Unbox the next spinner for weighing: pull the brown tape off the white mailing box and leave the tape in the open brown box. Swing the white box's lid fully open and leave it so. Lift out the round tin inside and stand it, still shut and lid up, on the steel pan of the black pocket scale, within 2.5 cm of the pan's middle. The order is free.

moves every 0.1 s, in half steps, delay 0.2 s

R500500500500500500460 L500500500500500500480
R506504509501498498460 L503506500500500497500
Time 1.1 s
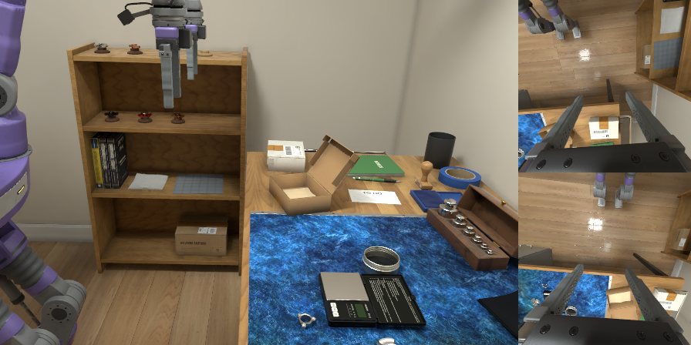C523 R459556472500600500499500600080e361483438 L454563576500600500499500600080e362483530

R515512521502496494460 L508514499499500494500
R529524539502494487460 L517524498500500490500
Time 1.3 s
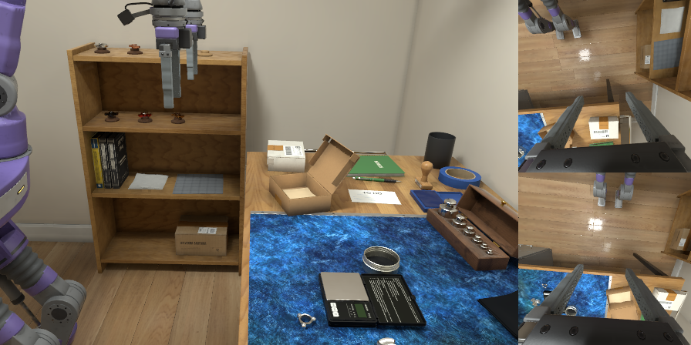C523 R460556472500600500498500600075e362483438 L454563576500600500499500600080e362483530

R544534558504492481460 L525536496501502486500
R552540571507490478461 L532548497500502483500
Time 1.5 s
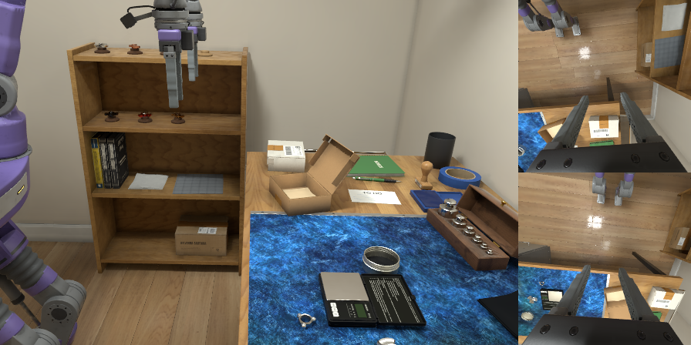C523 R462558475503600501497499600046e362483439 L455565576503600500499500600060e362483529

R556542576508488476500 L538556496500502480500
R558544580508488476500 L541560495499502477500
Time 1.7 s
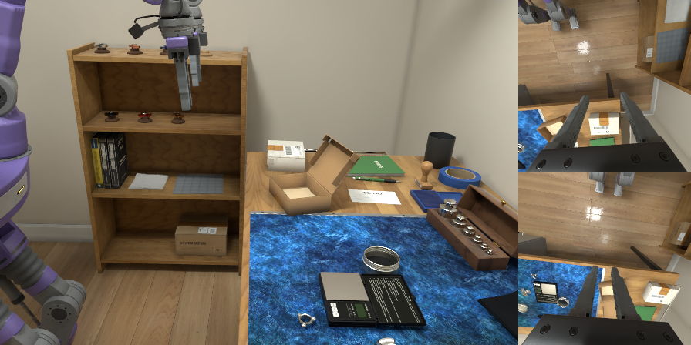C523 R467562482511599503493498600017e364484440 L458569575509600500499500600060e362483529

R558544580506488475500 L542560497499502474500
R558542580507488473500 L542560497499500474500
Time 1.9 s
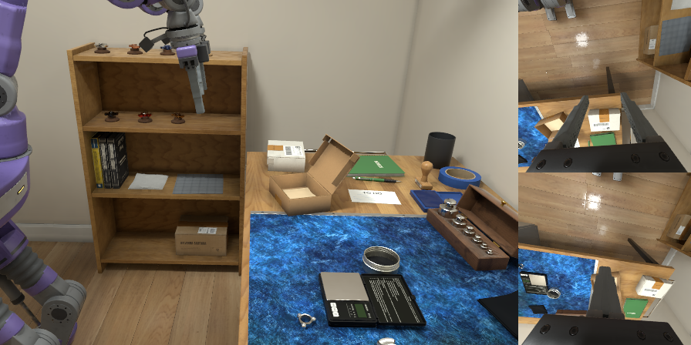C523 R475568492521597507487496599000e370486444 L464577575519598500500500600060e364484530

R556542579509488474500 L541560495501500476500
R556542579509488474500 L541560495501502476500
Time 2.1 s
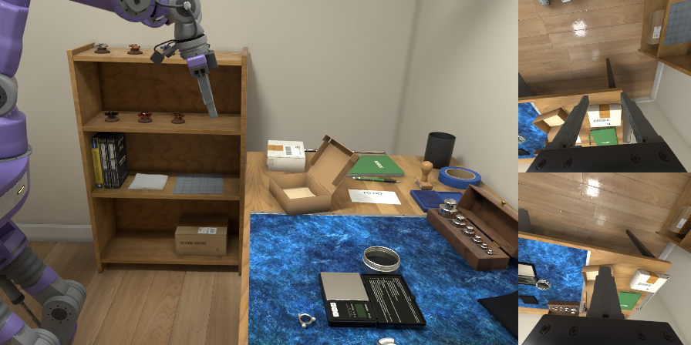C523 R479572499528596509483495599000e372487445 L467582574526597499501501600060e365485531

R556542579506488475500 L541560495501502476500
R558542580506488475500 L541560495501502476500
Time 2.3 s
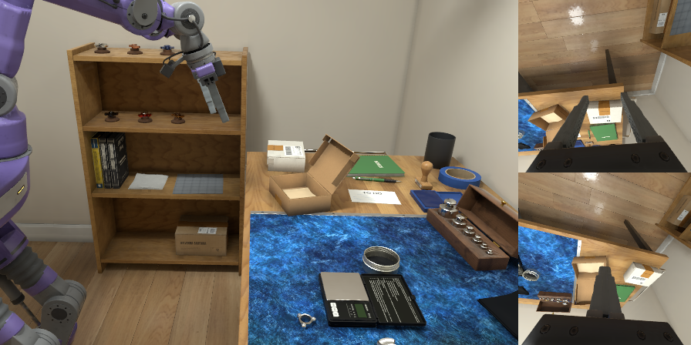C523 R486576507536592514479494598000e375489448 L472589574534594499501500600060e367486532

R556542579509488474500 L541560495499502474500
R556542579509488474500 L541560495499502474500
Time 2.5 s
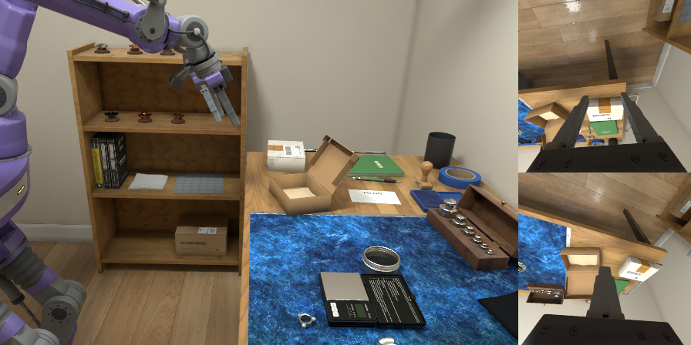C523 R494582518546587518473494596000e382495454 L477597573545589499502500600060e373488534

R555542580506488475500 L541560495501502476500
R555542580506488475500 L542558494499502477500
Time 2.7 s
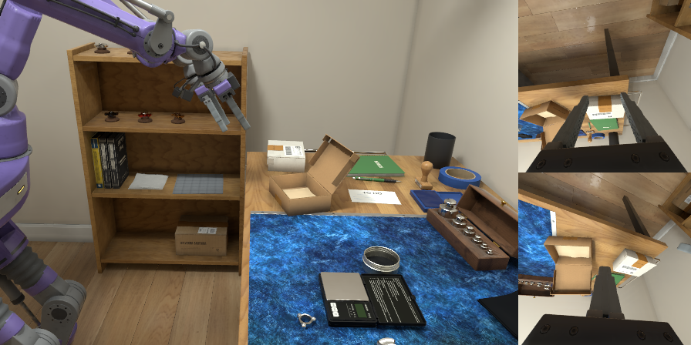C523 R498586524551583522469494595000e384497456 L481602573551586498502501600060e375490535

R555540580506488475500 L544556495498502479500
R554540578508488476500 L542550497500500480500
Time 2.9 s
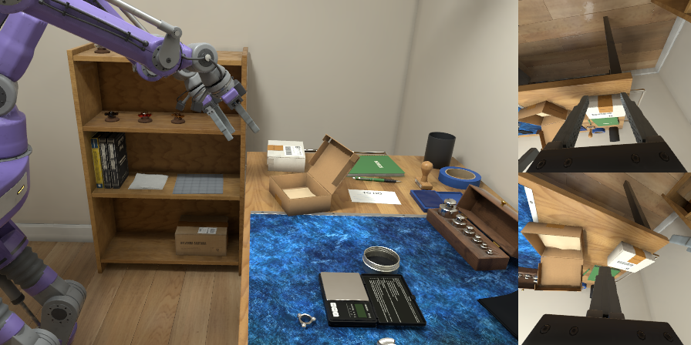C523 R504590533558577526464496593000e389502461 L485609572559581498503500600060e380493538

R556540576508488476500 L541540495501500486500
R554540572507490478500 L541530495500502490500
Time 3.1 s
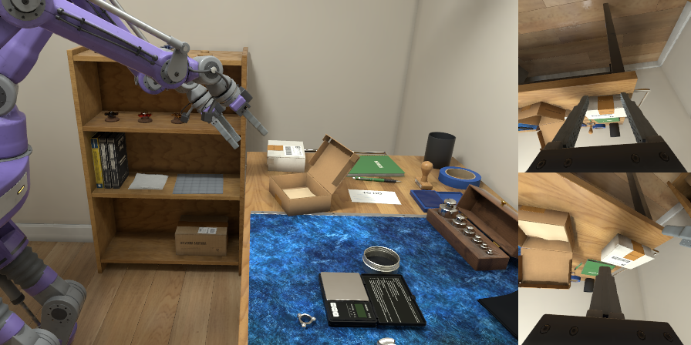C523 R510595542563571530460497591000e393508466 L490615571565576497504500600060e386498540

R551538565506492482500 L544522498500500493500
R551538555505494486500 L543518499
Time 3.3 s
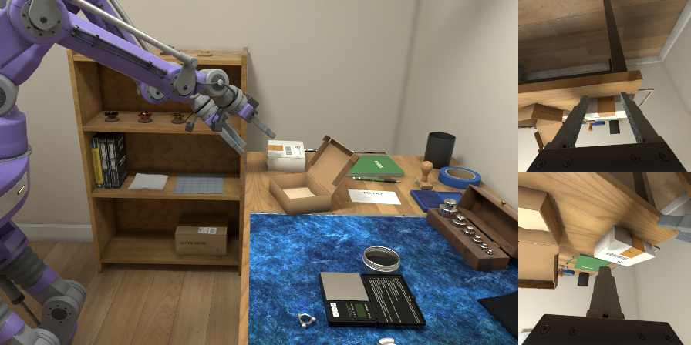C523 R517599550568564535456498590000e397516470 L494619571569573497504500600060e391502542

R553538542503496492500 L544512498
R549534531501498496500 L538508499
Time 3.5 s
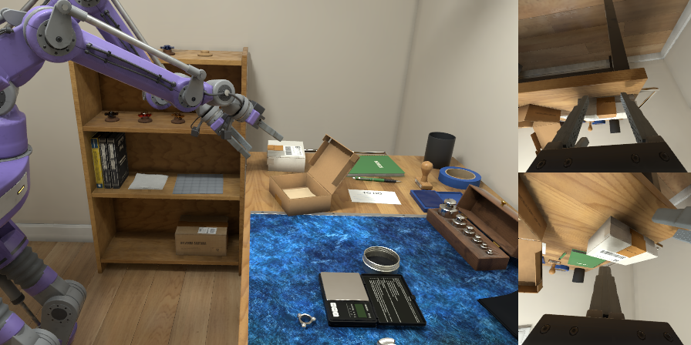C523 R522603556571560538453499588000e401525475 L499621571570571497504500600060e394505543

R539526521 L530506500
R522516514 L520504500
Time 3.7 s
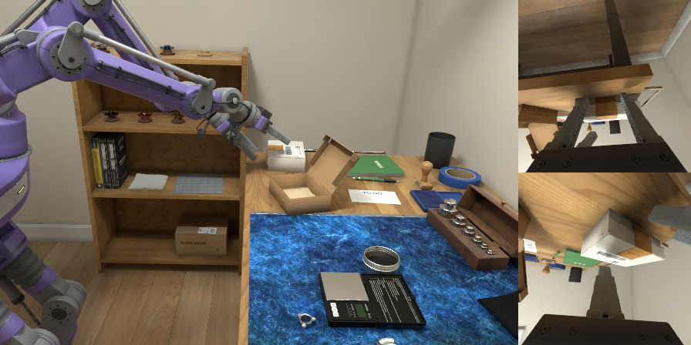C523 R528607561572558539452500588000e404534478 L504622570570571497504500600060e397508543

R508510506 L511502498
R502506501 L506500499
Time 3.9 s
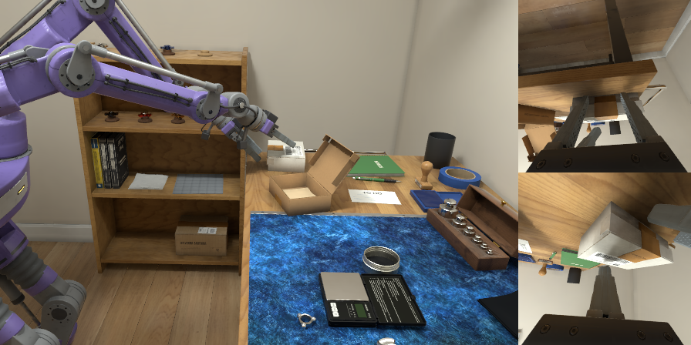C523 R532610563572557539452500588000e406543479 L507623570570571498504500600060e398510543

hold
hold
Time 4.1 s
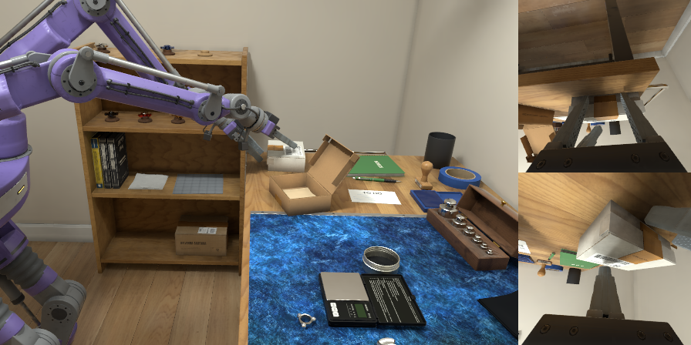C523 R532611563572557539452500588000e407546480 L508623570570571498504500600060e399511543

L500502500
R502508501 L508504499
R503516502 L516506499
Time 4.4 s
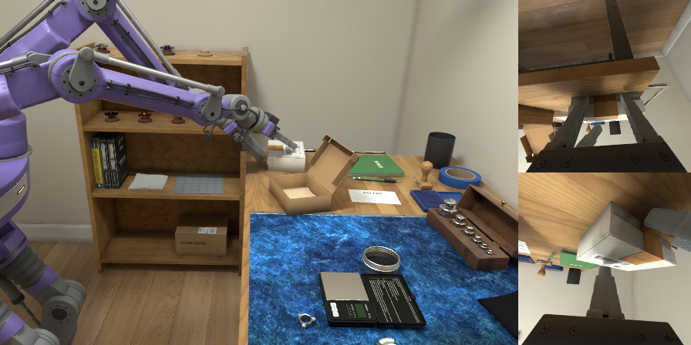C523 R532611563572557539452500588000e407546480 L508623570570571498504500600060e399511543

R504518501 L518506499500502500500
R503516500 L517502500
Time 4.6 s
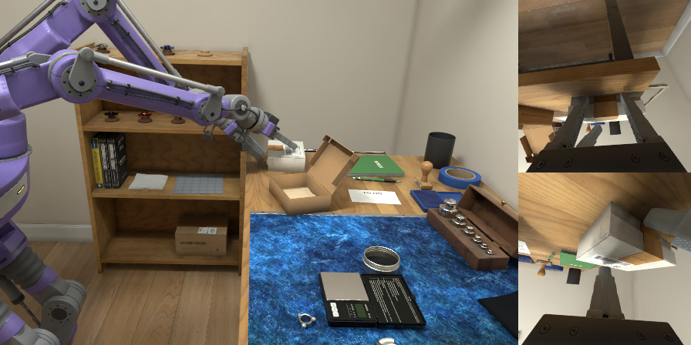C523 R533612563572557539452500588000e407548480 L509623570570571498504500600060e400512543

R500512500 L510500500
hold
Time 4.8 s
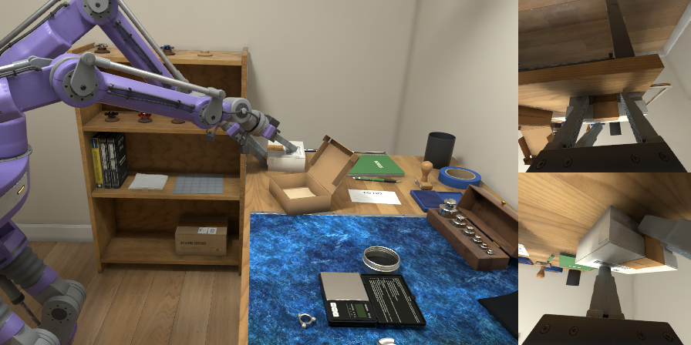C523 R533613563572557539452500588000e407549480 L511624570570571497504500600060e401513544

hold
L503500500500500500494
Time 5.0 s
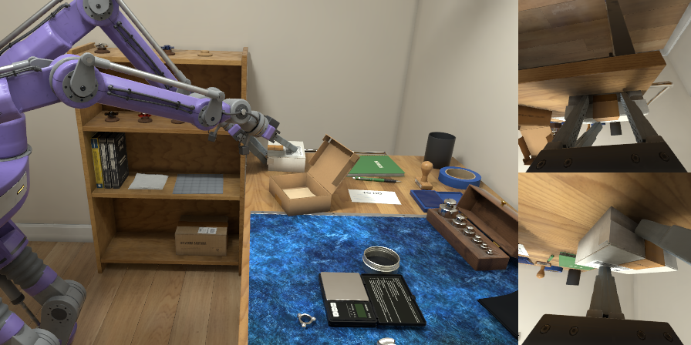C523 R533613563572556540452500588000e407549480 L511624570570571497504500600060e401513544

hold
hold
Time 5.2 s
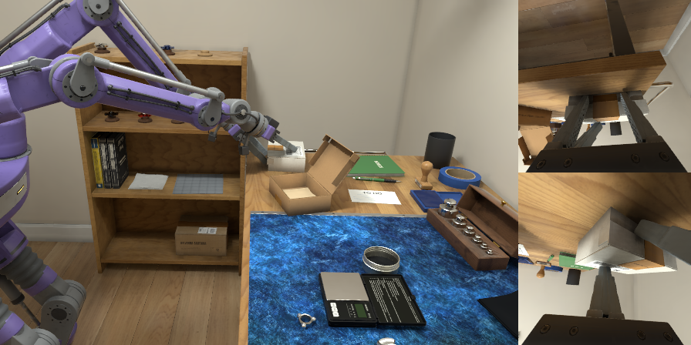C523 R533613563573556540452500588000e407549480 L511624570570571497504500600060e401513544

L504500498500500497494
hold
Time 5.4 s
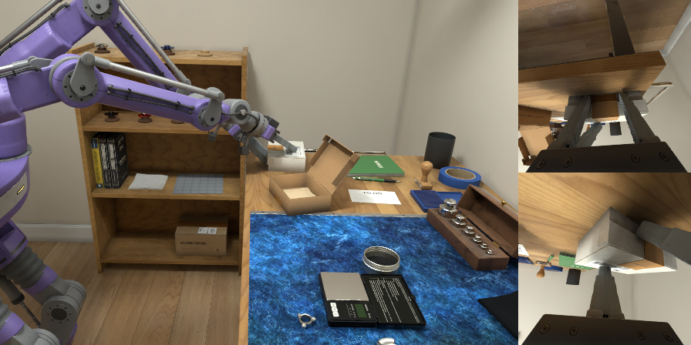C523 R533613563573556540452500588000e407549480 L511624570570571497504500600054e401513544

L503502500500502500494
hold
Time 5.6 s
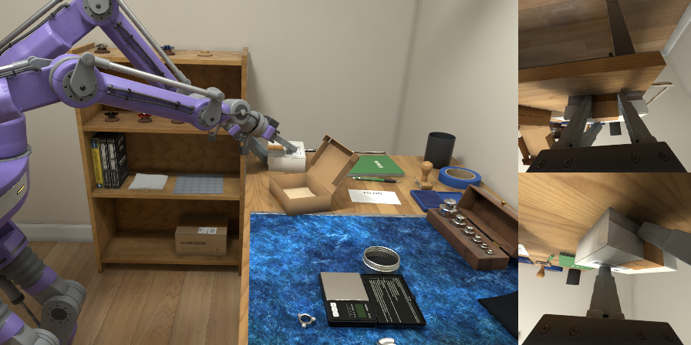C523 R533613563573556540452500588000e407549480 L511624570571571497504500600049e401513544

hold
hold
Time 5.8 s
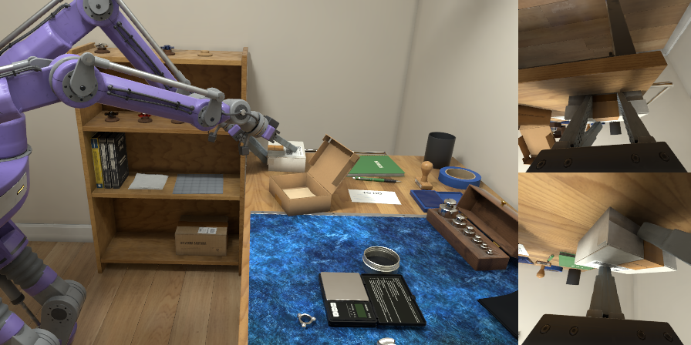C523 R533613563573556540452500588000e407549480 L511624570571571497504500600048e401513544

L503500500500500500494
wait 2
L502498501
R503514500 L500496500
L499492502
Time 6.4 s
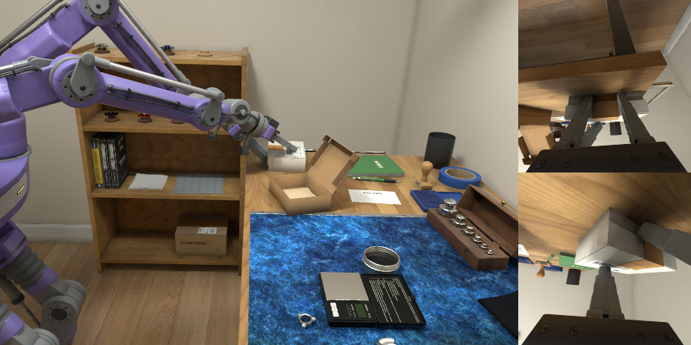C523 R533613563573556540452500588000e407549480 L511624570570571497504500600047e401513544

L497488500
L499486502
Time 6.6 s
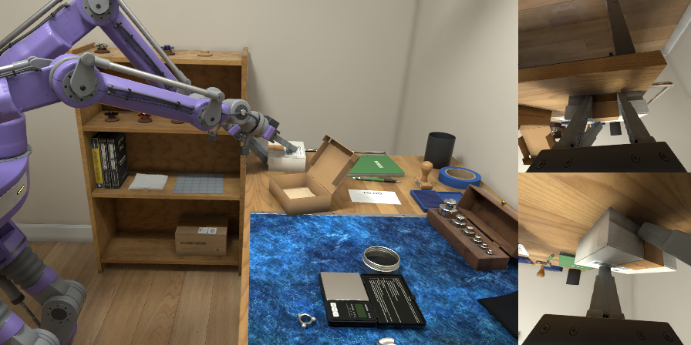C523 R533613563573556540452500588000e407549480 L511624570570571497504500600047e401513544

R500516500 L500486500
L500490500
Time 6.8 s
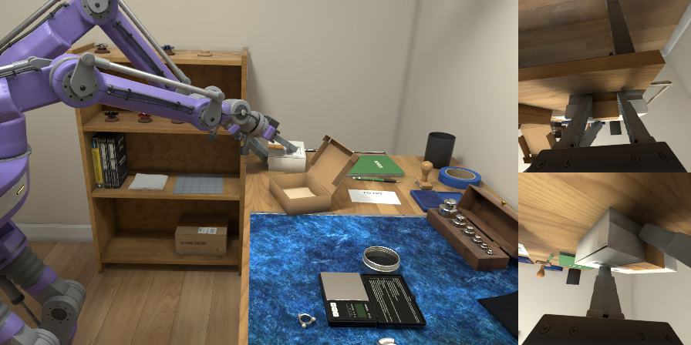C523 R533613563573556540452500588000e407549480 L511623570570571497504500600048e400512543

hold
hold
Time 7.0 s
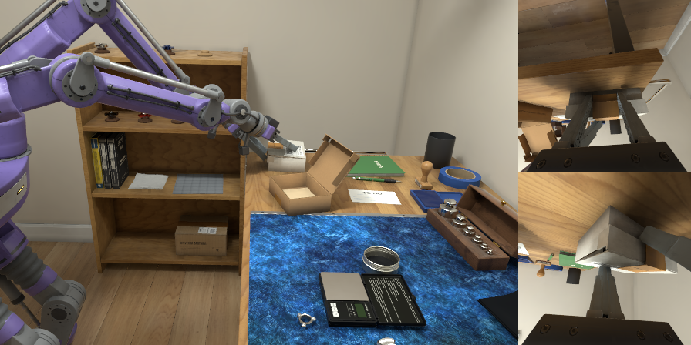C523 R533613563573555540452500588000e407548480 L511621570570571497504500600047e400511543

R496498492 L502490501
R490478480 L502482501
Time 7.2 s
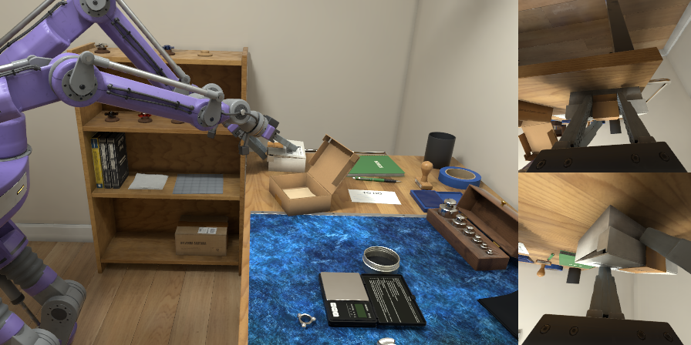C523 R533613563573555540452500588000e407548480 L511621570570571497504500600047e400511543

R475462454498502503500 L500478500
R457458423499504502500 L498476499
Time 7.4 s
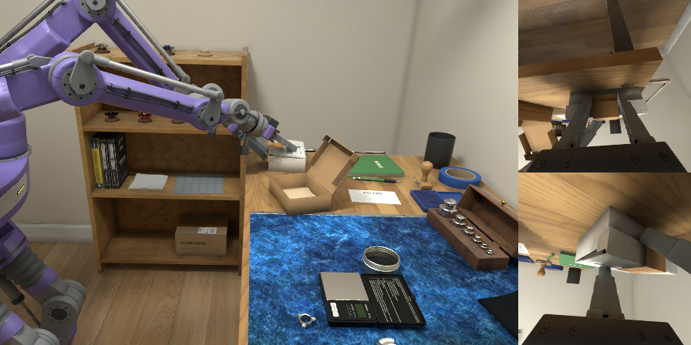C523 R533612563573556540452500588000e407547480 L511621570570571497504500600047e399511543

R454468404499506502500 L500470500
R459480397499510502500 L500466500
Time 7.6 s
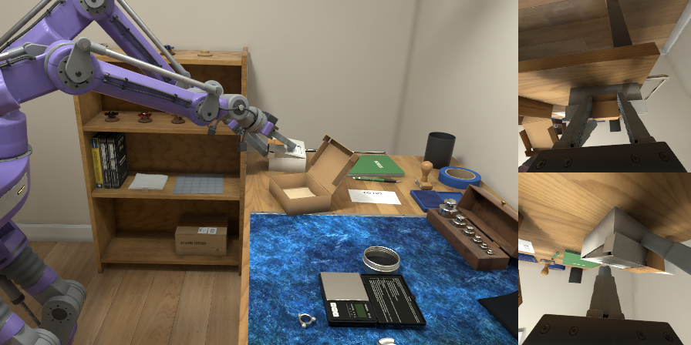C523 R530609559573557539452500588000e406538477 L511618570570571497504500600047e398509543

R463488395499512502500 L494470495
R463490393499512502500 L484472488
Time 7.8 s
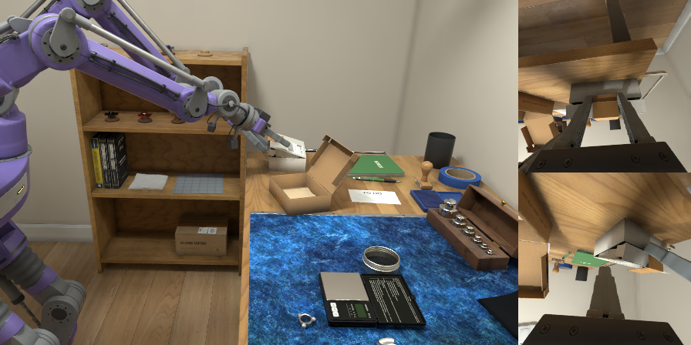C523 R525605548573557537454500589000e403526472 L511615570571571497504500600047e397507542

R464490391500512500500 L476480472
R464488391500512500500 L473490455500496500500
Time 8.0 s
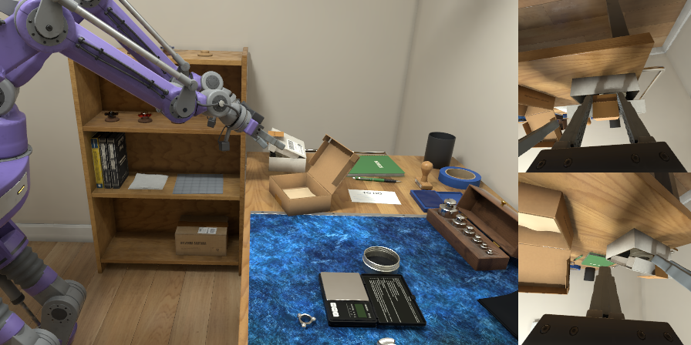C523 R521603537575557534458500591000e400517468 L510611570570571497504500600047e395505541

R464490394499512502500 L487498440502492501500
R464492394499512502500 L501502431500490503500
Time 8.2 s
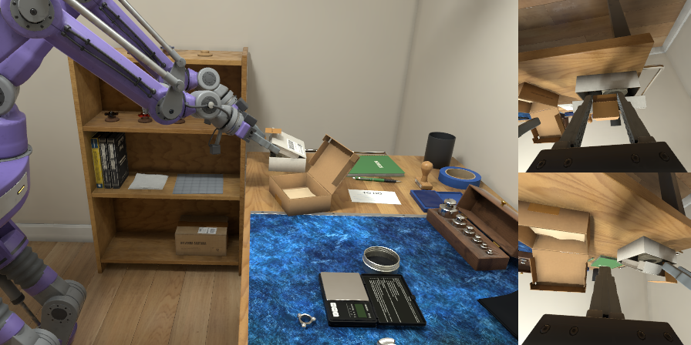C523 R517602526576557531462500593000e397511463 L508609567571571497504500600047e392502540

R464492394500512500500 L508502426499490504500
R464490394500512500500 L508502426499490502500
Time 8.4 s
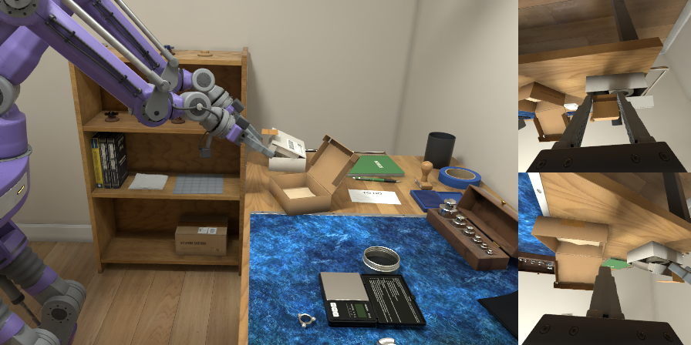C523 R513601514577557527466500594000e394505458 L506609561571571499501500600047e391500536

R464490394500512500500 L508502426499490502500
R464490394499512502500 L508502426500490503500
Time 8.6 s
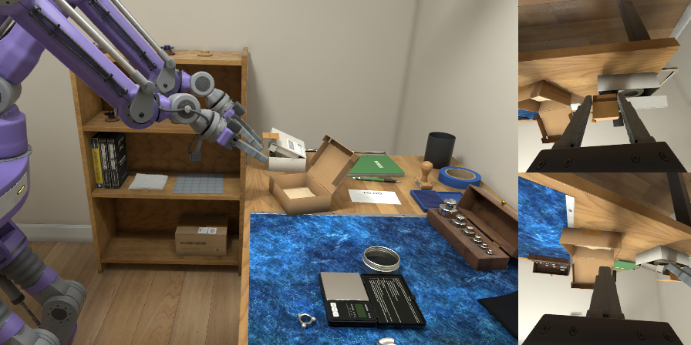C523 R508600503578557524470500595000e391501454 L507609553569572502497500600047e391499533

R464490394499512502500 L509500424500490503500
R464490394498512499500 L509500424500488503500
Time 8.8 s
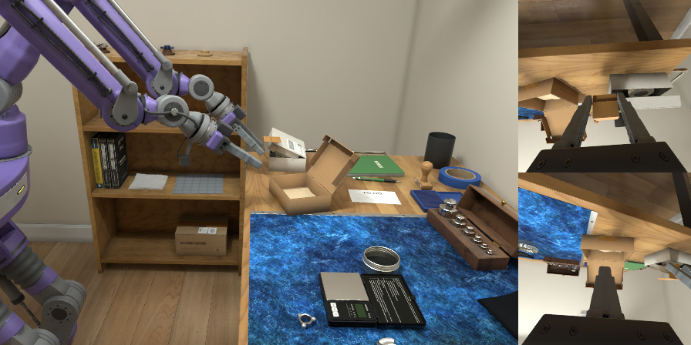C523 R504599491579557521474500597000e388497449 L507609545569572504494500600047e391499529

R464490394498512499500 L508502426499488502500
R464490394500512500500 L508502426499490502500
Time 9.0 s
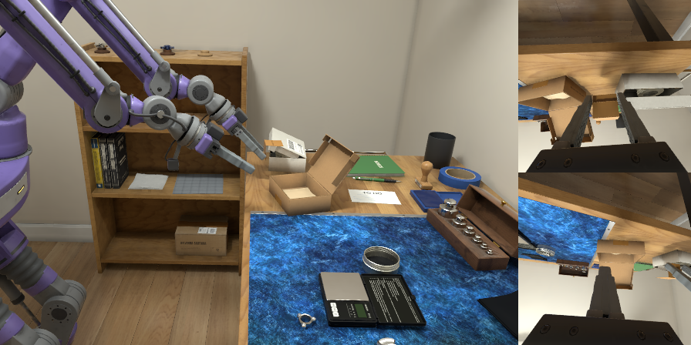C523 R499597477580557516480500598000e382492443 L508609535568573508489500599047e391499524

R464490394500512500500 L508502426499490504500
R464490394500512500500 L508502426499490504500
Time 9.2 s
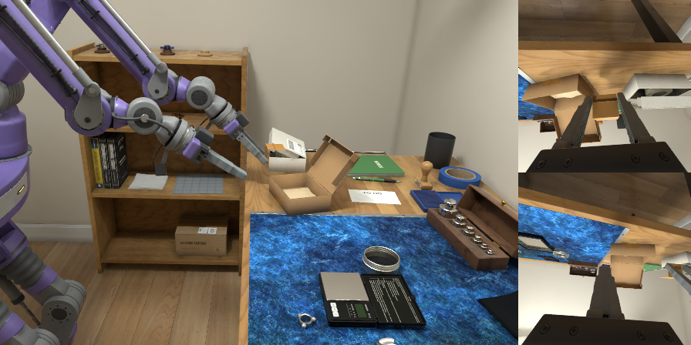C523 R496596468581557514483501599000e380491442 L509609529567573510485500599047e391499522

R463490395499512502500 L510502426499490502500
R463490395497512500540 L512502427499488502500
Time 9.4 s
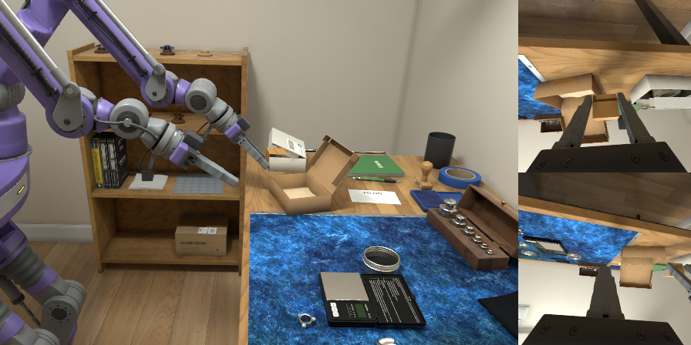C523 R492595457582557510487501599000e376489438 L510609521566574512482500598047e392500519

R464490394498514499540 L522502434500490503500
R464490394500514500540 L536504445500492503500
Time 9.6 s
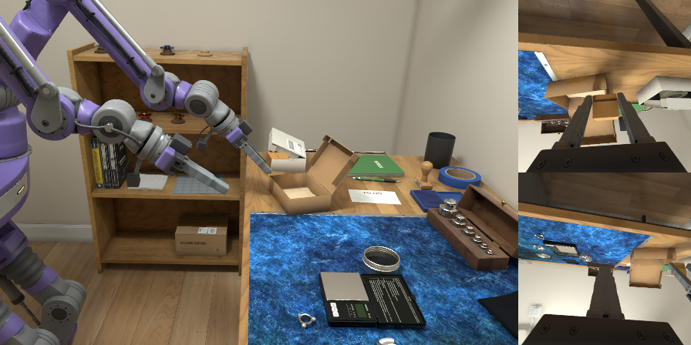C523 R488594446582557507491501600000e373487436 L511609513565575515478500597047e393501515

R464490394500512500540 L553506472499494502500
R464490394500512500540 L563508502
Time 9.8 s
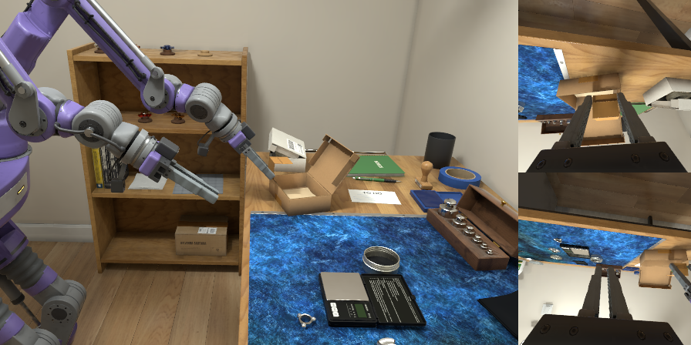C523 R484593434582557502496501600018e369485433 L513610505563576517474500596047e395503512

R463490393498512499534 L555518516
R465490397497512500500 L542524514
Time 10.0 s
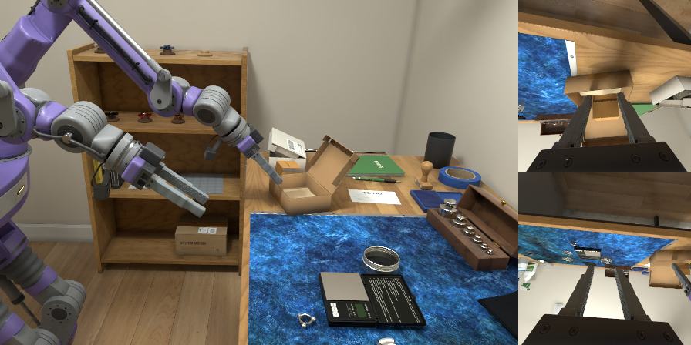C523 R480592423582557499500501600046e366484432 L518610501562576519471500596047e398507510

R470492413499510502500 L527524507
R478494436500508500500 L516522505
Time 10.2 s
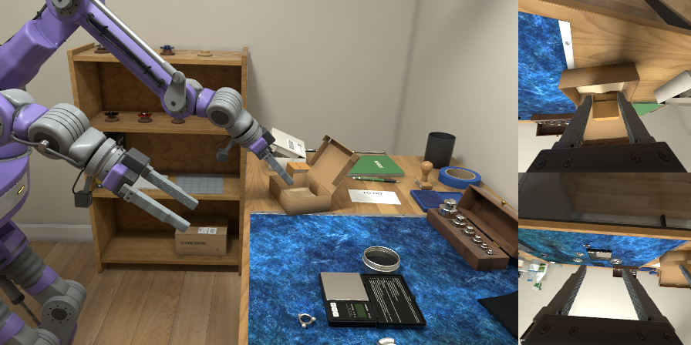C523 R476591411582557495505501600075e363483430 L524612503562576519471500596047e402511510

R488498466 L508516503
R496500489 L502510501
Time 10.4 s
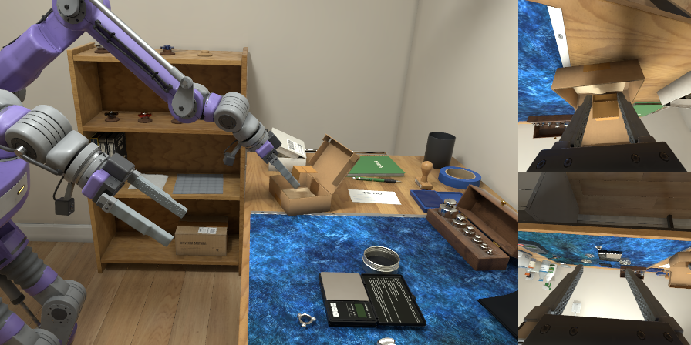C523 R472590401582557492508501600080e361482430 L528614504562576519471500596047e404514510

L500506500
L500502500
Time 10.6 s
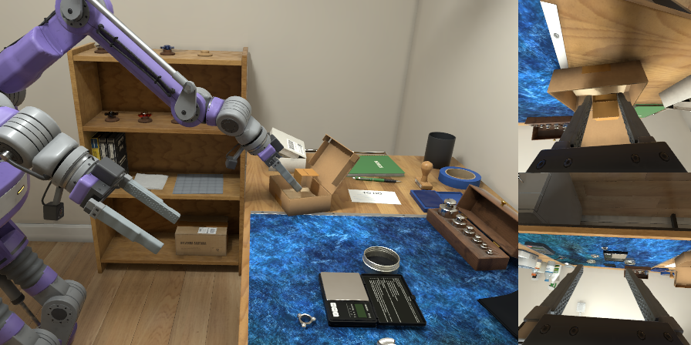C523 R470589397582557491510501599080e360482429 L529616504562576519471500596047e405516510

hold
hold
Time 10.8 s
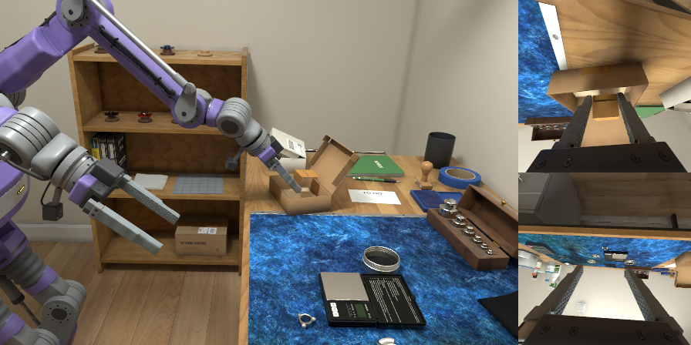C523 R470589397582557491510501599080e360482429 L529617504562576519471500596047e406516510

L504510498
L509520494
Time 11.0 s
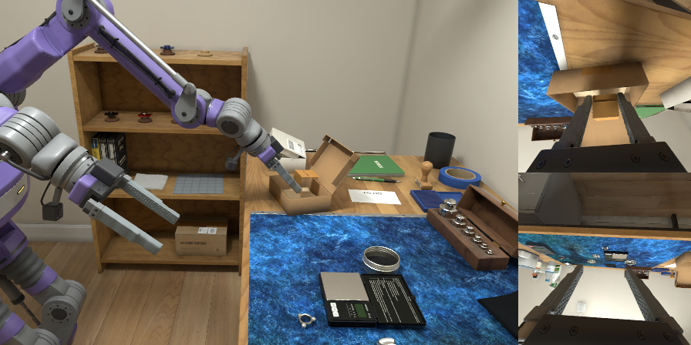C523 R470589397582557491510501599080e360482429 L529617504562576519471500596047e406516510

L512524494
L511522496500498500500
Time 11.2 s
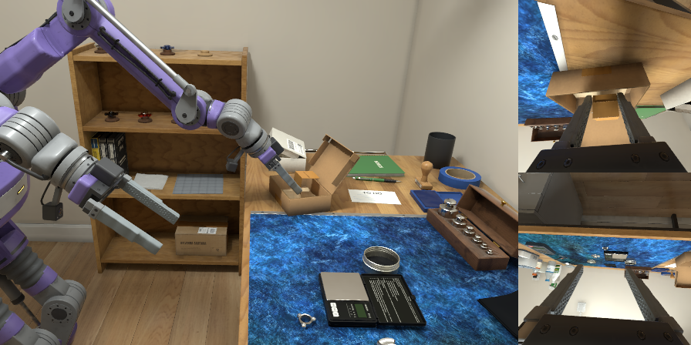C523 R470589397582557491510502599080e360482429 L530619504562576519471500596047e407518510

L510516497
L508510499
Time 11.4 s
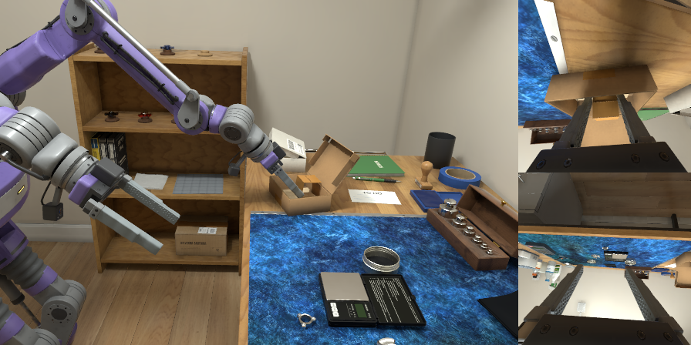C523 R470589397582557491510502599080e360482429 L531621503562576519471500596047e407519509

hold
L502502501
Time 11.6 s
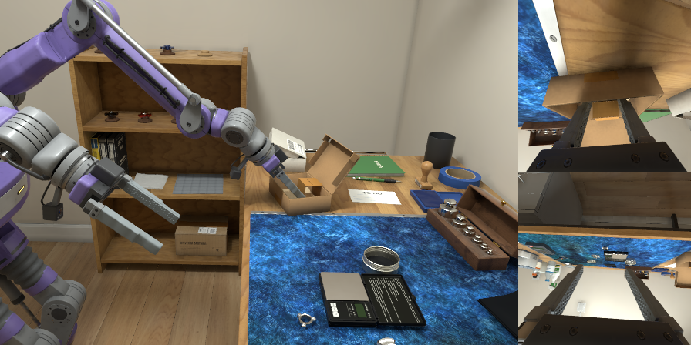C523 R470589397582557491510502599080e360482429 L532623503562576519470500595047e409521509

hold
hold
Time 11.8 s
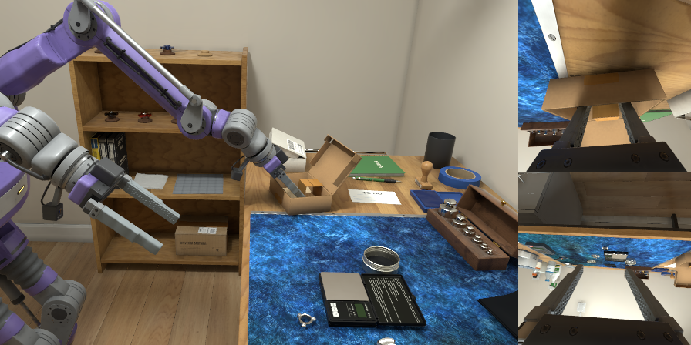C523 R470589397582557491510501599080e360482429 L532623503562576519470500596047e409522509

hold
L500500500500500500514
L500500500500500500510
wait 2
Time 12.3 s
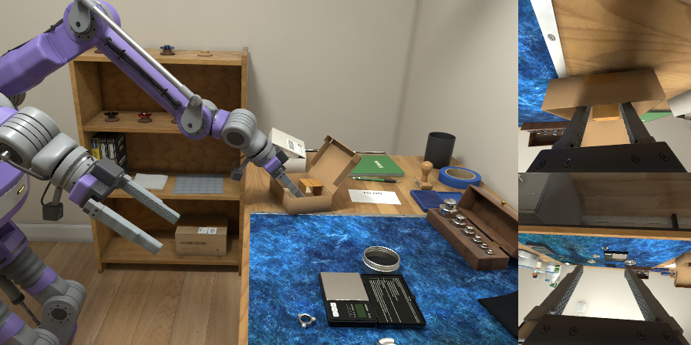C523 R470589397582557491510501599080e360482429 L532623503562576519470500596047e409522509

hold
hold
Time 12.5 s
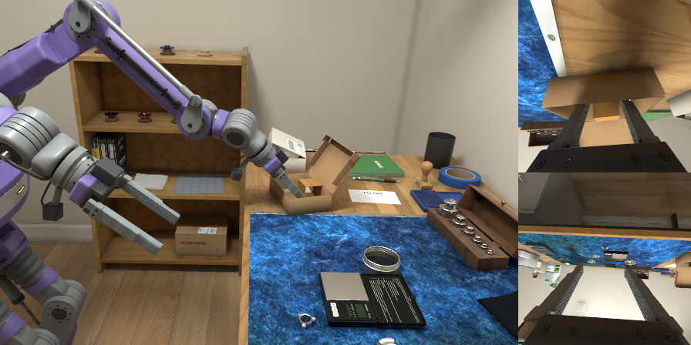C523 R470589397582557491510501599080e360482429 L532623503562576519470500596057e409522509

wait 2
L490486497
L475468494
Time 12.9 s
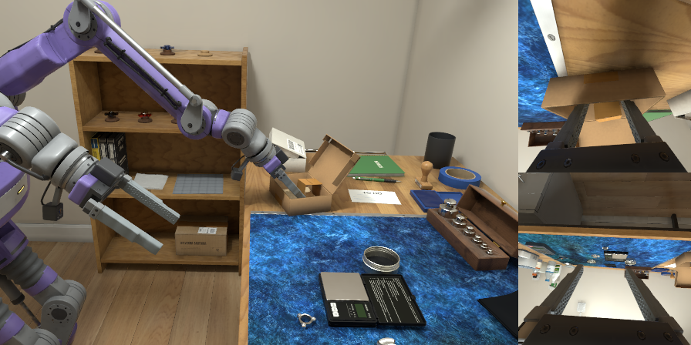C523 R470589397582557491510501599080e360482429 L532623503562576519470500596057e409522509

L457448488501502498500
L444434488501504496500
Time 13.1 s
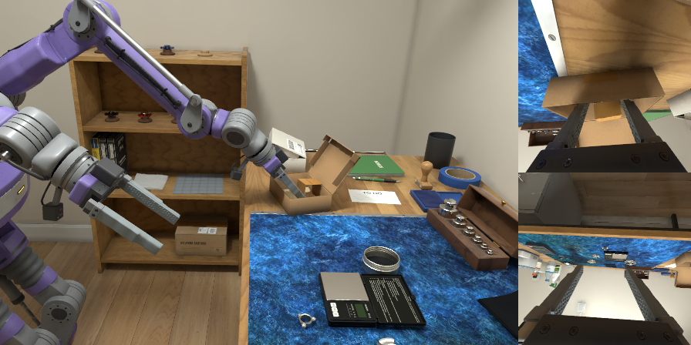C523 R470590397582557491510502599080e360482429 L531622503562576519470500596057e408521509

L439436512500506493500
L439450545502508491500
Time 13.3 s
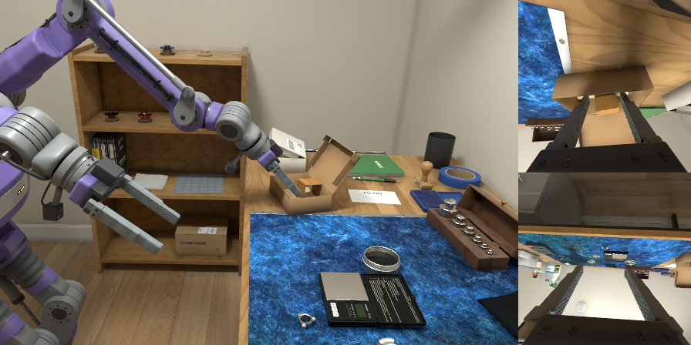C523 R470590397582557491510502599080e360482429 L527617502563576519471500596057e405515509

L451472576503512490500
L464492595501514488500
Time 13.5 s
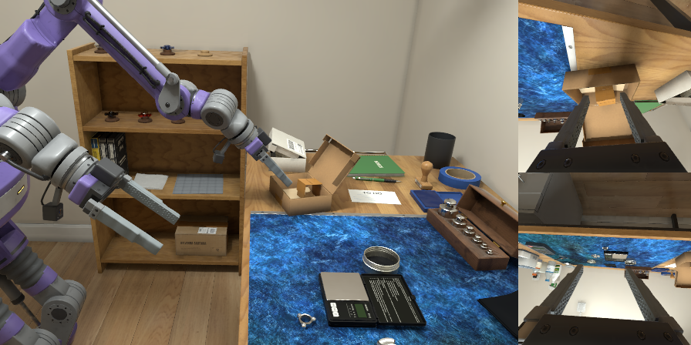C523 R470590397582557491510501599080e361482429 L520609502565574518473501596057e398507510

L471502603502512487500
L472502601502512487500
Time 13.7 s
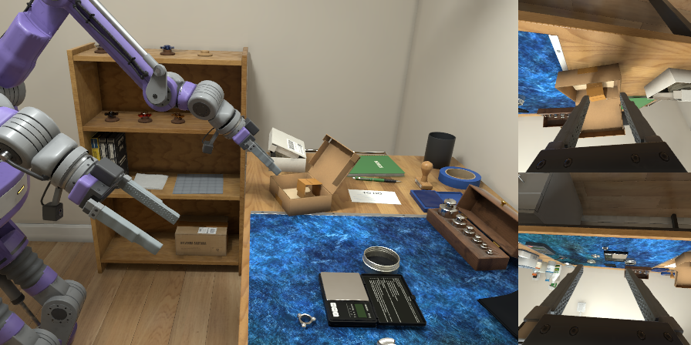C523 R470589397582557491510501599080e361482429 L515606510568571515477501597057e393501514

L471502600502512487500
L469502602502512487500
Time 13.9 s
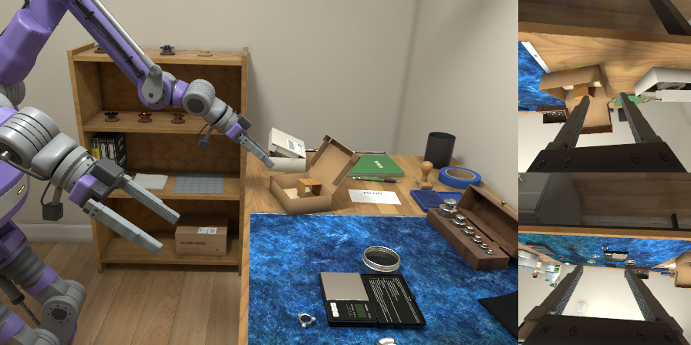C523 R470589397582557491510501599080e360482429 L512606521573568512482501598057e391499519

L469502602502514487500
L471504600501514488500
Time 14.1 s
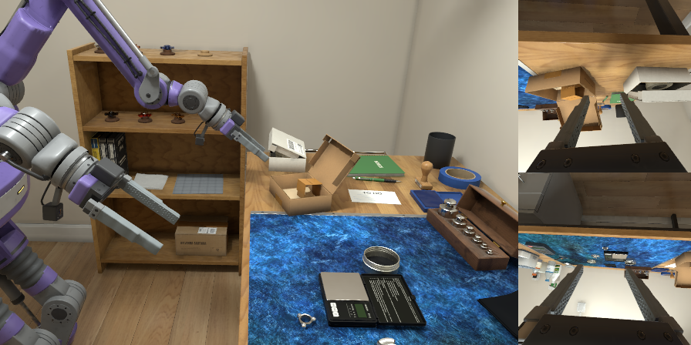C523 R470589397582557491510501599080e360482429 L508606532576564509487501599057e390498524

L477506598501512488500
L487512592502512487500
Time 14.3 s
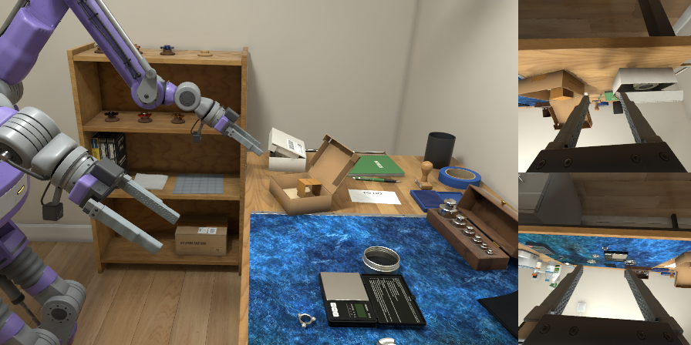C523 R470589397582557491510501599080e360482429 L505606543580560506492501600057e390498529

L505520581502512487500
L524528565503510490500
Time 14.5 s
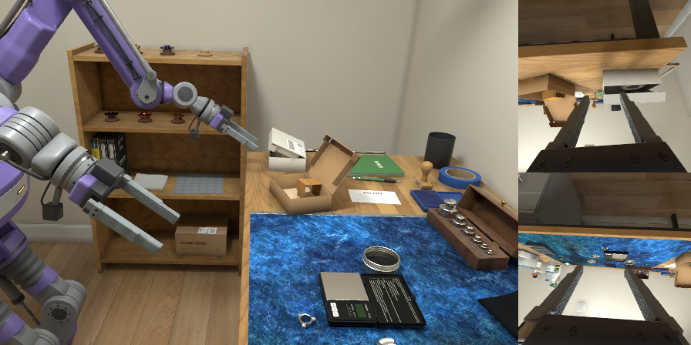C523 R470589397582557491510501599080e360482429 L503607554583556502496501600057e390499534

L530530547502508494500
L526524532501506496500
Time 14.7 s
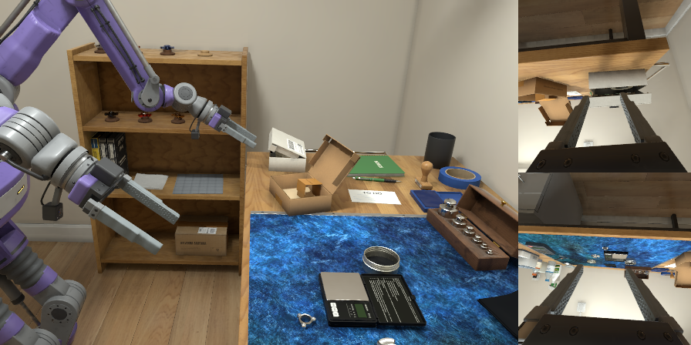C523 R470589397582557491510501599080e360482429 L503610565586551498502501600057e395506542

L517512518
L511504506
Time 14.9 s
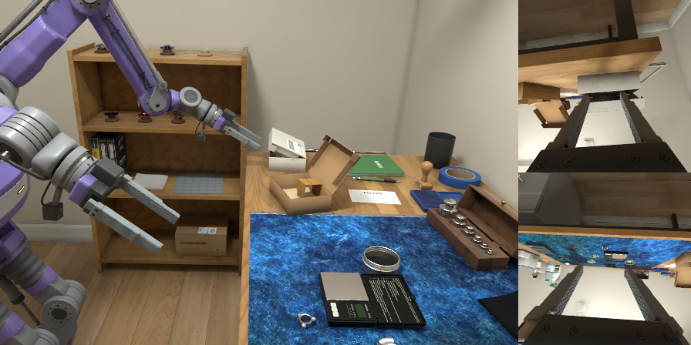C523 R470589397582557491510501599080e360482429 L506612568587550497504500600057e396508544

hold
hold
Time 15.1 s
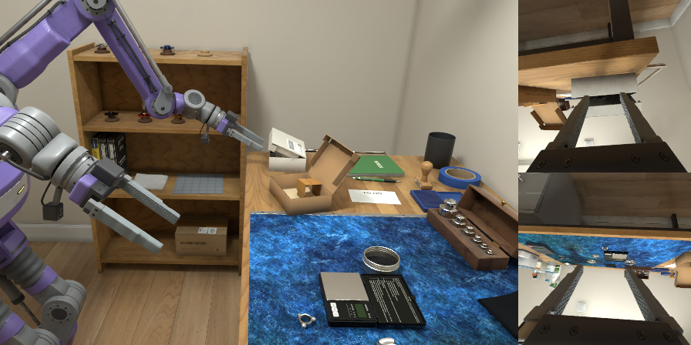C523 R470589397582557491510502599080e360482429 L508614571587549495505500600057e398511545

hold
L514498498
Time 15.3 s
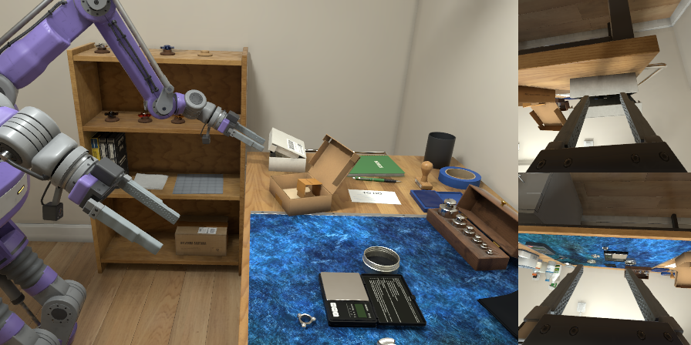C523 R470589397582557491510501599080e360482429 L509614571587549496505500600057e398511545

L530494497
L535480496
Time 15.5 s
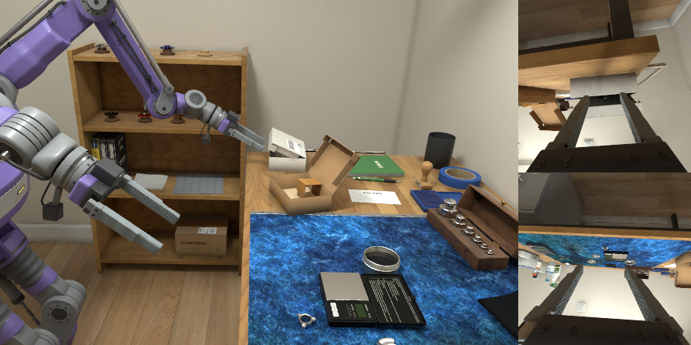C523 R470589397582557491510502599080e360482429 L509614571587549496505500600057e398511545

L532464497
L531450498
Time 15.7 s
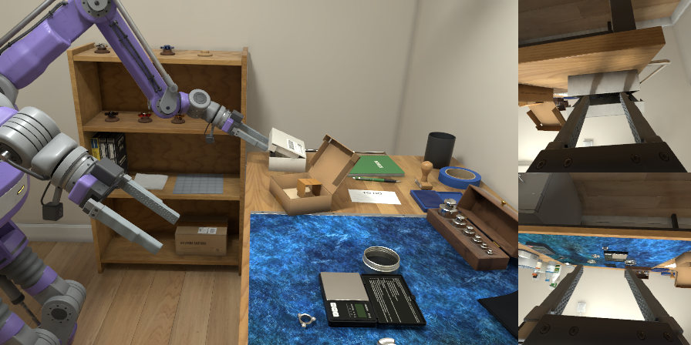C523 R470590397582557491510502599080e360482429 L513613570587549496505500600057e399511545

L533446499
L540450500
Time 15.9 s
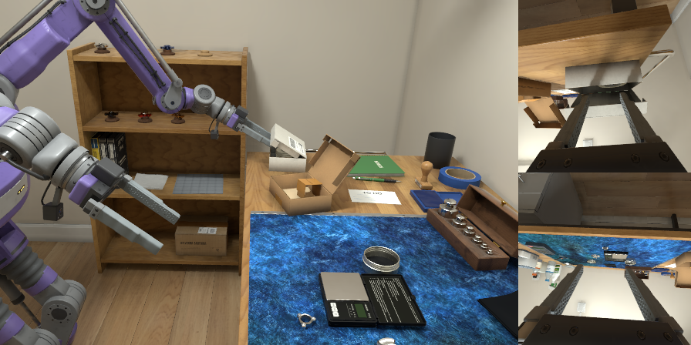C523 R470589397582557491510502599080e360482429 L516608570587549496505500600057e398510544

L547454497
L554462498500500500500
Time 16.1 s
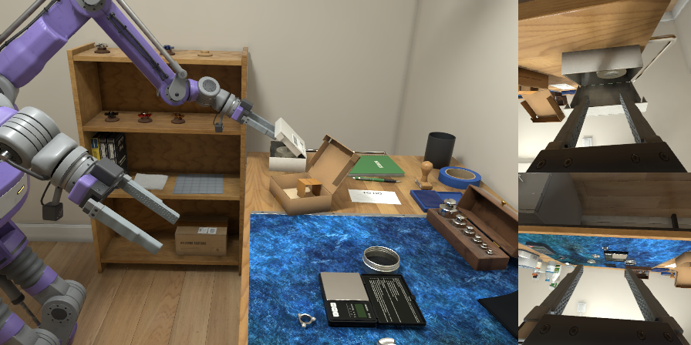C523 R470589397582557491510501599080e360482429 L520602570587549496505500600057e397508543

L557470497500500503500
L561480498501500508500
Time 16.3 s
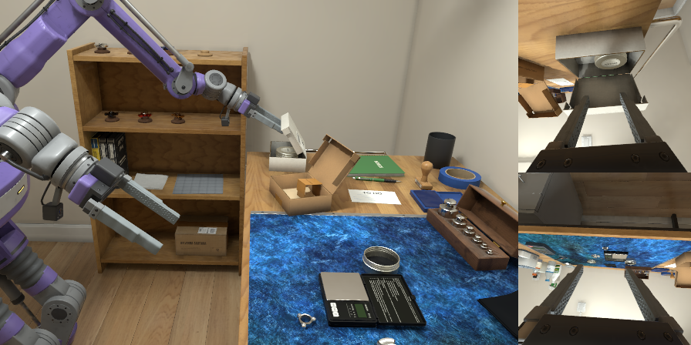C523 R470589397582557491510502599080e360482429 L527597569587549495505500600057e397508542

L561488498499500514500
L562496496500500520500
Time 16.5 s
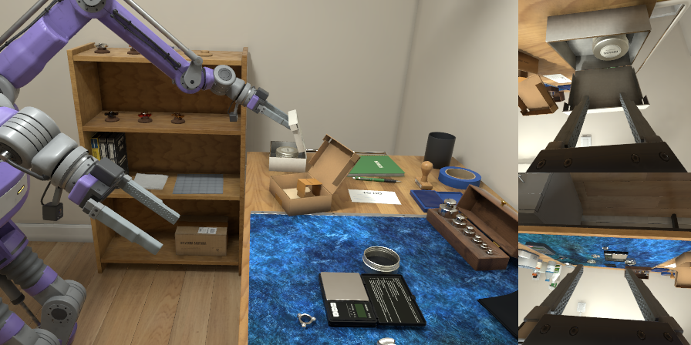C523 R470589397582557491510502599080e360482429 L532595569586551496505500600057e398509541

L561502498502500524500
L558508498501500526500
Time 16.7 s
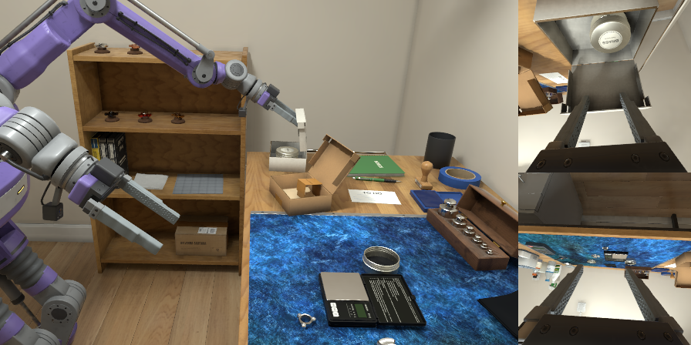C523 R470589397582557491510502599080e360482429 L538594569582556495505500600057e400511541

L554514498499500524500
L541516498501498518500
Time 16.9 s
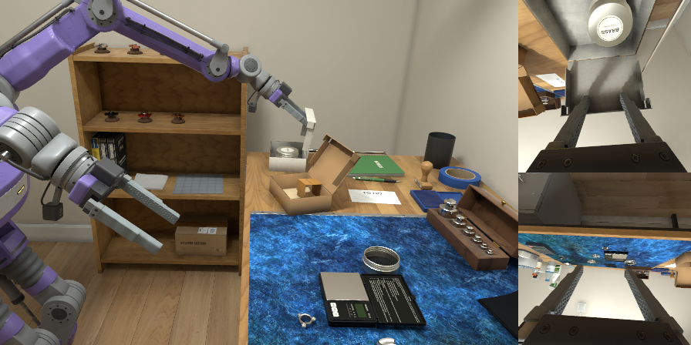C523 R470589397582557491510502599080e360482429 L545594569577564496506500600057e404516541

L528514499502498514500
L518508499
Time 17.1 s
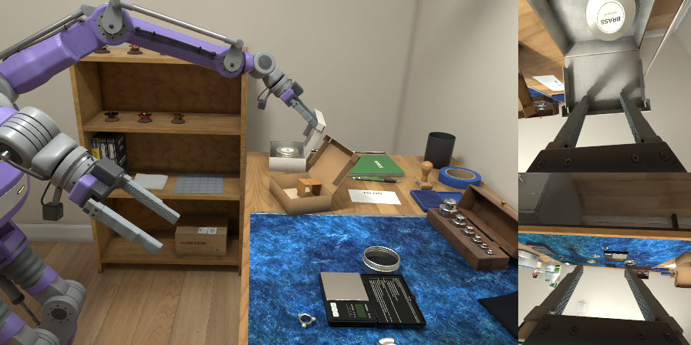C523 R470590397582557491510502599080e360482429 L551596568570571496505501600057e409524542

L510506500
hold
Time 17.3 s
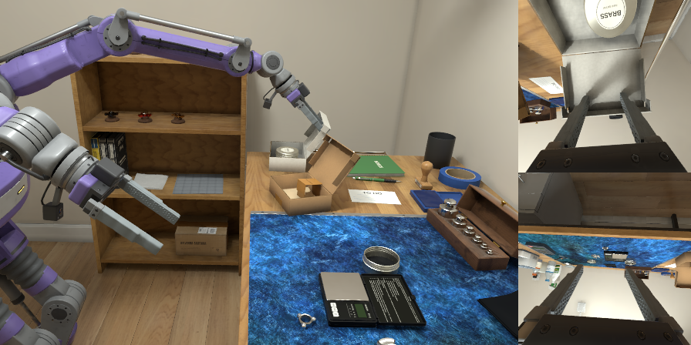C523 R470590397582557491510502599080e360482429 L553597568567574497505500600057e412531542

hold
hold
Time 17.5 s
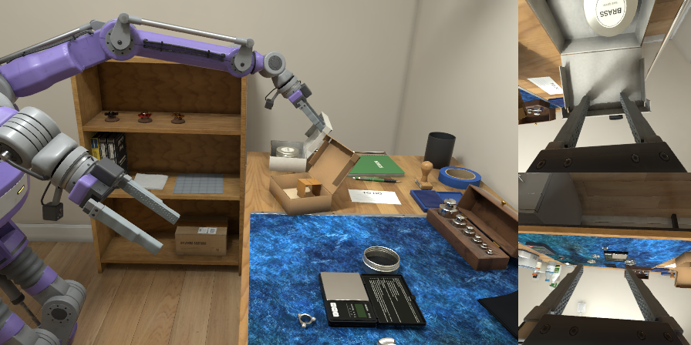C523 R470589397582557491510502599080e360482429 L554598568567574497505500600057e413534542

L483502500500500497522
L462504501501498496500
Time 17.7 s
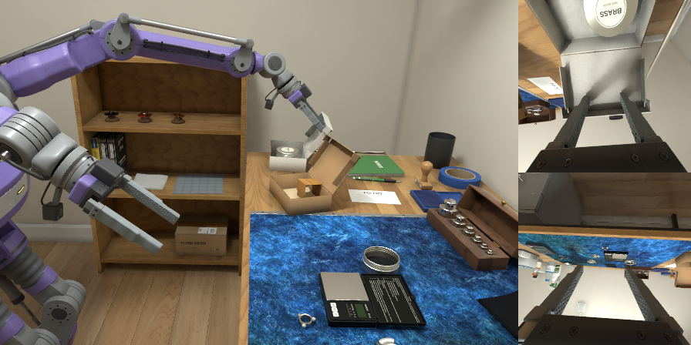C523 R470589397582557491510501599080e360482429 L554598568567574497505500600058e413534542

L438514509500496493500
L425524514500494487500
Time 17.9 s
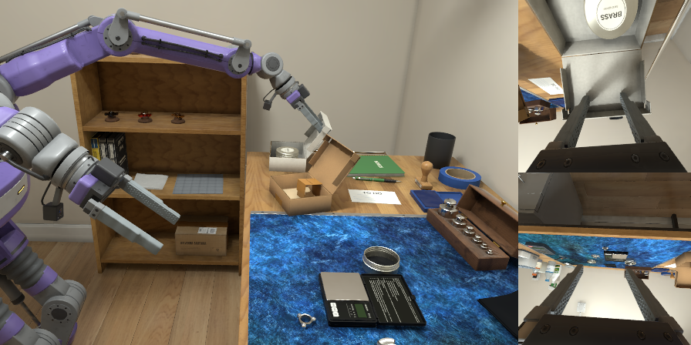C523 R471590397582557491510502599080e360482429 L552598568568573497504500600057e412531542

L423536520499494484500
L433544523499492484500
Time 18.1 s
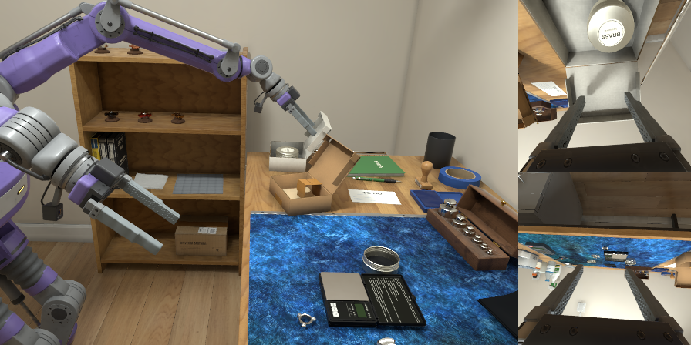C523 R470590397582557491510501599080e360482429 L544600569571570498503500600079e408523541

L450540520500494487500
L464530515500496490500
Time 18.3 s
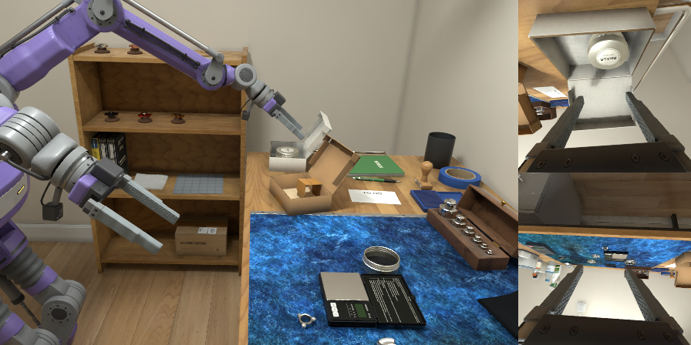C523 R470589397582557491510501599080e360482429 L536604572576566500500500600080e404517542

L481522509501498496500
L493514502
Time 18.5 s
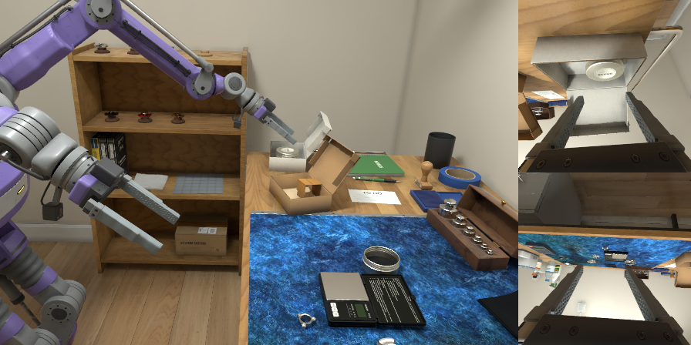C523 R470589397582557491510501599080e360482429 L531609574579561502497500600080e403515543

L500508500
hold
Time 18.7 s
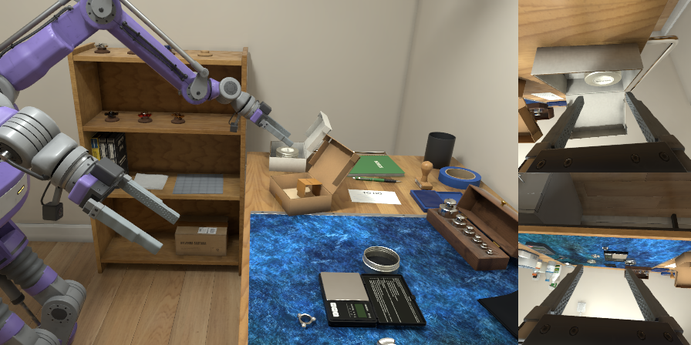C523 R470589397582557491510501599080e360482429 L530610575580561502497500600080e403515543

hold
hold
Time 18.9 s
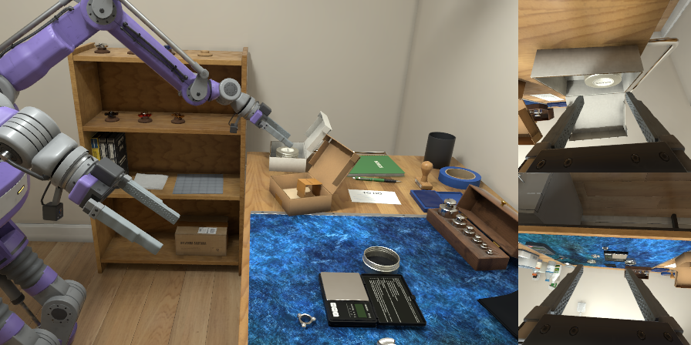C523 R470589397582557491510501599080e360482429 L530611575579561502497500600080e403516543

L500504500500492500500
L498510499500484500500
L498518499500486500500
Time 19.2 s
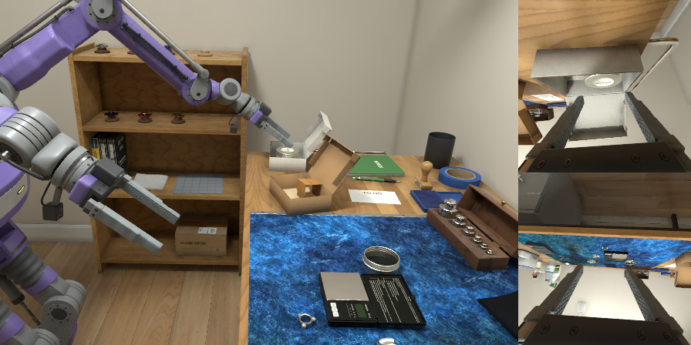C523 R470589397582557491510501599080e360482429 L530611575579561502497500600080e403516543

L497522500500492500500
L499526502500496500500
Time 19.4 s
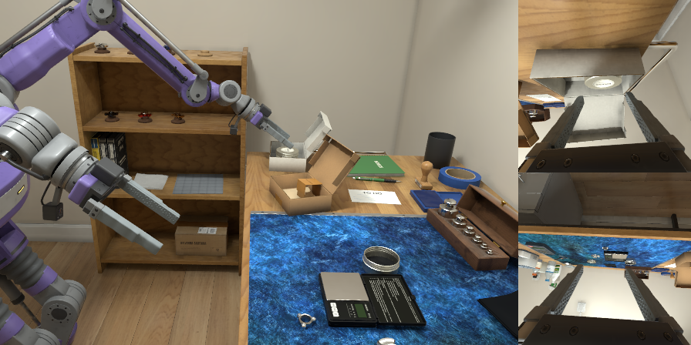C523 R470589397582557491510502599080e360482429 L530612574579561507491500600080e403516542

L500528500
L500528500
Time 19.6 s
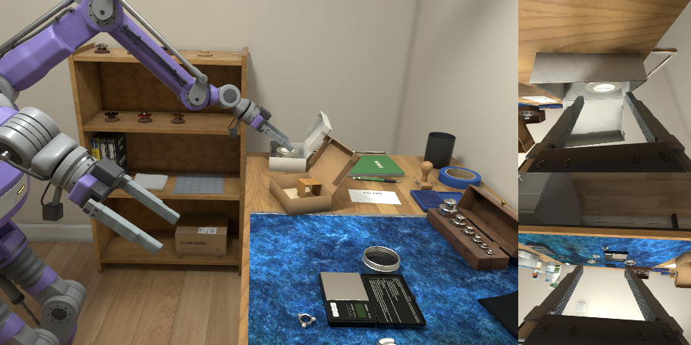C523 R470590397582557491510501599080e360482429 L529614574579561509488500599080e404517542

L500524500
L500514500
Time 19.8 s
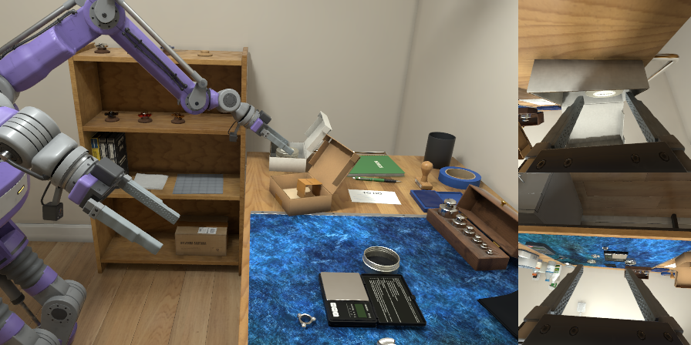C523 R470589397582557491510502599080e360482429 L529617574579561510488500599080e405518542

hold
hold
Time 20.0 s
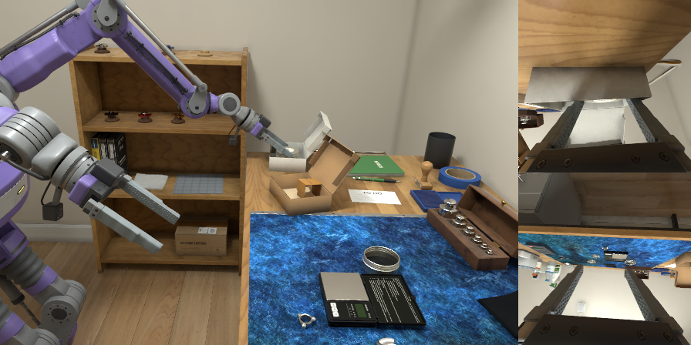C523 R470590397582557491510501599080e360482429 L529620574579561510488500599080e406520542

L500500500500500500484
hold
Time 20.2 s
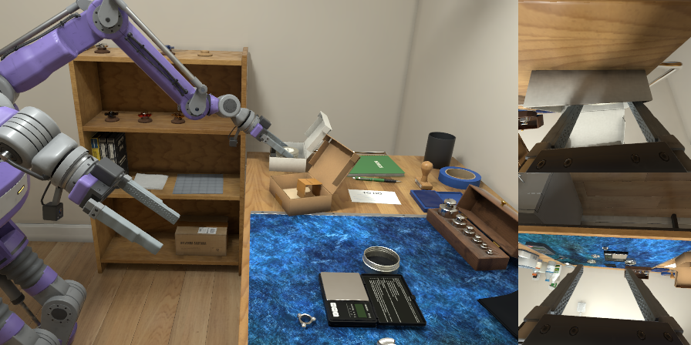C523 R470589397582557491510501599080e360482429 L529621574579561510488500599080e407521542

L500500500
hold
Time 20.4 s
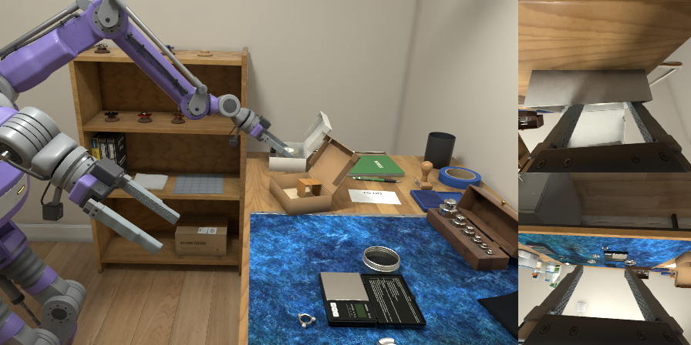C523 R470589397582557491510501599080e360482429 L529621574579561510488500599072e407521542

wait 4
L500480500
L500460500
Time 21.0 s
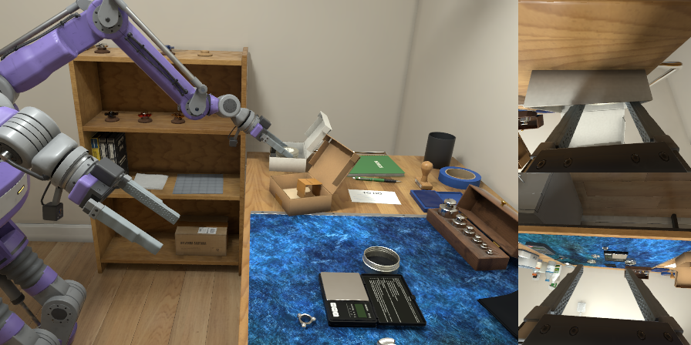C523 R470589397582557491510501599080e360482429 L529621574579561510488500599072e407521542

L498436499
L499422492
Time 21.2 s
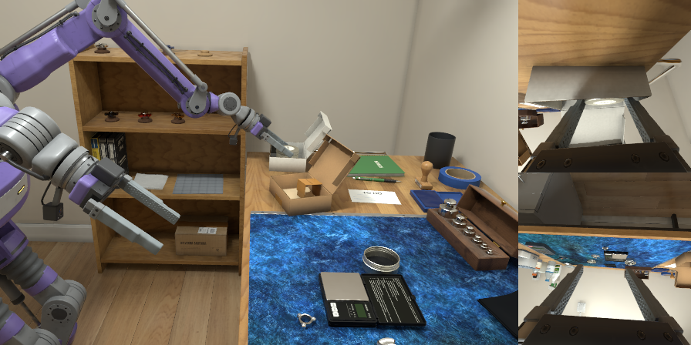C523 R470590397582557491510502599080e360482429 L529618574579561510488500599072e406520542

L492432464500502500500
L486452432500506500500
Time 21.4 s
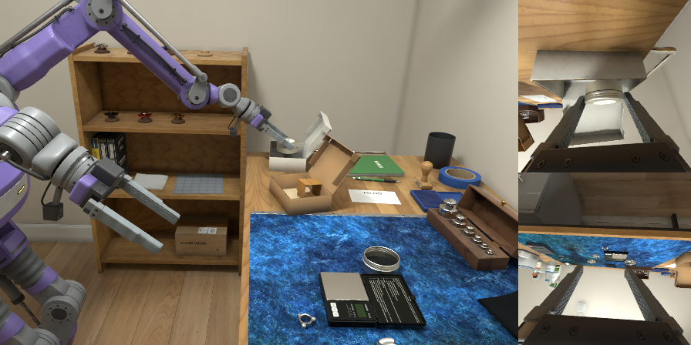C523 R470589397582557491510502599080e360482429 L529610574579561510488500599072e404516541

L481474409501508498500
L479492397501508498500
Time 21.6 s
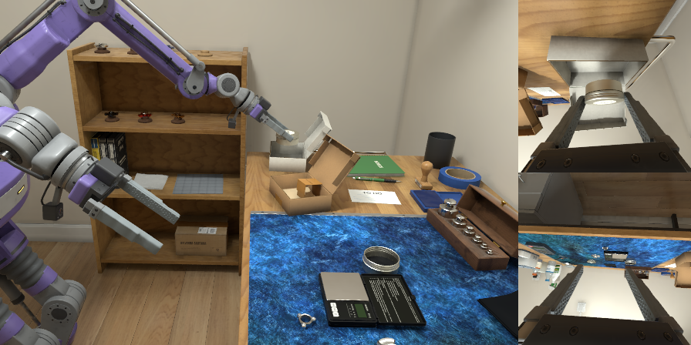C523 R470589397582557491510502599080e360482429 L528604569579561509489500599072e400510539

L480500393498508499500
L480500393499508502500
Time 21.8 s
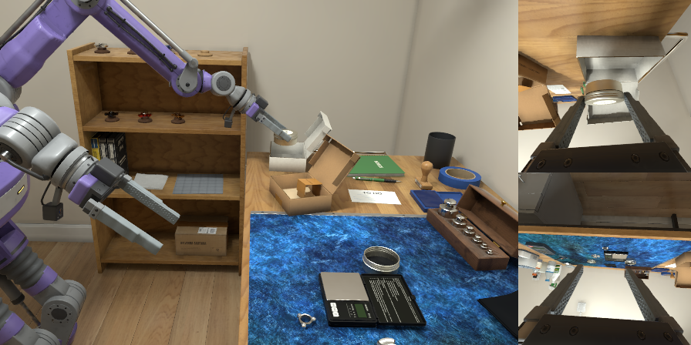C523 R470590397582557491510502599080e360482429 L526602559579561507492499600072e397506535

L483500392500508500500
L487500390500510500500
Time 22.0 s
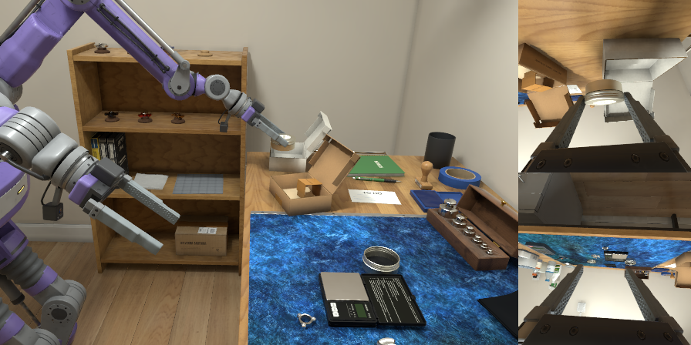C523 R470590397582557491510502599080e360482429 L523602547579561504495500600072e396504531

L492500390500510500500
L497500390500510500500
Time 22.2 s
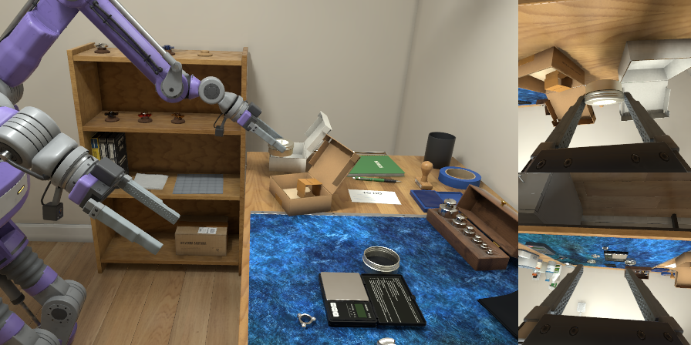C523 R470589397582557491510502599080e360482429 L521602536580561502498500600072e394502527

L499500390500510500500
L504500391499510502500
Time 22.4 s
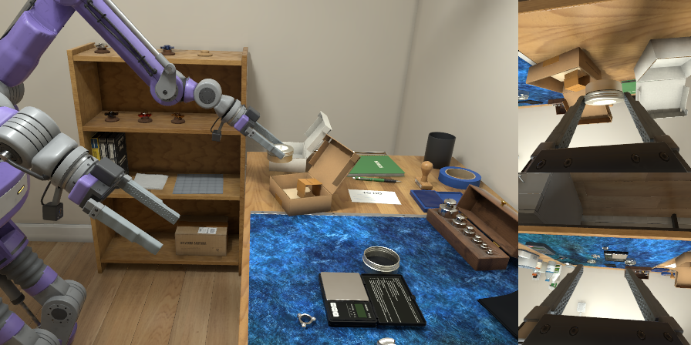C523 R470589397582557491510502599080e360482429 L521602524579561499501500600072e394501524

L508498392499508502500
L514498391498508499500
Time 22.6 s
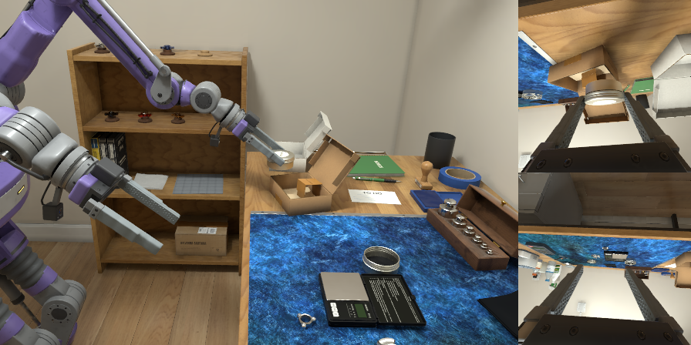C523 R470589397582557491510502599080e360482429 L521602512579561496505500600072e394501520

L517500390498510499500
L518500391500510500500
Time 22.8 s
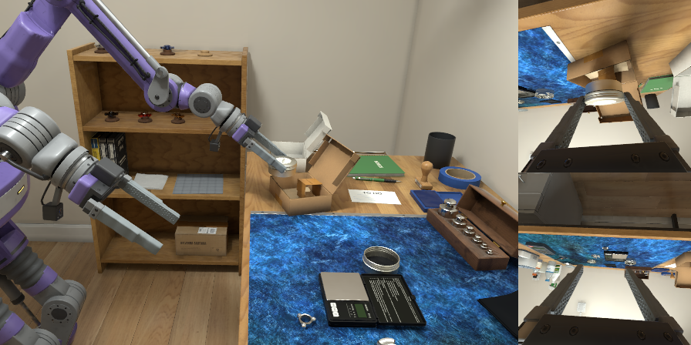C523 R470589397582557491510502599080e360482429 L522602500579561494508500600072e394502516

L521498394500510500500
L524496393500510500500
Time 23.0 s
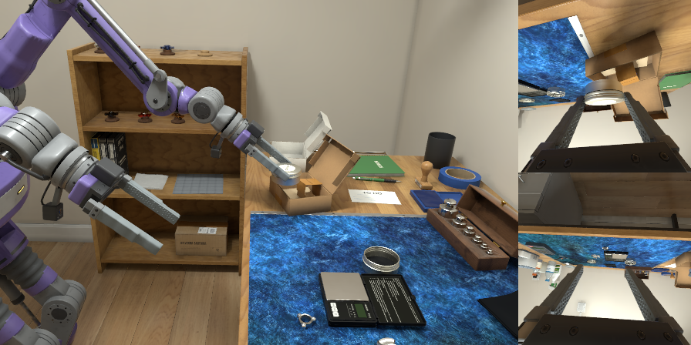C523 R470590397582557491510502599080e360482429 L523602488579561491511500599072e395504512

L527496393500510500500
L529498394500508500500
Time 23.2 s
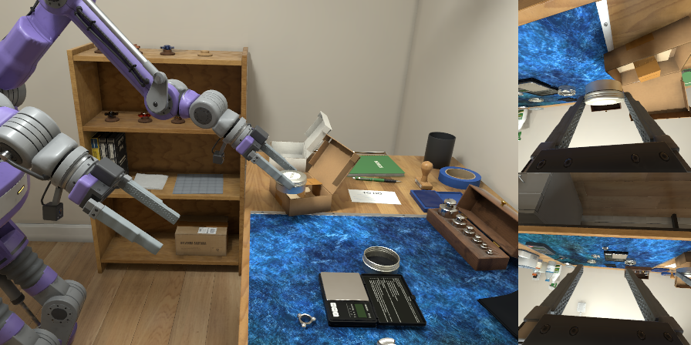C523 R470589397582557491510502599080e360482429 L526601477578561488515500599072e397506509

L530498395498508499500
L532496397500510497500
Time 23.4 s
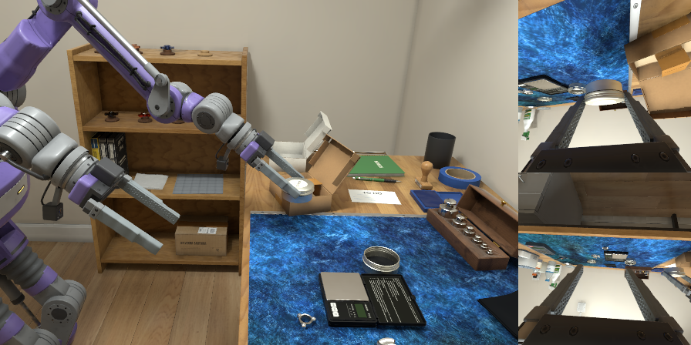C523 R470589397582557491510502599080e360482429 L529601465578561486518500598072e399509504

L533494395500510497500
L533496395500510500500
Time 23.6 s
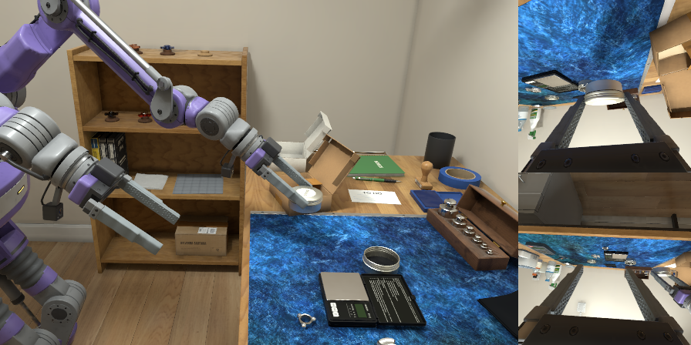C523 R470590397582557491510502599080e360482429 L532601453577561483521500598072e401513500

L532496397500508500500
L532496397498508499500
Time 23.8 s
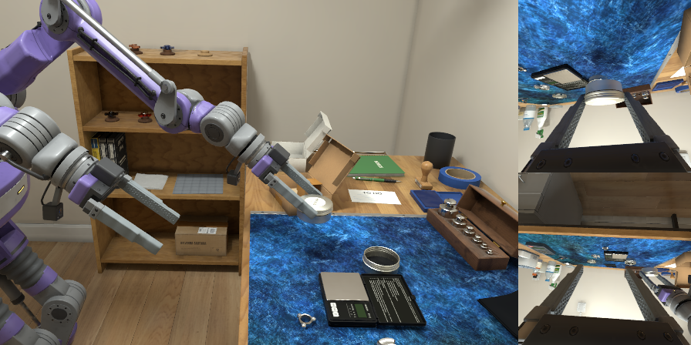C523 R470589397582557491510502599080e360482429 L536600439577561480526500597072e404521493

L532502399498508499500
L529510410500508500500
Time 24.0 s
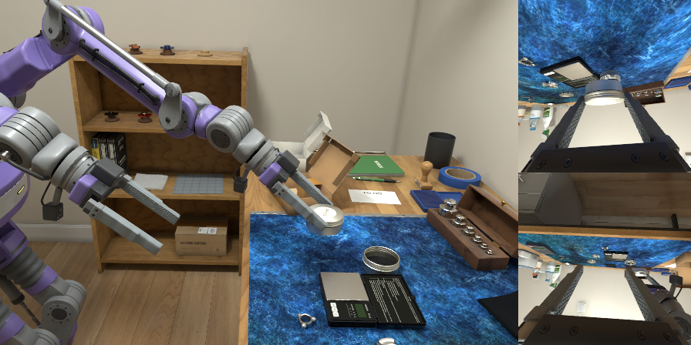C523 R470590397582557491510502599080e360482429 L539600431576561478528500596072e405524491

L520528433500506500500
L513546460500504497500
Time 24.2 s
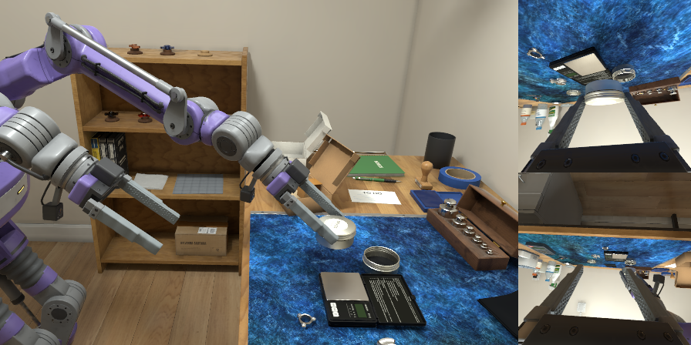C523 R470590397582557491510502599080e360482429 L543601418575561475531500595072e408539484

L506550482
L504544495
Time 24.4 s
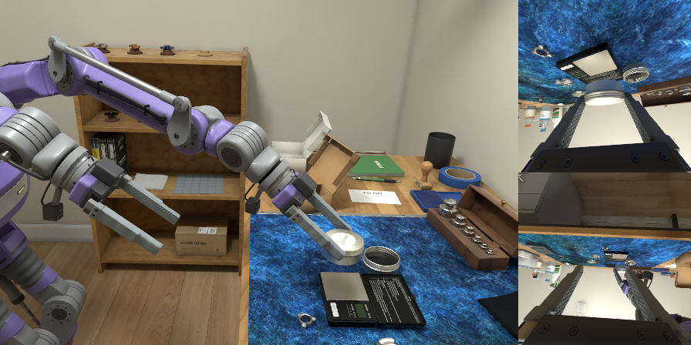C523 R470590397582557491510502599080e360482429 L544604413575561475532500595072e409544482

L500526500
hold
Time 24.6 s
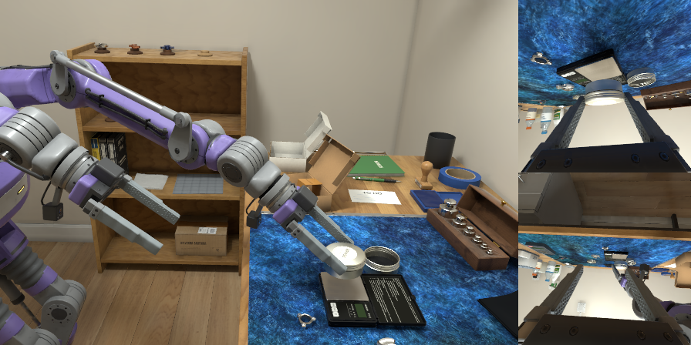C523 R470590397582557491510502599080e360482429 L545610412575560474533500594072e410550481

L499500502
hold
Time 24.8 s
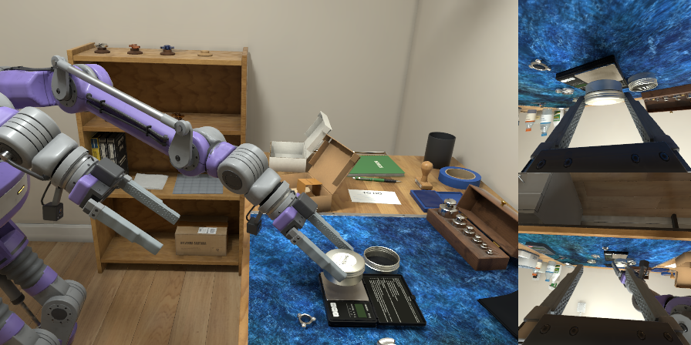C523 R470589397582557491510501599080e360482429 L545612412575560474533500594072e410552480

L502502501
L504510495
L504516491
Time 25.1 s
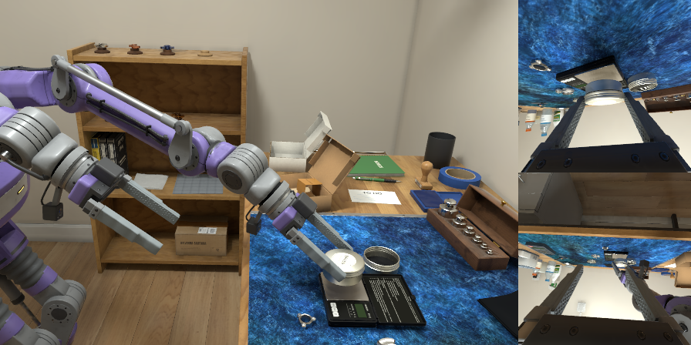C523 R470589397582557491510501599080e360482429 L544612412575561474533500594072e410552480

L503516492
L501514496
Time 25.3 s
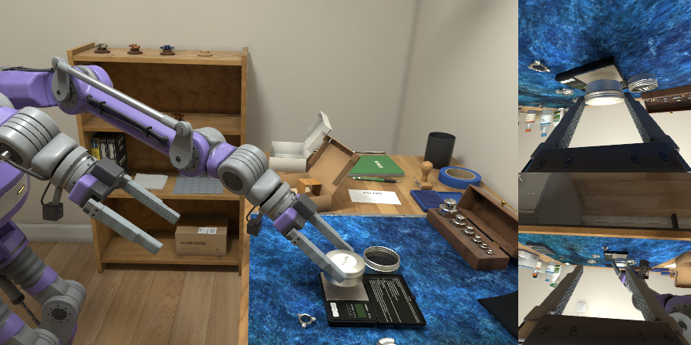C523 R470589397582557491510502599080e360482429 L545613412575561474533500594072e410554480

L501512498
L500512500
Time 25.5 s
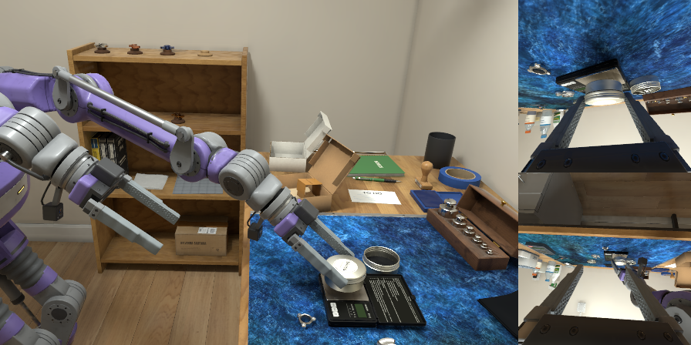C523 R470590397582557491510501599080e360482429 L545615411575561474533500595072e410558479

hold
L500502500
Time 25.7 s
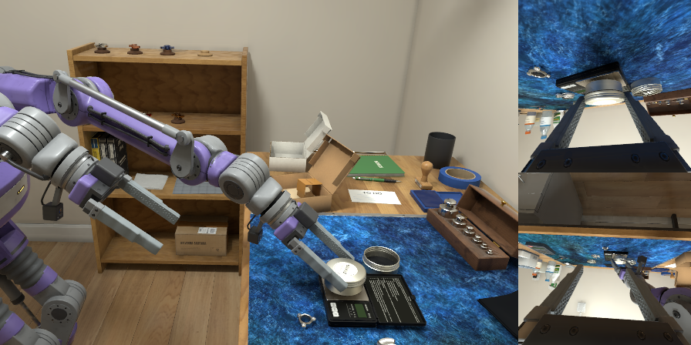C523 R470589397582557491510502599080e360482429 L545616411575561474533500594072e410560479

hold
hold
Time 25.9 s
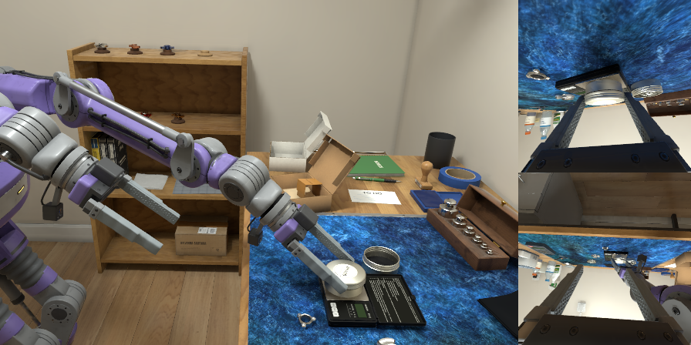C523 R470589397582557491510501599080e360482429 L545617411575560474533500594072e410560479

L500502500500500500514
hold
hold
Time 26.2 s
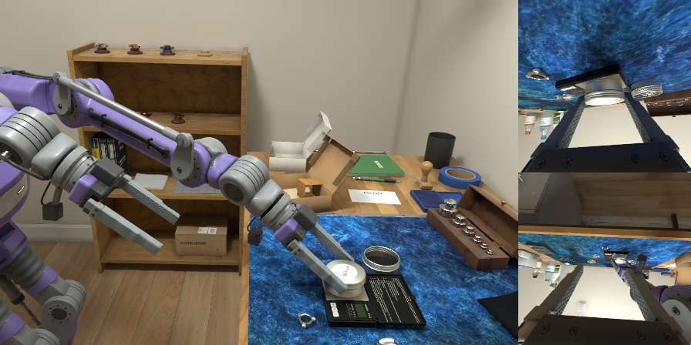C523 R470589397582557491510502599080e360482429 L545617411575560474533500594072e410560479

hold
hold
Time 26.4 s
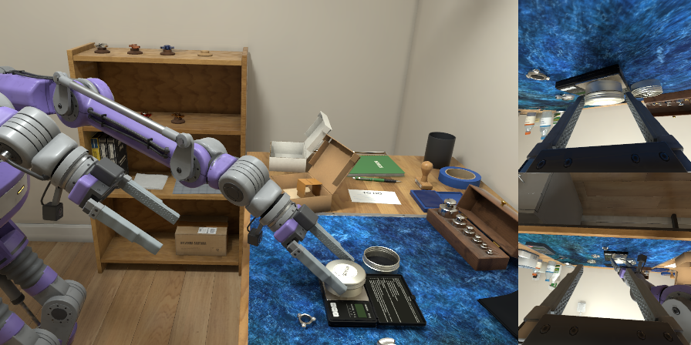C523 R470590397582557491510501599080e360482429 L545617411575560474533500595080e410560479

hold
L500490500
L500472500
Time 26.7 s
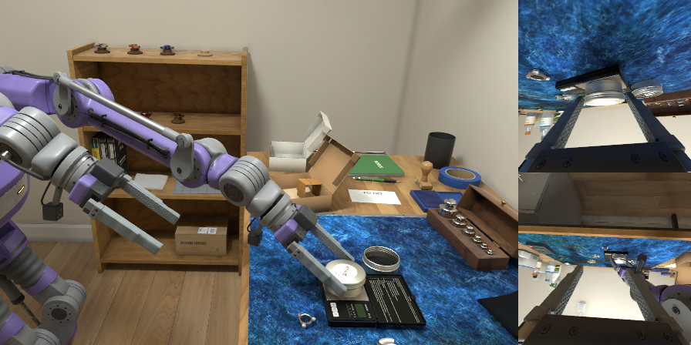C523 R470589397582557491510501599080e360482429 L545617411575560474533500594080e410560479

L498456499
L494444501
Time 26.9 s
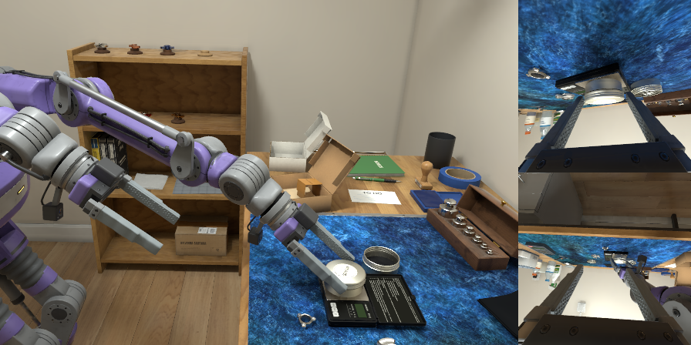C523 R470590397582557491510501599080e360482429 L545616411575560474533500595080e410560479

L484438505
L466434512
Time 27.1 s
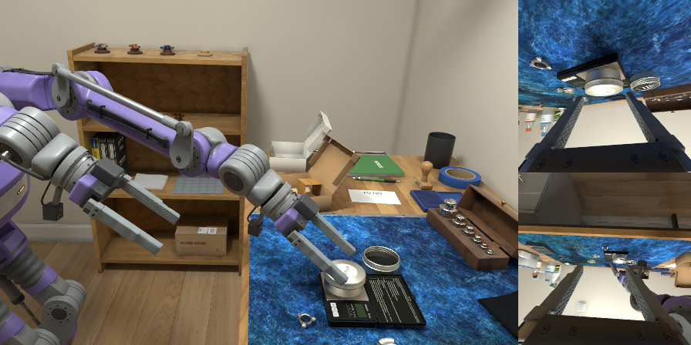C523 R470589397582557491510501599080e360482429 L545610411575560474533500594080e410556480

L456440515
L460454513
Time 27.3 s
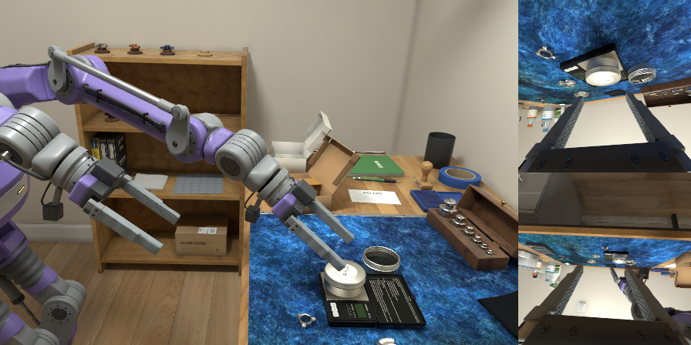C523 R470590397582557491510501599080e360482429 L543604411575560474533500595080e409548480

L477472508
L490488503
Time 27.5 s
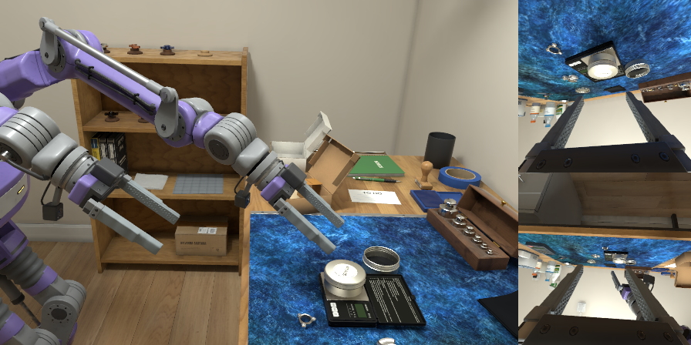C523 R470589397582557491510501599080e361482429 L538597413575560474533500594080e406535482

hold
hold
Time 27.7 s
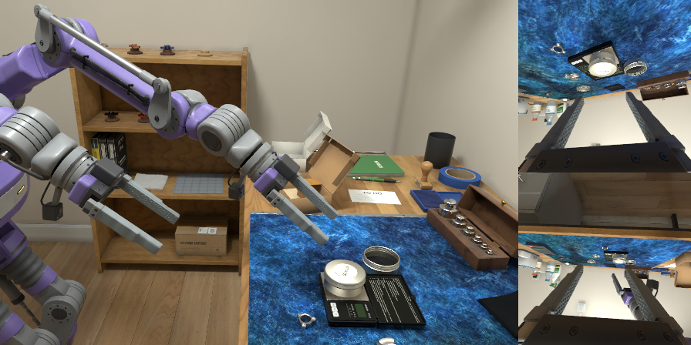C523 R470589397582557491510501599080e360482429 L536595414575560474533500594080e404529484

hold
hold
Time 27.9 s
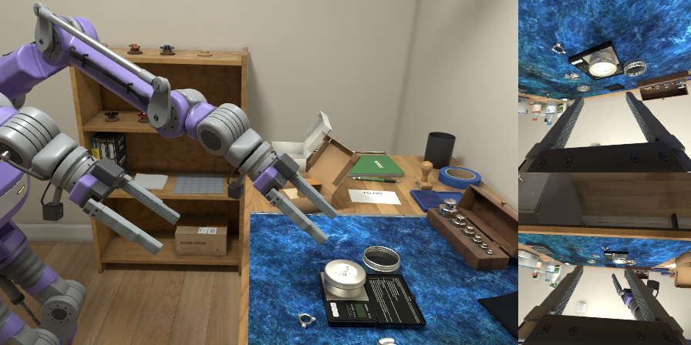C523 R470590397582557491510501599080e360482429 L536595414575560474533500594080e404529484

hold
hold
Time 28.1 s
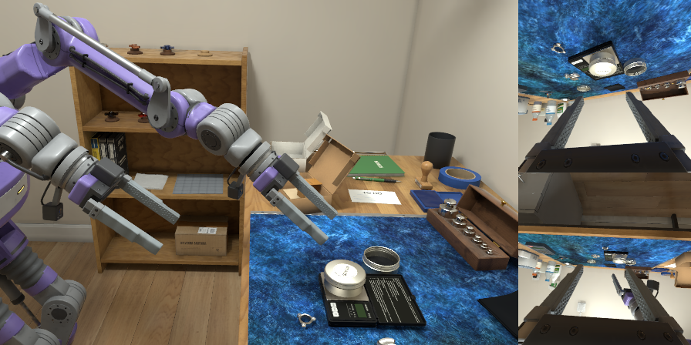C523 R470589397582557491510501599080e360482429 L536595414575560474533500594080e404529484

hold
hold
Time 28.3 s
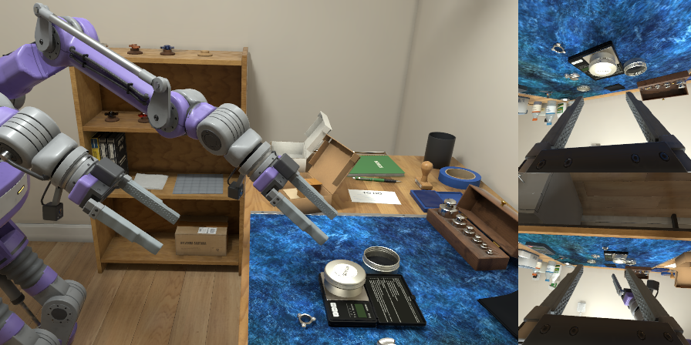C523 R470589397582557491510501599080e360482429 L536595414575560474533500594080e404529484

hold
hold
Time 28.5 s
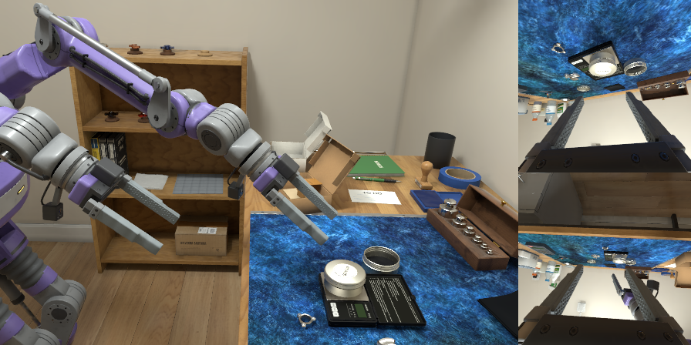C523 R470589397582557491510501599080e360482429 L536595414575560474533500594080e404529484

done
